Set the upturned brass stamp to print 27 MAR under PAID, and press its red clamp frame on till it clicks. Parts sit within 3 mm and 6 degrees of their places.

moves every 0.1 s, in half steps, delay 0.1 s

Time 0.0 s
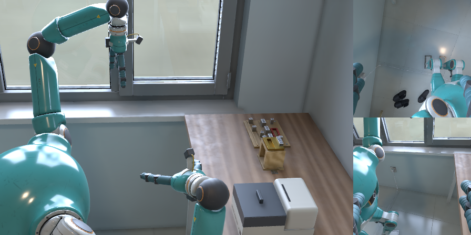C531 R505700511461538584592504540126t500425646i512574647m488574647e513746435 L460687629500600500527500404126t500575645i512426647m488426647e396666634

hold
R500494500 L500496500
R497478499e503484509 L497482499499500498500e495482498
R497462499e503468514 L497464499e494464496
R498452501e501458515 L497452499e498454494
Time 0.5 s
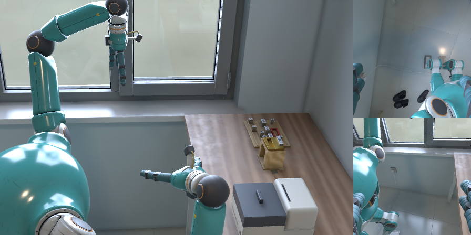C531 R505695511461538584592504540126t500425646i512574647m488574647e513742437 L459683628501600499527499404126t500575645i512426647m488426647e395662633

R500452500500500500500e502456512 L500450500e502454493
R500458500e499460509 L501456502e502458495
R503468501e496468508 L503466501e499462498
R503482501e496482506 L503482501501500502500e499470503
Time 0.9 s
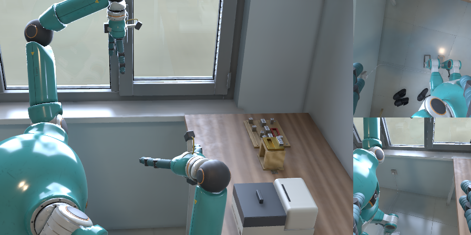C531 R505686511461538584592504540126t500425646i512574647m488574647e513733439 L459673629501600499527499404126t500575645i512426647m488426647e395653632

R503496501 L503496501
hold
hold
hold
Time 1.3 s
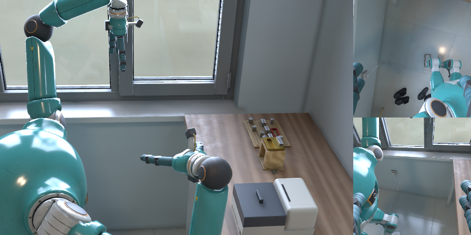C531 R505685511461538584591504540126t500425646i512574647m488574647e513733440 L460672629499600500527500404126t500575645i512426647m488426647e395651632

hold
R500498500 B502501499
B508503496
B518505493
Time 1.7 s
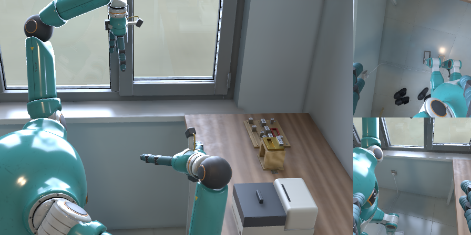C531 R506685511462538584592504540126t500425646i512574647m488574647e513733440 L461672629500600500527500404126t500575645i512426647m488426647e397651633

L505502502 B527508489
B536511485
B543514482
B550516479
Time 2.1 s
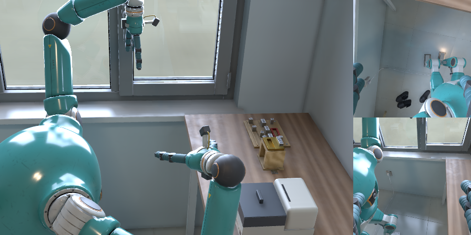C531 R519685515466538586593504536126t500425646i512574647m488574647e523733444 L479672635500600500523500403126t500575645i512426647m488426647e415651642

B555517477
B559517475
B562518473
B564519473
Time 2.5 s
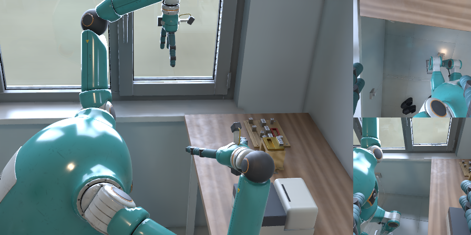C531 R541685520472538588596504528126t500425646i512574647m488574647e540733449 L510672643500600500515500401126t500575645i512426647m488426647e447651655

B565520473
B563519473
B561518474
B557517476
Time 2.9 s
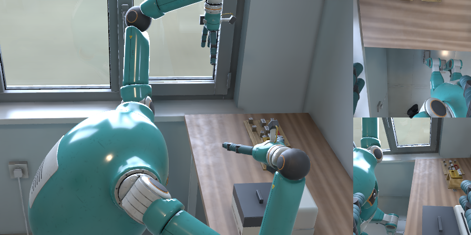C531 R566685524480538590598504520126t500425646i512574647m488574647e558733453 L545672649499600500507500400126t500575645i512426647m488426647e483651666

B552516478
B546514480
B539512483
B531510487
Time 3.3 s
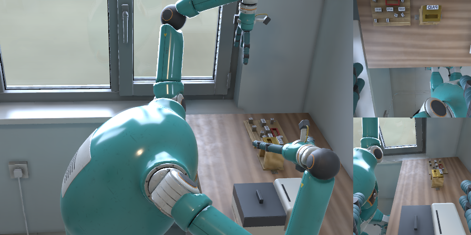C531 R584685526485538591599504514126t500425646i512574647m488574647e572733455 L572672652499600500501500400126t500575645i512426647m488426647e510651672

B523507491
B514504494
hold
hold
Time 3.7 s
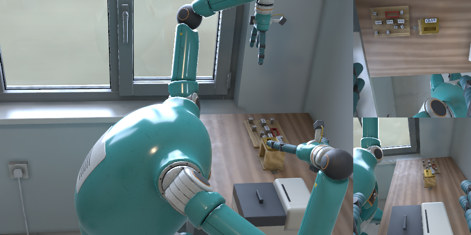C531 R591685526487538592599504512126t500425646i512574647m488574647e577733455 L581672652499600500499500400126t500575645i512426647m488426647e519651674

hold
hold
hold
hold
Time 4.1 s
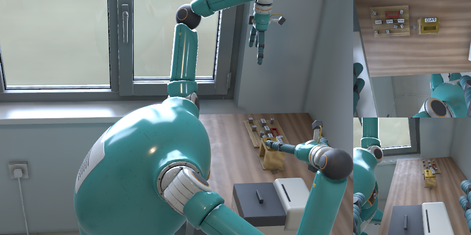C531 R590685526487538592599504512126t500425646i512574647m488574647e576733455 L580672652500600500499500400126t500575645i512426647m488426647e519651674

hold
Lt500496499i500504499m500492496
Lt500494501i500512503m500480489
Lt500474507i500527506m500478487
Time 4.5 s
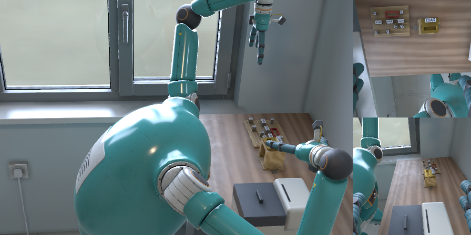C531 R590685526487538592599504512126t500425646i512574647m488574647e576733455 L580672652500600500499500400126t500571645i512431647m488418643e519651674

Lt500467507i500527505m500483489
Li500527503
Lt500483500i500527499
Lt500490499i500525497
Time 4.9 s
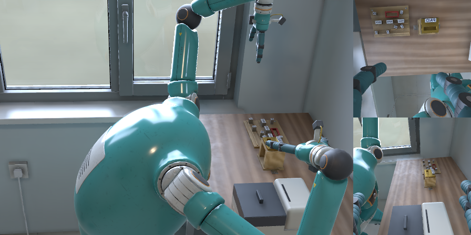C531 R590685526487538592599504512126t500425646i512574647m488574647e576733455 L580672652500600500499500400089t500539652i512464652m488402632e519651674

Lt500492498i500519496
Lt500492498i500513496
Lt500492497i500507497
Lt500490496
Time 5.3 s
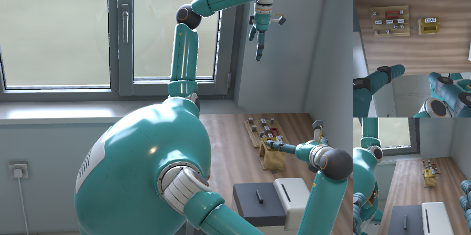C531 R590685526487538592599504512126t500425646i512574647m488574647e576733455 L580672652500600500499500400069t500529650i512484647m488401632e519651674

Lt500492496
L503504501
L513526508e514518523
L527552516500496500500e524530538
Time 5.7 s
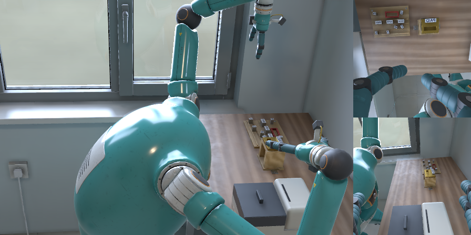C531 R590685526487538592599504512126t500425646i512574647m488574647e576733455 L581674652500600500499500400061t500521646i512485647m488401632e520652676

L541576522500490500500
L549592525500486500500
L550598527499482503500
L550596527499478503500
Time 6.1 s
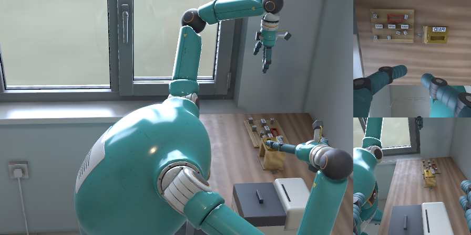C531 R590685526487538592599504512126t500425646i512574647m488574647e576733455 L591694658498600500509500400060t500521646i512485647m488401632e526659683

L552594526500476500500
L550594527502476499500
L547598526501478502500
L542602523501480502500
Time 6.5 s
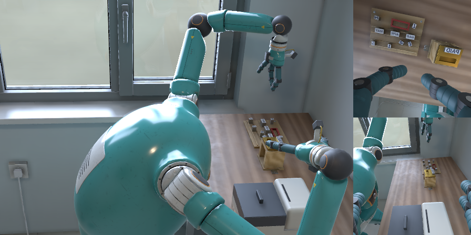C531 R590685526487538592599504512126t500425646i512574647m488574647e576733455 L602715664497600500527501404060t500521646i512485647m488401632e533664686

L534606518500484500500
L524608513499488498500
L513602508499492498500
L508590504e518512502
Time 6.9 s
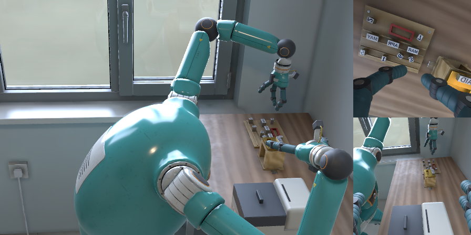C531 R590685526487538592599504512126t500425646i512574647m488574647e576733455 L607739667496600499536501407060t500521646i512485647m488401632e539669688

L503570501e515508499
L500550500e511510502
L500526500e506508504
L500508500e503502501
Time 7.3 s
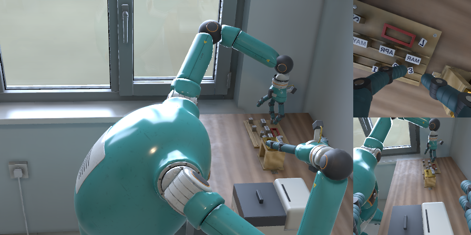C531 R590685526487538592599504512126t500425646i512574647m488574647e576733455 L608750667496600499536501407060t500521646i512485647m488401632e541670688

hold
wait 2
Lt500506500i500494500
hold
hold
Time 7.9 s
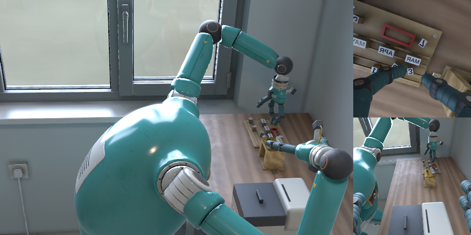C531 R590685526487538592599504512126t500425646i512574647m488574647e576733455 L608751667497600499536500407065t500524646i512483647m488401632e541670688

hold
hold
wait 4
L500510500
L497520499
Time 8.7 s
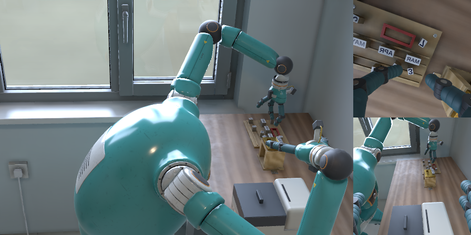C531 R590685526487538592599504512126t500425646i512574647m488574647e576733455 L608751667497600499536500407069t500527646i512479647m488401632e542670688

L497530499
L498534501500502500500
L498534501
L499534498
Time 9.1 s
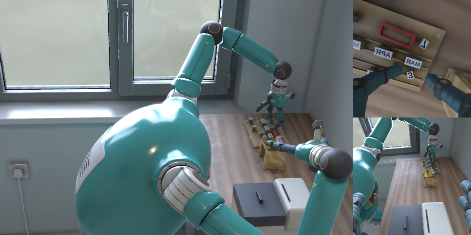C531 R590685526487538592599504512126t500425646i512574647m488574647e576733455 L607757667497600499536501407069t500527646i512479647m488401632e543672688

L499534498
L498534501
L498530501
L500524500
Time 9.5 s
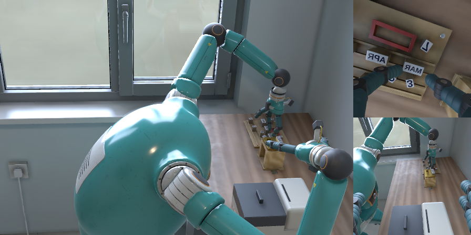C531 R590685526487538592599504512126t500425646i512574647m488574647e576733455 L607765667497600499536501407069t500527646i512479647m488401632e546673688

L500518500
L500512500
L500506500
hold
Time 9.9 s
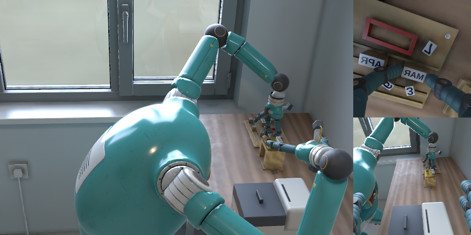C531 R590685526487538592599504512126t500425646i512574647m488574647e576733455 L607769667497600499536501407069t500527646i512479647m488401632e547674688

hold
Lt500499500i500505500
hold
hold
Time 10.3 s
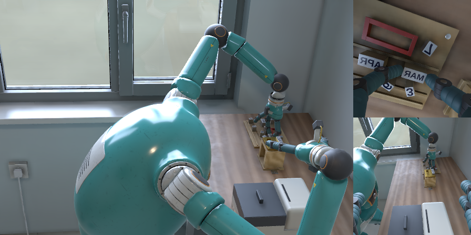C531 R590685526487538592599504512126t500425646i512574647m488574647e576733455 L607769667497600499536501407068t500527646i512481647m488401632e547673688

Lt500497499i500506499
Lt500495498i500507498
Lt500493497i500509498
Lt500492497i500510497
Lt500492497i500511496
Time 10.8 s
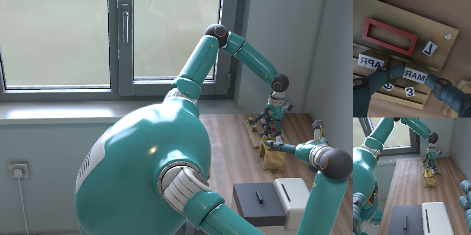C531 R590685526487538592599504512126t500425646i512574647m488574647e576733455 L607769667497600499536501407066t500525645i512482647m488401632e547674688

Lt500492497i500512495
hold
hold
hold
L500478500
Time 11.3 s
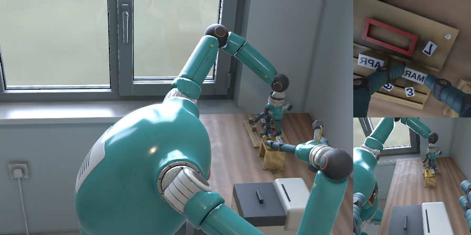C531 R590685526487538592599504512126t500425646i512574647m488574647e576733455 L607769667497600499536501407066t500525644i512482647m488401632e547674688

L500452500
L499430498502500499500
L499416496503500497500
L494412483504500494500
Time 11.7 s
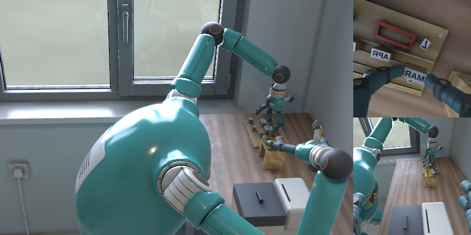C531 R590685526487538592599504512126t500425646i512574647m488574647e576733455 L607757667498600500536501407066t500525644i512482647m488401632e543672689

L488422466506498492500
L480444443506498487500
L476466424505498485500e482480490
L474484414504498488500e495484487
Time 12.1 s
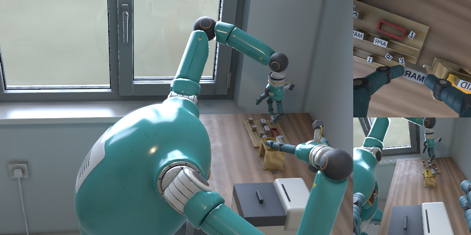C531 R590685526487538592599504512126t500425646i512574647m488574647e576733455 L603741655508600505537502407066t500525644i512482647m488401632e535666687

L475496416504498488500e509488484
L475500422503498490500e517494488
L479502433e521498488
L486510454499500498500e522500490
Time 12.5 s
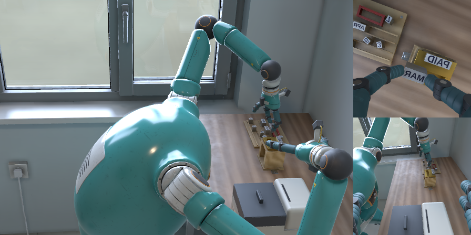C531 R590685526487538592599504512126t500425646i512574647m488574647e577733455 L598741638514599508538502408066t500525644i512482647m488401632e539663683

L493516473e516500492
L497512486e509500495
hold
hold
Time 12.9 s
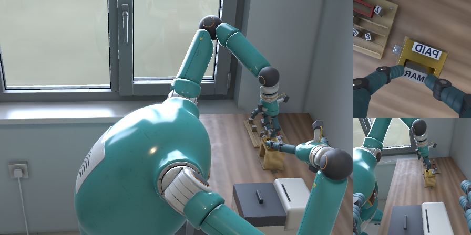C531 R590685526487538592599504512126t500425646i512574647m488574647e577733455 L597743634515599508538502408066t500525644i512482647m488401632e541663682

hold
L500502500
L500506500
L501510502
L501512502
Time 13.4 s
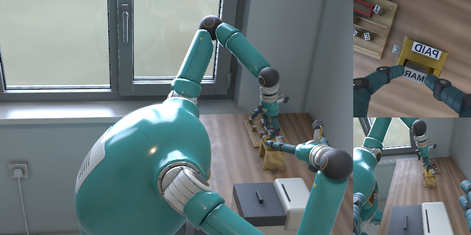C531 R590685526487538592599504512126t500425646i512574647m488574647e577733455 L597744634515599508538502408066t500525644i512482647m488401632e541663682

L500512500
L500510500501498497500e506506504
L500510500e507512508
L501510502e507512508
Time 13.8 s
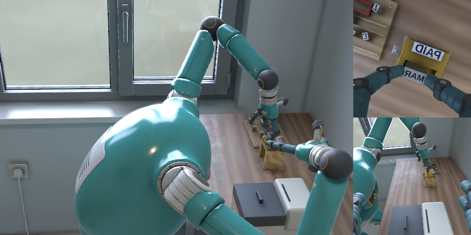C531 R590685526487538592599504512126t500425646i512574647m488574647e576733455 L597747634516598509539502408066t500525644i512482647m488401632e542665683

L501510502e506510506
L500508500e504504501
L497506499
L497504499
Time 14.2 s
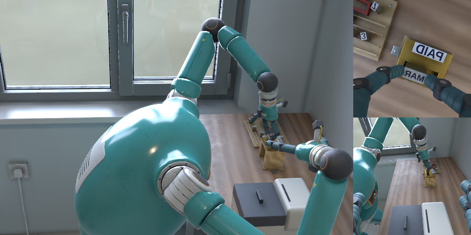C531 R590685526487538592599504512126t500425646i512574647m488574647e576733455 L597749634516598509539502408066t500525644i512482647m488401632e543666683

L498502501
L498502501
L497502499499500503500
L500502500499500504500
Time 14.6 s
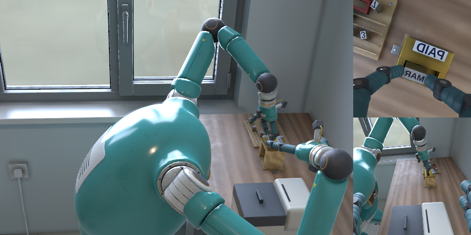C531 R590685526487538592599504512126t500425646i512574647m488574647e576733455 L597749634515598508539502408066t500525644i512482647m488401632e543666683

L503504501500500506500
L503506503499500509500
L504506505499500509500
L502506506498500507500
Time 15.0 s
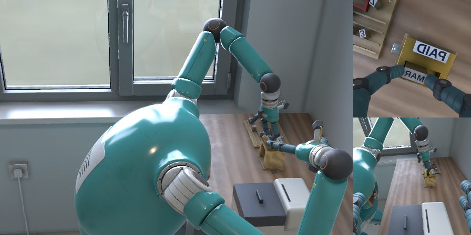C531 R590685526487538592599504512126t500425646i512574647m488574647e576733455 L597750635509599508539503408066t500525644i512482647m488401632e545666682

L501504504499500504500
hold
hold
Lt500504502i500494500
Lt500505503i500491500
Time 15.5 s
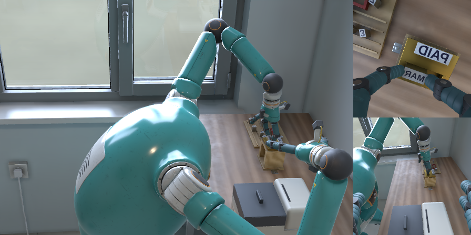C531 R590685526487538592599504512126t500425646i512574647m488574647e576733455 L598751635507599507539504408066t500525644i512482647m488401632e546666682

Lt500506504i500489500
Lt500502502i500496500
Lt500498499i500502500
Li500505500
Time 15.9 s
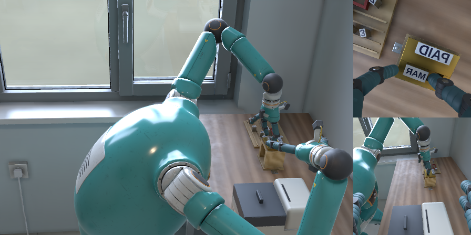C531 R590685526487538592599504512126t500425646i512574647m488574647e576733455 L598751635507599507539504408076t500531648i512473647m488401632e546666682

hold
Lt500499499i500503500
hold
hold
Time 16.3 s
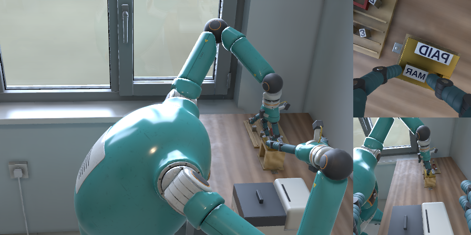C531 R590685526487538592599504512126t500425646i512574647m488574647e576733455 L598751635507599507539504408071t500528646i512479647m488401632e546666682

L501476502501502502500
L505454507503508501500
L516458522507528502500
L528476539512548504500
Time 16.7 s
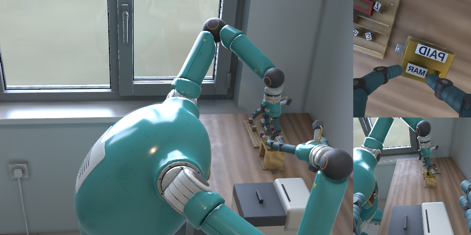C531 R590685526487538592599504512126t500425646i512574647m488574647e576733455 L598745636507599508533506406070t500527646i512479647m488401632e544666683

L530492544513558508500
L526500539514560510500
L523502534514562510500
L521502531514562510500
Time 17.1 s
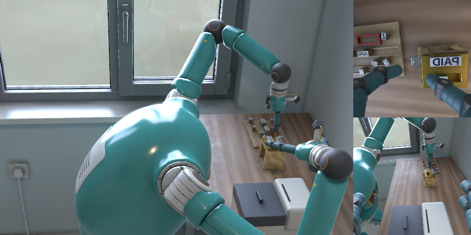C531 R590685526487538592599504512126t500425646i512574647m488574647e576733455 L605743646506599515490516402070t500527646i512479647m488401632e545668684

L521502531515562512500
L521502531515562512500
L521502531515560512500
L521504531513560514500
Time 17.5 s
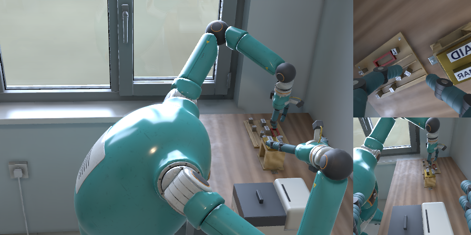C531 R590685526487538592599504512126t500425646i512574647m488574647e576733455 L610743654506597523440522423070t500527646i512479647m488401632e548669683

L524506532514560516500
L525510536515560518500
L526522538513558519500
L526538539512552517500
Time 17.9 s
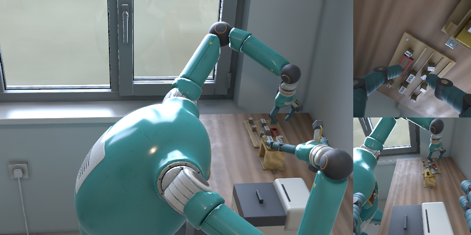C531 R590685526487538592599504512126t500425646i512574647m488574647e576733455 L615746662505595530410517460070t500527646i512479647m488401632e551670681

L523554534508534510500
L516564522503514503500
L508558510
L501544504500500500500
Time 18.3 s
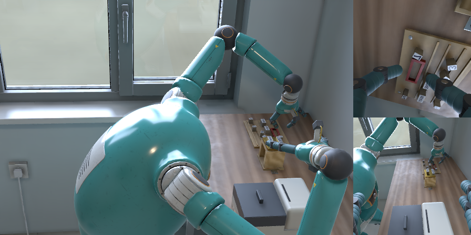C531 R590685526487538592599504512126t500425646i512574647m488574647e576733455 L619759667505594533404514475070t500527646i512479647m488401632e556672680

L498524501
hold
hold
hold
Lt500493500i500506500m500511508
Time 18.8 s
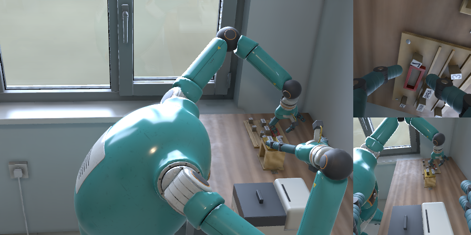C531 R590685526487538592599504512126t500425646i512574647m488574647e576733455 L619762667505594533404514475070t500527646i512479647m488401632e557673680

Lm500517511
Lm500518511
Li500503500m500516508
hold
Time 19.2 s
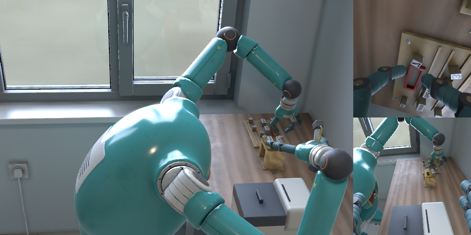C531 R590685526487538592599504512126t500425646i512574647m488574647e576733455 L619762667505594533404514475051t500521646i512485647m488420644e557673680

hold
hold
Lm500501501
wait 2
L501510497
L501520497500502500500
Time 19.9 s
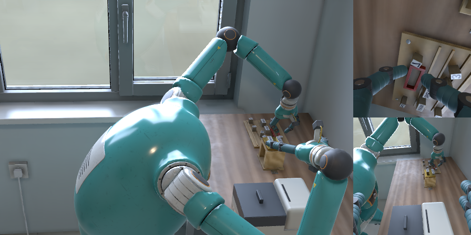C531 R590685526487538592599504512126t500425646i512574647m488574647e576733455 L619762667505594533404514475048t500521646i512486647m488426647e558673679

L499524498e508514504
L497524499e507518508
L500520500e506514506
L500514500e504512505
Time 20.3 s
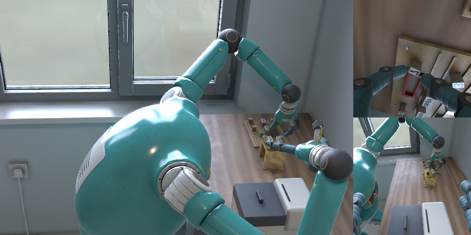C531 R590685526487538592599504512126t500425646i512574647m488574647e576733455 L619766667505594533404514475048t500521646i512486647m488426647e559675680

hold
hold
hold
hold
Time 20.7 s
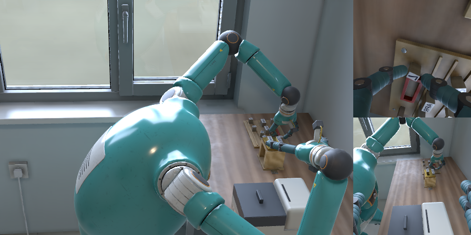C531 R590685526487538592599504512126t500425646i512574647m488574647e577733455 L619768667505594533404514476048t500521646i512486647m488426647e559677681

Lt500495500i500506500
hold
hold
Lt500497500i500505499
Lt500496499i500507498
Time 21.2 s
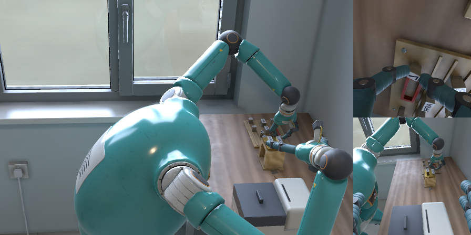C531 R590685526487538592599504512126t500425646i512574647m488574647e577733455 L619768667505594533404514475043t500517646i512489647m488426647e559677681

Lt500494499i500510498
Lt500493498i500511496
Lt500493497i500513495
Lt500492496i500514493
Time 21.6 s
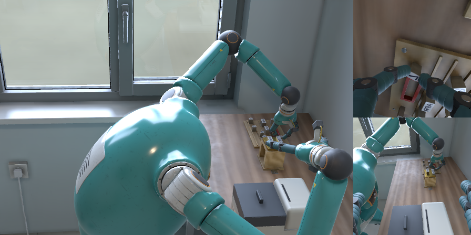C531 R590685526487538592599504512126t500425646i512574647m488574647e577733455 L619768667505594533404514475041t500517646i512490648m488426647e559677681

hold
hold
hold
L500476500
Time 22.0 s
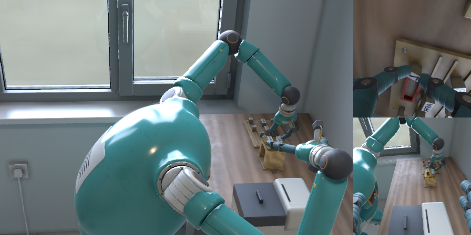C531 R590685526487538592599504512126t500425646i512574647m488574647e577733455 L619768667505594533404514475041t500517645i512491647m488426647e559677681

L502450499499498498500
L502430499496486495500
L500424500492472490500
L497434497488458485500
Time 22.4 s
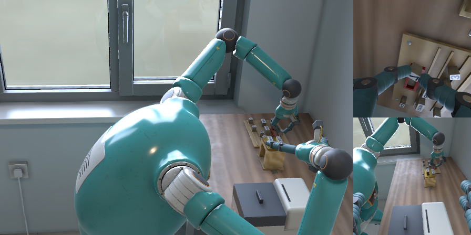C531 R590685526487538592599504512126t500425646i512574647m488574647e577733455 L619756667506595531407516468041t500517645i512491647m488426647e554674683

L495450493485446482500
L495462491485442482500
L494470489484440484500
L493476486482440485500
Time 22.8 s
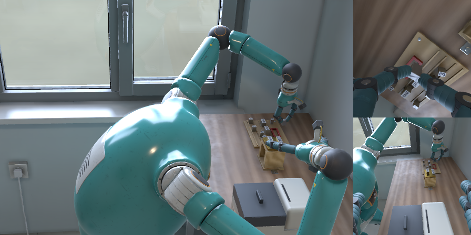C531 R590685526487538592599504512126t500425646i512574647m488574647e577733455 L618746665507597524430522432041t500517645i512491647m488426647e549674687

L492480484482440485500
L490484482483440487500
L491486480483440489500e488510515
L490490478482440490500
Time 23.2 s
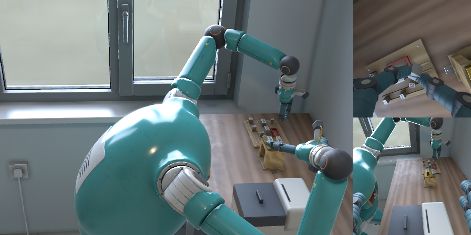C531 R590685526487538592599504512126t500425646i512574647m488574647e576733455 L616742661509599515470517406041t500517645i512491647m488426647e546675690

L489494481480440492500
L489494481481440494500
L491496480481438494500
L490498478482438496500
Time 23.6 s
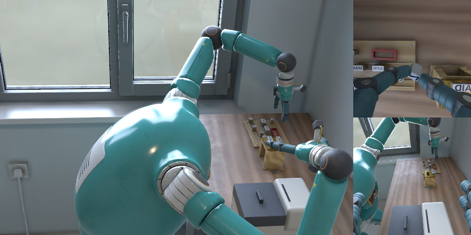C531 R590685526487538592599504512126t500425646i512574647m488574647e576733455 L613740656511599505517503401041t500517645i512491647m488426647e543677692

L489500481480440496500
L489500481480440498500
L489500481479438501500
L490500478479438501500
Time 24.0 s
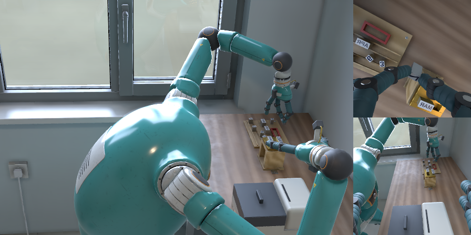C531 R590685526487538592599504512126t500425646i512574647m488574647e576733455 L611740651513599496559489420041t500517645i512491647m488426647e541680695

L490500478480440503500
L488500479479440505500
L488500479477440506500
L488500479477440508500
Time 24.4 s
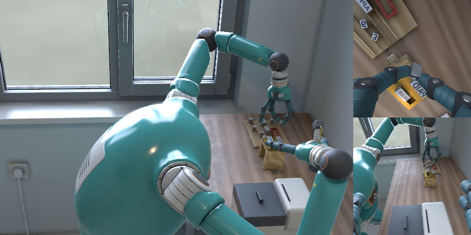C531 R590685526487538592599504512126t500425646i512574647m488574647e576733455 L609740646514598487589481458041t500517645i512491647m488426647e539683697

L488500477478440510500
L486500473478440510500
L486500471479442512500
L485500469477442512500
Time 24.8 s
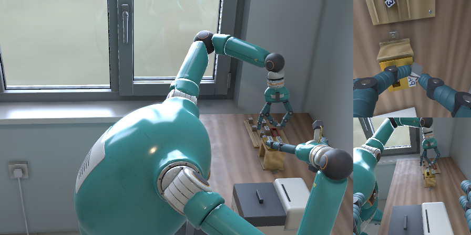C531 R590685526487538592599504512126t500425646i512574647m488574647e576733455 L606740640516596477599485505041t500517645i512491647m488426647e537686699

L484500465477444514500
L480500460481450513500
L479502459485460512500
L484512467490476508500
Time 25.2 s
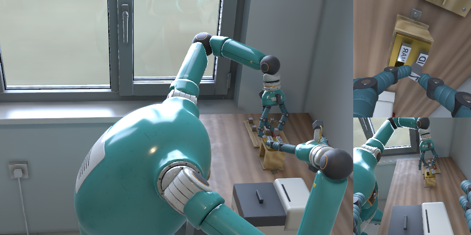C531 R590685526487538592599504512126t500425646i512574647m488574647e576733455 L602740632518594470589497545041t500517645i512491647m488426647e537687700

L490522478495490504500
L494518489
hold
hold
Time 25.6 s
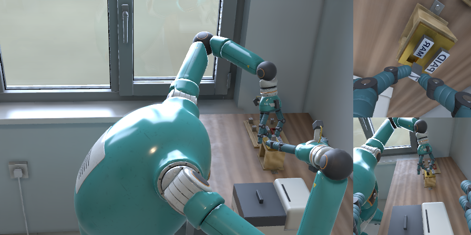C531 R590685526487538592599504512126t500425646i512574647m488574647e576733455 L600743628518593468586501551041t500517645i512491647m488426647e537686699

hold
hold
L498502501
L496506501498502501500
L497506503
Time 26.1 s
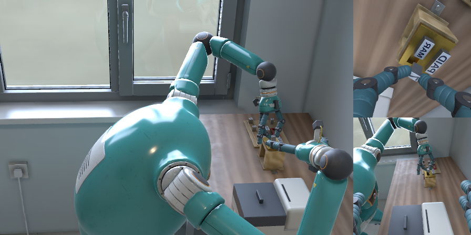C531 R590685526487538592599504512126t500425646i512574647m488574647e576733455 L600744628517593468586502551041t500517645i512491647m488426647e537687700

L499506503499500503500
L500506500
L500508500
L500508500
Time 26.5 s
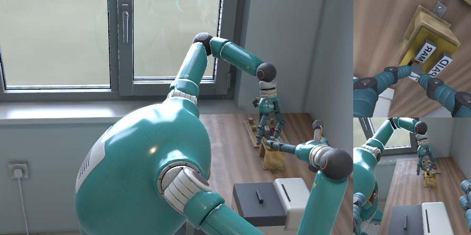C531 R590685526487538592599504512126t500425646i512574647m488574647e576733455 L600746628516593467586503551041t500517645i512491647m488426647e537688700

L500508500
L500508500
L500508500
L500508500
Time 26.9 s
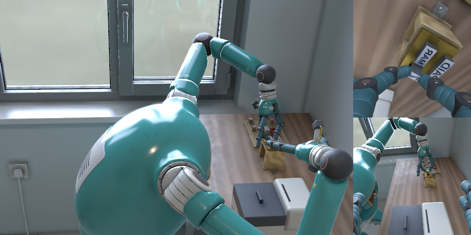C531 R590685526487538592599504512126t500425646i512574647m488574647e576733455 L600747628516593467586503551041t500517645i512491647m488426647e537688700

L500508500
L497504499
L497502499
L498502501
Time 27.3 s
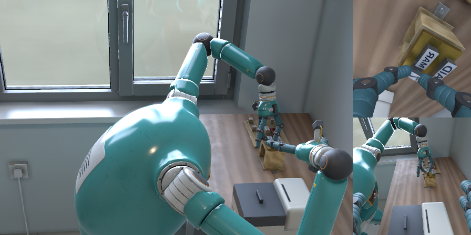C531 R590685526487538592599504512126t500425646i512574647m488574647e576733455 L599748628516593467586503551041t500517645i512491647m488426647e537688700

L498502501
L500502500499500504500
L503504501498500507500
L503506503499500509500t500499500i500501499
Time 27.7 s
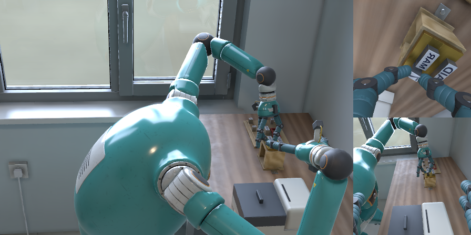C531 R590685526487538592599504512126t500425646i512574647m488574647e576733455 L599749628514593466586506551041t500517645i512491647m488426647e538687699

L504504505501502508500t500498500
L502504506501500508500t500496500i500503498
Lt500494500i500505498
L501502502499500503500t500493499i500507497
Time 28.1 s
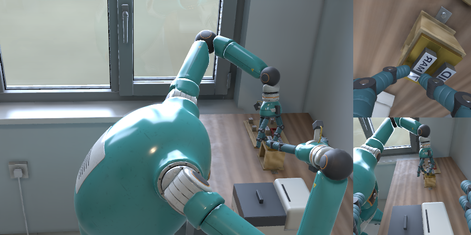C531 R590685526487538592599504512126t500425646i512574647m488574647e576733455 L600750629509594467586510551042t500517646i512490647m488426647e539684697

Lt500493498i500509496
hold
hold
Lt500512500i500494500
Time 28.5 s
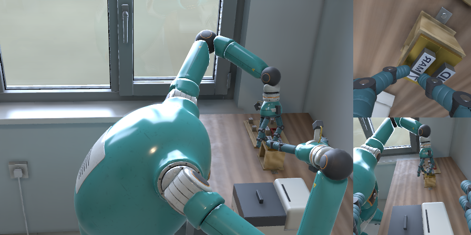C531 R590685526487538592599504512126t500425646i512574647m488574647e576733455 L600750629508594466586511550041t500516646i512490647m488426647e539684697

Lt500513499i500491500
Lt500512498i500490500
Lt500511499i500497500
Lt500508501i500502500
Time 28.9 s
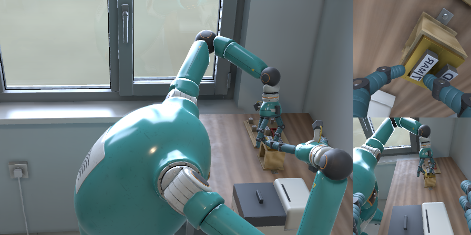C531 R590685526487538592599504512126t500425646i512574647m488574647e576733455 L599750629508594466586511550054t500525644i512481647m488426647e539684697

Lt500505504i500504500
Lt500504504i500504500
hold
hold
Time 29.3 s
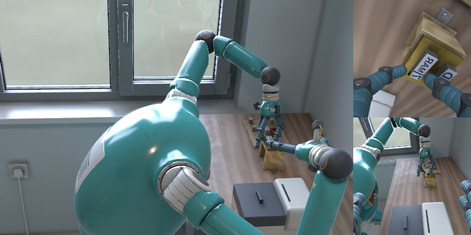C531 R590685526487538592599504512126t500425646i512574647m488574647e576733455 L599750629508594466586511551051t500524646i512486647m488426647e539684698

Lt500505502
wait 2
L503478501500502500500
L505454509502504499500
L512458540506516498500
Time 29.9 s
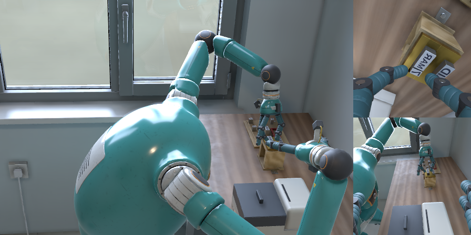C531 R590685526487538592599504512126t500425646i512574647m488574647e576733455 L600745630508594467586510549055t500528648i512486647m488426647e538684698

L516476571509532497500i500499500
L519492580512546498500
L520500576514554497500
L517502568514558497500e513488489
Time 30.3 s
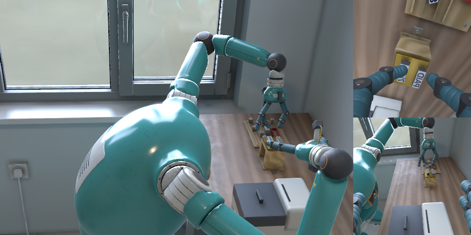C531 R590685526487538592599504512126t500425646i512574647m488574647e576733455 L604742646500596473598505520056t500529648i512486647m488426647e538685699

L515502562514560497500
L515502561513562500500
L514502559511564500500
L515502556508564504500
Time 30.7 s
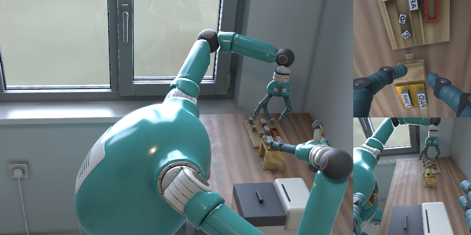C531 R590685526487538592599504512126t500425646i512574647m488574647e576733455 L606742660490598483596505474056t500529648i512486647m488426647e542681695

L515502554508562504500
L515502554506562506500
L513502557505564507500
L514502559501564510500
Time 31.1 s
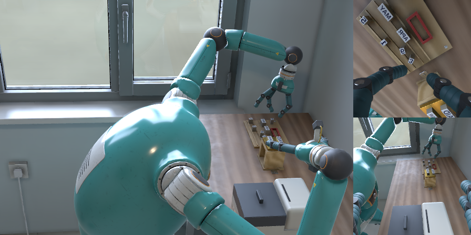C531 R590685526487538592599504512126t500425646i512574647m488574647e576733455 L609742673480598494573511433056t500529648i512485647m488426647e548677689

L515502561500562511500
L517504566500560511500
L517508572498558513500
L518526574498550513500
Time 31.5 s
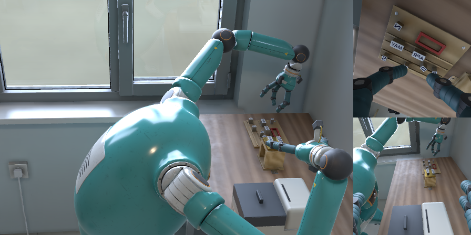C531 R590685526487538592599504512126t500425646i512574647m488574647e576733455 L612743686471596502540514409056t500529648i512485647m488426647e554677685

L516544571499540509500
L512560553499524504500
L508568529
L504560511500502500500
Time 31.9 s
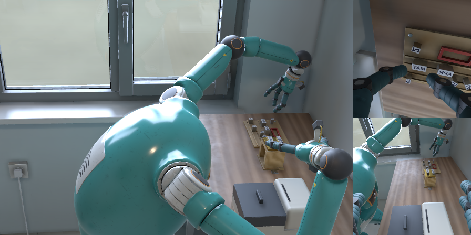C531 R590685526487538592599504512126t500425646i512574647m488574647e576733455 L615756699466594508516514402056t500529648i512485647m488426647e563683681

L501544502
L500524500
hold
hold
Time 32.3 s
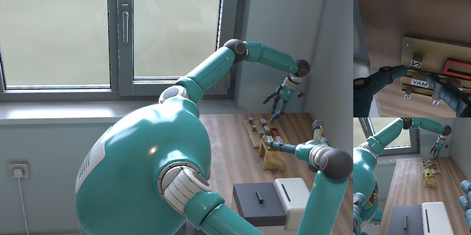C531 R590685526487538592599504512126t500425646i512574647m488574647e576733455 L615762700467594509516514402056t500529648i512485647m488426647e565686681

hold
Lt500494498
Lt500493498
Lt500493498
hold
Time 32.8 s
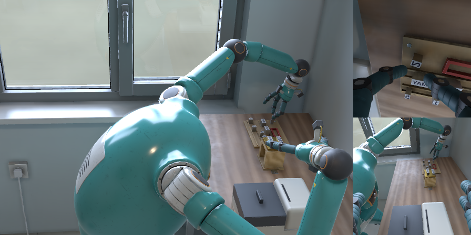C531 R590685526487538592599504512126t500425646i512574647m488574647e576733455 L615762700467594509516514402050t500523646i512485647m488426647e565685681

hold
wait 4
L500504500500494500500
L502510499500486500500
L502514499500480500500
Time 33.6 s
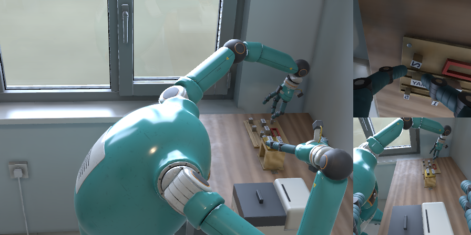C531 R590685526487538592599504512126t500425646i512574647m488574647e576733455 L615762700466594507519514403048t500521646i512485647m488426647e565686681

L502516499500478500500
L500518500500486500500
L500518500500494500500
L502516499
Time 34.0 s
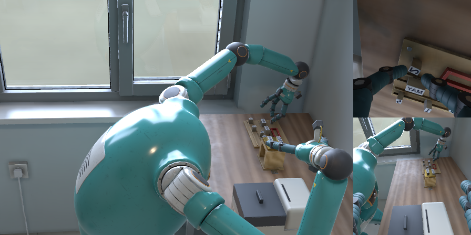C531 R590685526487538592599504512126t500425646i512574647m488574647e576733455 L616766700466594503531514406048t500521646i512485647m488426647e567688680

L500514500
hold
hold
hold
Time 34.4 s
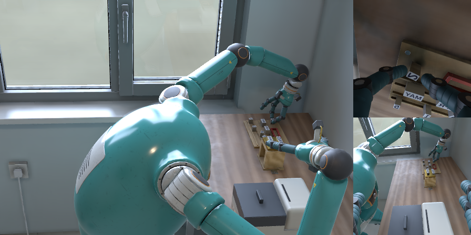C531 R590685526487538592599504512126t500425646i512574647m488574647e576733455 L616768700466594503531515406048t500521646i512485647m488426647e567689680

Lt500495500i500507500
hold
hold
Lt500497499i500504499
Lt500495499i500506498
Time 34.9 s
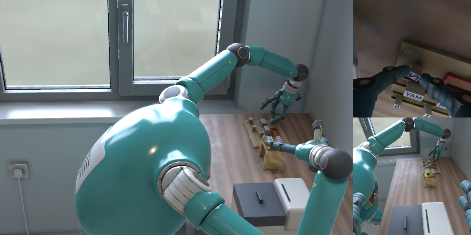C531 R590685526487538592599504512126t500425646i512574647m488574647e576733455 L616768700466594503531515406043t500518646i512490648m488426647e567689680

Lt500493498i500508497
Lt500492497i500510496
Li500512495
Lt500492497i500514494
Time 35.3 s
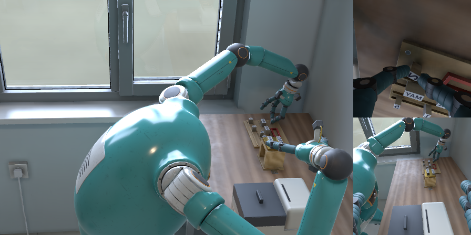C531 R590685526487538592599504512126t500425646i512574647m488574647e576733455 L616768700466594503531514406041t500516646i512490648m488426647e567689680

hold
hold
L500476500
L500448500500498500500e487484507
L499422498502494499500e482478508
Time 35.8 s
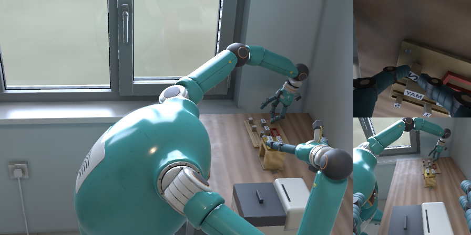C531 R590685526487538592599504512126t500425646i512574647m488574647e576733455 L616766700466594503531514406041t500516646i512490647m488426647e567688680

L500410494501488497500
L496412476504476492500
L489424457505464490500
L485450438504456488500
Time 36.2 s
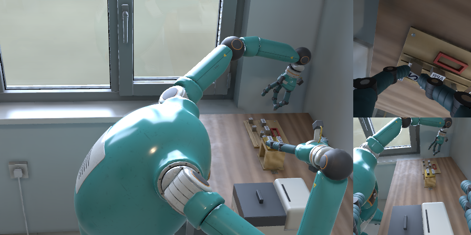C531 R590685526487538592599504512126t500425646i512574647m488574647e576733455 L615746696470595501545515412041t500516646i512490647m488426647e558680683

L483474428506450487500
L484490425504444488500
L485496427502440487500
L484500429500440487500
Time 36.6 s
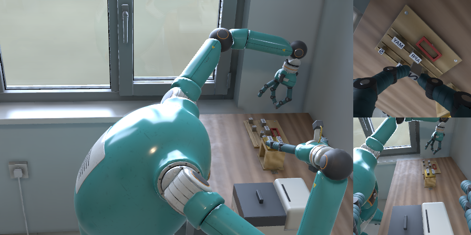C531 R590685526487538592599504512126t500425646i512574647m488574647e576733455 L612740680480598495576512437041t500516646i512490647m488426647e548677689

L482500430498440488500
L483500432497438491500
L485500433495438491500
L486500431493440492500
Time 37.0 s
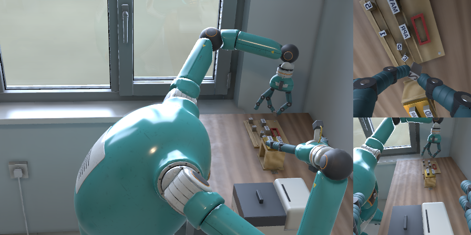C531 R590685526487538592599504512126t500425646i512574647m488574647e576733455 L609741664493599488597504477041t500516646i512490647m488426647e541681695

L484500429491440493500
L482500426489442493500
L483498421487444494500
L482498417486448496500
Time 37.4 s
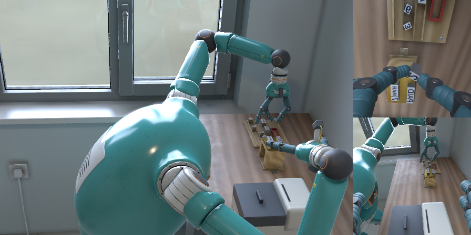C531 R590685526487538592599504512126t500425646i512574647m488574647e576733455 L605741648506598482598498521041t500516646i512490647m488426647e538683698

L480500414487454498500e505484490
L482500417491468499500e512470479
L485504427494480500500
L490514448496490499500
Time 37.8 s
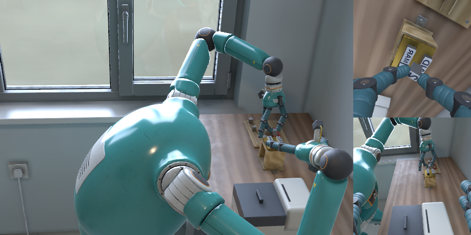C531 R590685526487538592599504512126t500425646i512574647m488574647e577733455 L602741630514597478587498549041t500516646i512490647m488426647e540677693

L495522472498496501500
L496516489
hold
hold
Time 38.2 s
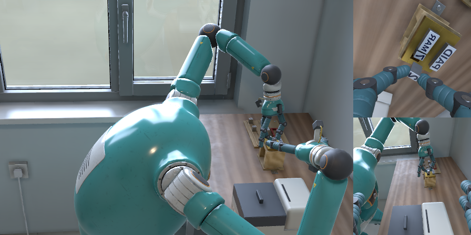C531 R590685526487538592599504512126t500425646i512574647m488574647e577733455 L600744624515596478585499552041t500516646i512490647m488426647e542674691

hold
L501502502497500499500
L501504502
L501504502
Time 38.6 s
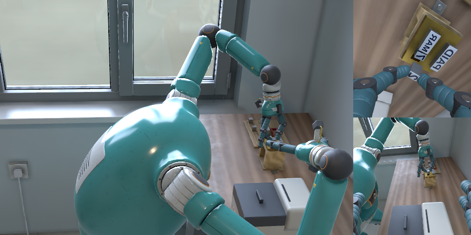C531 R590685526487538592599504512126t500425646i512574647m488574647e577733455 L600744624515596476585499552041t500516646i512490647m488426647e541675692

L500506500
L500506500
L500506500
L499506503
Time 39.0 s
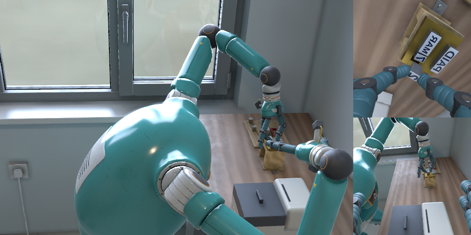C531 R590685526487538592599504512126t500425646i512574647m488574647e577733455 L601746624515596477585499552041t500516646i512490647m488426647e542675692

L499506504
L500506506
L500508506
L498508505
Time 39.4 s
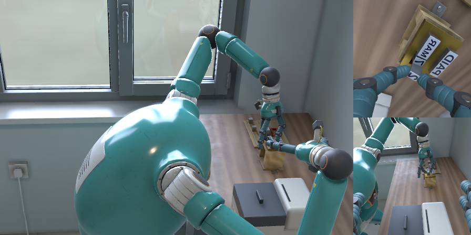C531 R590685526487538592599504512126t500425646i512574647m488574647e577733455 L600747625515596477585499552041t500516646i512490647m488426647e541677692

L499506503
L500504500
L498504501
hold
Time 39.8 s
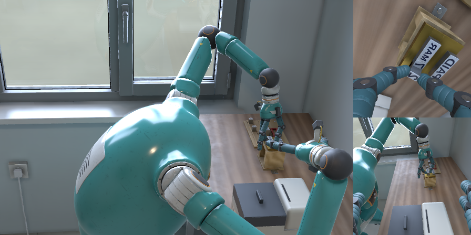C531 R590685526487538592599504512126t500425646i512574647m488574647e577733455 L600748626515596477585499552041t500516646i512490647m488426647e541677693

L497502499
L498502501499500503500
L501502502496500506500
L503504503494500506500
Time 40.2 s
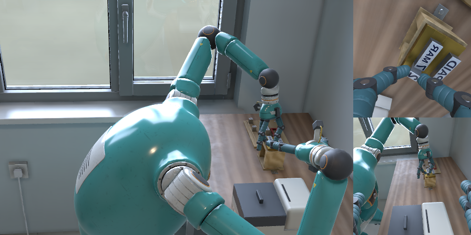C531 R590685526487538592599504512126t500425646i512574647m488574647e577733455 L600749626513596475585502552041t500516646i512490647m488426647e541678693

L503506501489500506500
L503506503487500507500
L503504503489500506500
L503502501491500505500
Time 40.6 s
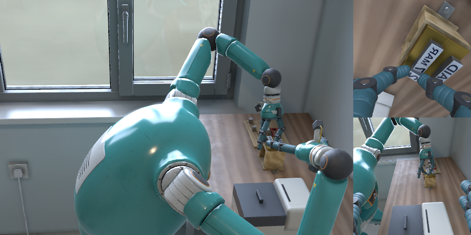C531 R590685526487538592599504512126t500425646i512574647m488574647e577733455 L600750626509594467585510552041t500516646i512490647m488426647e541680695

hold
hold
hold
Lt500509500i500494500
Lt500513499i500491500
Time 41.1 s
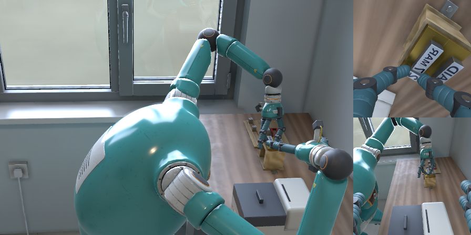C531 R590685526487538592599504512126t500425646i512574647m488574647e577733455 L601750626507594465585512551041t500516646i512490647m488426647e541681695

Lt500513499i500490500
Lt500510500i500496501
Lt500506502i500502500
Lt500502504i500504500
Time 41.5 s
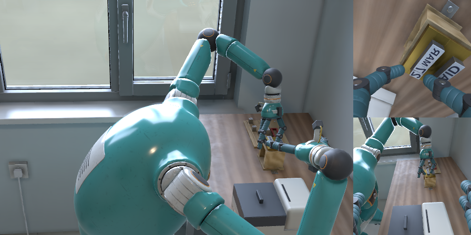C531 R589685526487538592599504512126t500425646i512574647m488574647e577733455 L600750626507594465585512551053t500524644i512482648m488426647e541681695

Li500504500
hold
hold
Lt500504501
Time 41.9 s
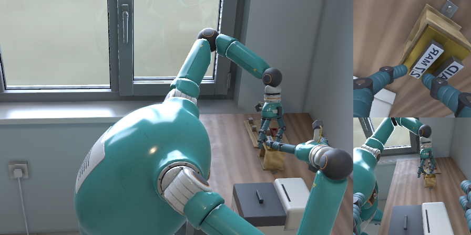C531 R590685526487538592599504512126t500425646i512574647m488574647e577733455 L600749626508594466585512551048t500522646i512486648m488426647e541681695

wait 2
L503478501501498502500t500521499i500475499m500533501
L503454509501496502500t500534497i500469499m500524500
L514456540504486505500t500531497i500470499m500515499
L521474571508476510500t500512499m500503498
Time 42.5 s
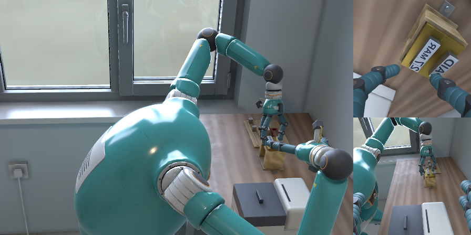C531 R590685526487538592599504512126t500425646i512574647m488574647e577733455 L601743628508594466583512554071t500546645i512464648m488450648e539682696

L525490584510464516500t500500501m500502499
L527498584512456517500t500495501
L526502580514450516500
L524502576516446516500
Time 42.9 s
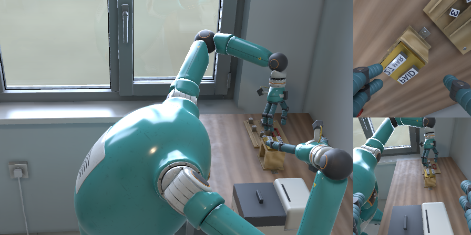C531 R590685526487538592599504512126t500425646i512574647m488574647e577733455 L607741646505597476562516576081t500550645i512452647m488452647e539683697

L524502574517446513500
L524504576517448511500e511488490
L525510578516448509500
L525518578515450507500
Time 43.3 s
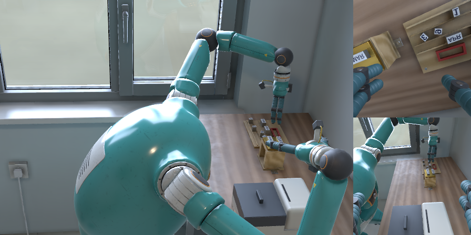C531 R590685526487538592599504512126t500425646i512574647m488574647e576733455 L612742664503599489525510596080t500549645i512452647m488452647e541680695

L523540571515460505500
L518564557512470504500
L510576535507482502500
L505574515
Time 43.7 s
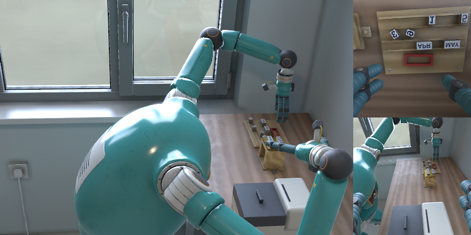C531 R590685526487538592599504512126t500425646i512574647m488574647e576733455 L616750677500600498498502600080t500549645i512452647m488452647e544679693

L501562504
L500546500
L499524498
hold
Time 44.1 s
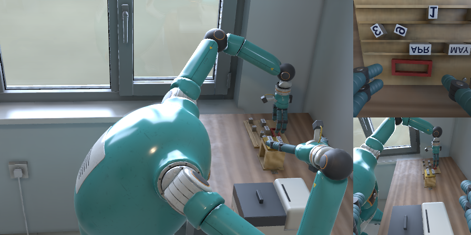C531 R590685526487538592599504512126t500425646i512574647m488574647e576733455 L616765679500600499495501600080t500549645i512452647m488452647e548680691

hold
L500500500500498500500
hold
hold
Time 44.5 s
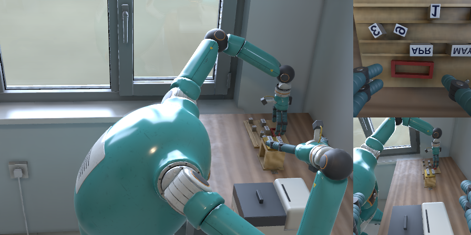C531 R590685526487538592599504512126t500425646i512574647m488574647e576733455 L616765679500600499495501600080t500549645i512452647m488452647e548680691

L499506498
L497514499
L497520499
L497522499
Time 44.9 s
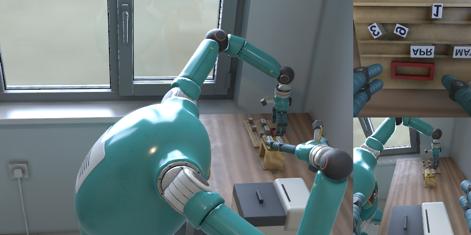C531 R590685526487538592599504512126t500425646i512574647m488574647e576733455 L616767679500600499494501600080t500549645i512452647m488452647e548680691

L497520499
L500516500
L500514500
L500510500
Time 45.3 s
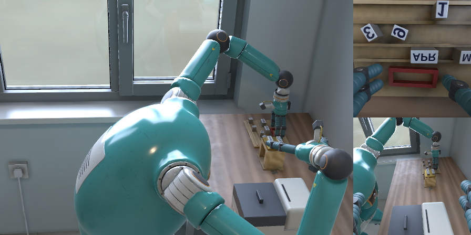C531 R590685526487538592599504512126t500425646i512574647m488574647e576733455 L616771679500600500494500600080t500549645i512452647m488452647e549680690

hold
hold
hold
Lt500496500i500505500m500505500
hold
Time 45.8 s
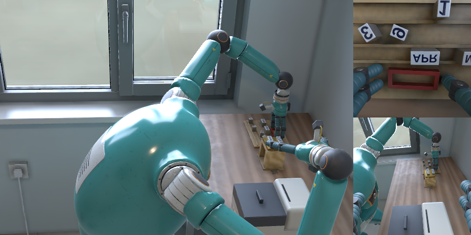C531 R590685526487538592599504512126t500425646i512574647m488574647e576733455 L616772678500600499495501600078t500548645i512453647m488453647e550680690

Lm500505500
Lt500497500i500505500m500505500
Li500505500m500505500
Lt500495500i500505500m500505500
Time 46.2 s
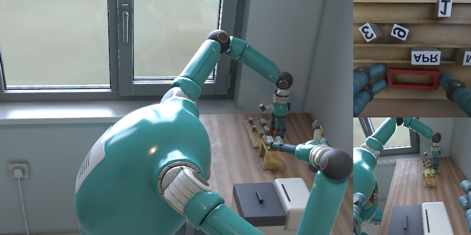C531 R590685526487538592599504512126t500425646i512574647m488574647e576733455 L616772678500600499495501600071t500545645i512456646m488457647e550680690

Lt500495500i500505500m500505500
Lt500500501i500505500m500501500
Lt500499500i500501500
Lt500495500i500503500m500504500
Lt500490499i500506500m500507500
Lt500489499i500508500m500509500
L501488502
L501464502t500490499i500509499m500510499
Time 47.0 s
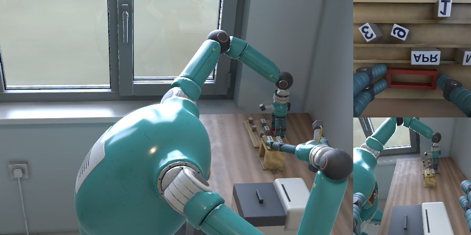C531 R590685526487538592599504512126t500425646i512574647m488574647e576733455 L616771679500600499495501600065t500541645i512459647m488459647e549680690

L500434500t500489499e474500516
L497412499501498497500
L493406487502498495500
L486410467502500495500
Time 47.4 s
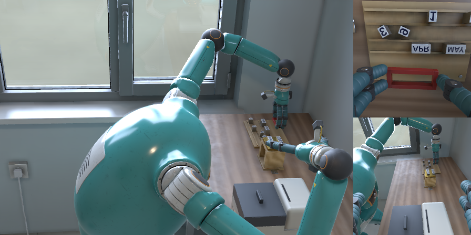C531 R590685526487538592599504512126t500425646i512574647m488574647e576733455 L616756678502600500494500600065t500542646i512459646m488459647e545680693

L476430443502500495500
L467460423504498492500
L463482411503498490500
L459494406503498490500
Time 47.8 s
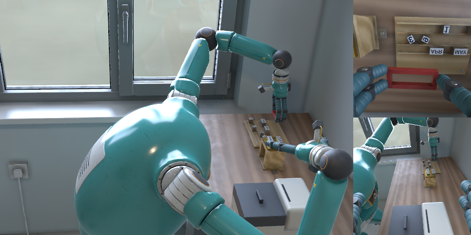C531 R590685526487538592599504512126t500425646i512574647m488574647e576733455 L609743662509600503493498600065t500542646i512459646m488459647e538680696

L458500404503498490500
L460502404502500493500
L462502409501500496500
L465502419501500496500e513456459
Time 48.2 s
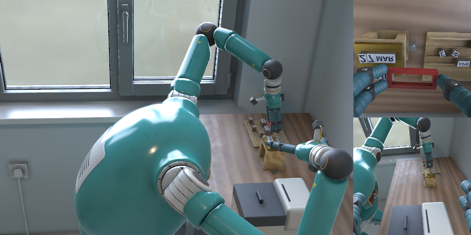C531 R590685526487538592599504512126t500425646i512574647m488574647e576733455 L600743641515599506492495600065t500542646i512459646m488459647e539670689

L474510437
L484524461
L493524481
hold
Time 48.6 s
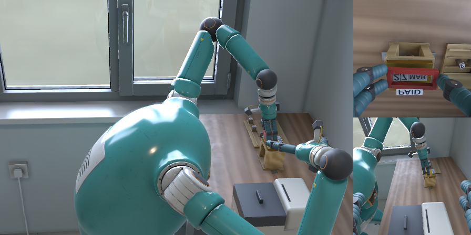C531 R590685526487538592599504512126t500425646i512574647m488574647e577733455 L596747632516598507492495600065t500542646i512459646m488459647e543665683

hold
hold
L502500499
L504502501
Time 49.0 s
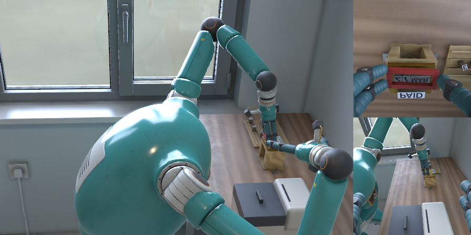C531 R590685526487538592599504512126t500425646i512574647m488574647e576733455 L596747631516598506492495600065t500542646i512459646m488459647e543665683

L508502499502498499500
L508502499
L508500497502500499500
L508500499
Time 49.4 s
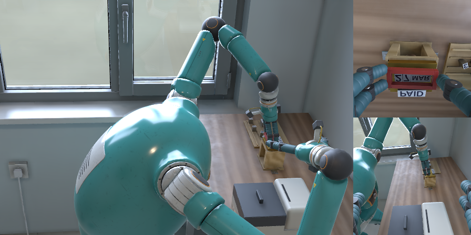C531 R590685526487538592599504512126t500425646i512574647m488574647e576733455 L598747631517598507491494599065t500542646i512459646m488459647e544664681

L506502500
L502506499
L501506502
L499504504
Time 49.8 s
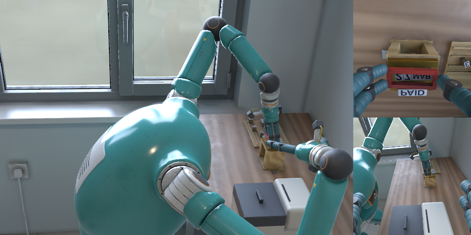C531 R590685526487538592599504512126t500425646i512574647m488574647e576733455 L599748631517598508491494599065t500542646i512459646m488459647e545663680

L499502504497500499500
L501502504493500498500
L503504503491500499500
L503504503
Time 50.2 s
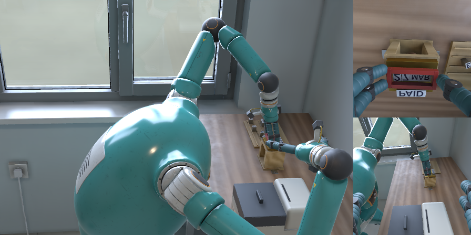C531 R590685526487538592599504512126t500425646i512574647m488574647e576733455 L599749632517598503491498600065t500542646i512459646m488459647e543666684

L504502501499500503500
L504504501498500505500
L503506501499500509500
L502506499500500513500
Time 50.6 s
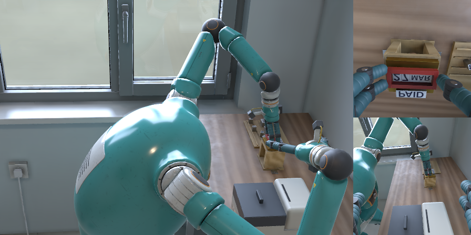C531 R590685526487538592599504512126t500425646i512574647m488574647e576733455 L600750632513599502491500600065t500542646i512459646m488459647e545666683

L502506499500500513500
L502506499498500513500
L502506499498500511500
L502504499499500509500
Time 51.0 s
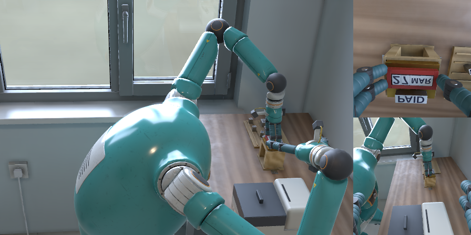C531 R590685526487538592599504512126t500425646i512574647m488574647e576733455 L600751632504600501491499600065t500542646i512459646m488459647e548666680

L500504500500500506500
L500502500499500504500
L500502500
hold
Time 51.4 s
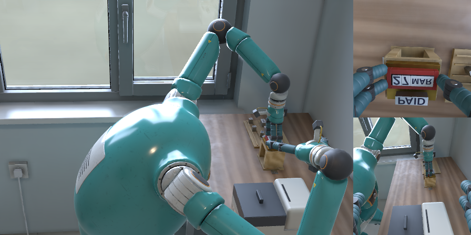C531 R590685526487538592599504512126t500425646i512574647m488574647e576733455 L600751632500600500491500600065t500542646i512459646m488460647e549665679

hold
L501504502t500479496i500515499m500516498
L501506502t500466491i500525496m500526495
L500508500t500460487i500530494m500531493
L498510501t500460486i500531493m500532492
L498512501
L498516501
L498518501
L498522501
L496526501
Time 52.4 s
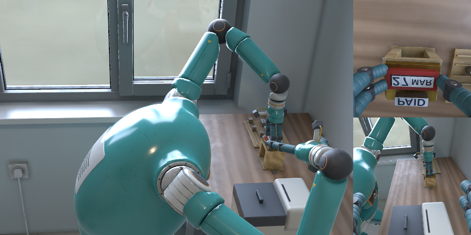C531 R589685526487538592599504512126t500425646i512574647m488574647e576733455 L600752632501600500491500600063t500540645i512460646m488460646e549666679

L496528501
L496528501
L496530501
hold
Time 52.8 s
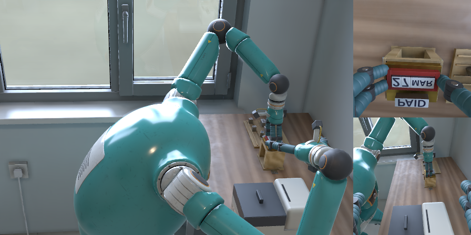C531 R589685526487538592599504512126t500425646i512574647m488574647e576733455 L600752632501600500491501600063t500542644i512461645m488461646e549666680

hold
L497520503
L499510503
L499502503
L501496502
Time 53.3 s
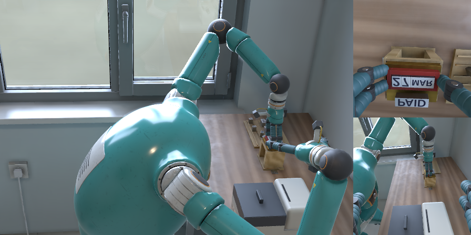C531 R590685526487538592599504512126t500425646i512574647m488574647e576733455 L600752632500600500491500600063t500541644i512461646m488461646e549666679

L501494502
hold
L500496500
L500496500
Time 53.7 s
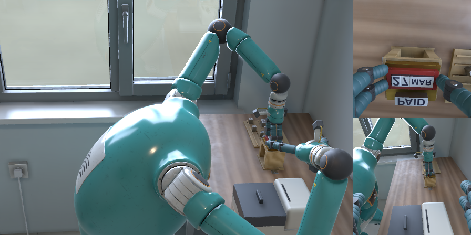C531 R590685526487538592599504512126t500425646i512574647m488574647e577733455 L600751632500600500491500600063t500541644i512460646m488461646e549665679

hold
hold
L500500500t500469493i500524496m500524496
L500504500t500489499i500508499m500508499
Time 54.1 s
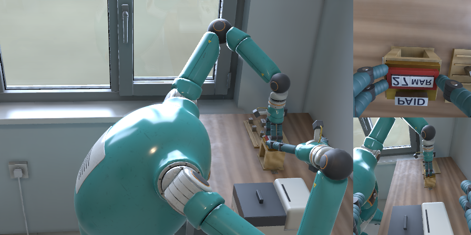C531 R590685526487538592599504512126t500425646i512574647m488574647e576733455 L600751632500600500491500600063t500541644i512460646m488461646e549665679

Lt500501500i500499500m500499500
L501496502t500502500i500498500m500498500
L501478502t500503500i500497500m500497500
L498454501t500504500i500497500m500497500
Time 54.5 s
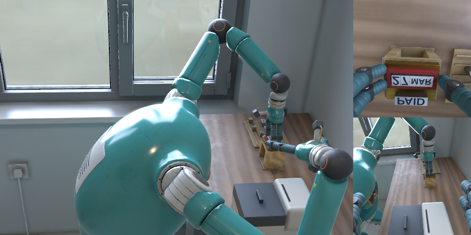C531 R590685526487538592599504512126t500425646i512574647m488574647e576733455 L600750632500600500491500600069t500543645i512457646m488458646e548665679

L487432498t500511500i500489500m500489500e476498515
L471420497t500515500i500485500m500485500e469500519
L454432495t500512501i500488500e464504523
L441454495e465510527
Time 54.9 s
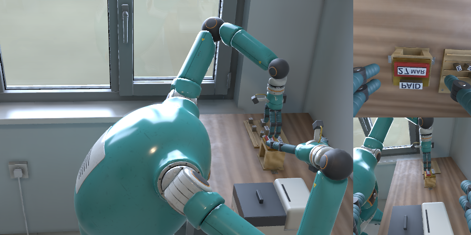C531 R590685526487538592599504512126t500425646i512574647m488574647e576733455 L594734632501600500491500600096t500557645i512444647m488444647e541665684

L446470496e474514524
L461480497
L478490499
hold
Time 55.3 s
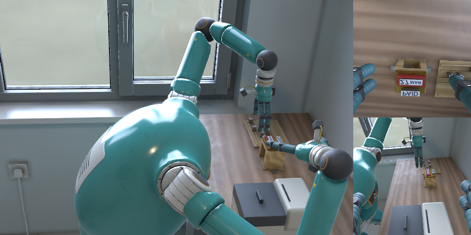C531 R590685526487538592599504512126t500425646i512574647m488574647e576733455 L585729631501600500491500600100t500560646i512442646m488442646e537668688

hold
hold
hold
hold
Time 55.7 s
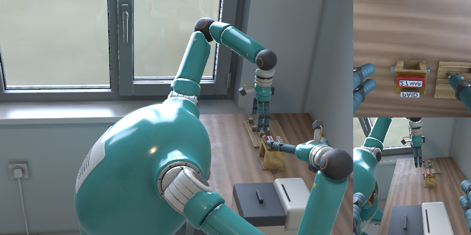C531 R590685526487538592599504512126t500425646i512574647m488574647e577733455 L585729631500600500491500600100t500560646i512442646m488442646e537668688

hold
hold
hold
hold
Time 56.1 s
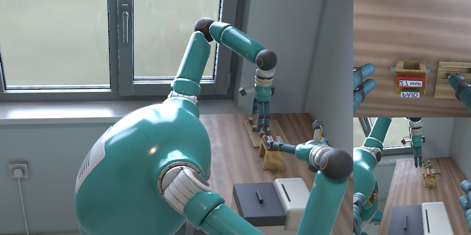C531 R590685526487538592599504512126t500425646i512574647m488574647e576733455 L585729631500600500491500600100t500560646i512442646m488442646e537668688

hold
hold
hold
hold
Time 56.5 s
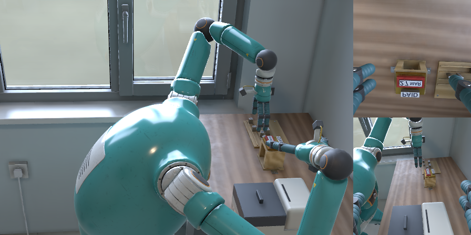C531 R590685526487538592599504512126t500425646i512574647m488574647e576733455 L585729631500600500491500600100t500560646i512442646m488442646e537668688

done
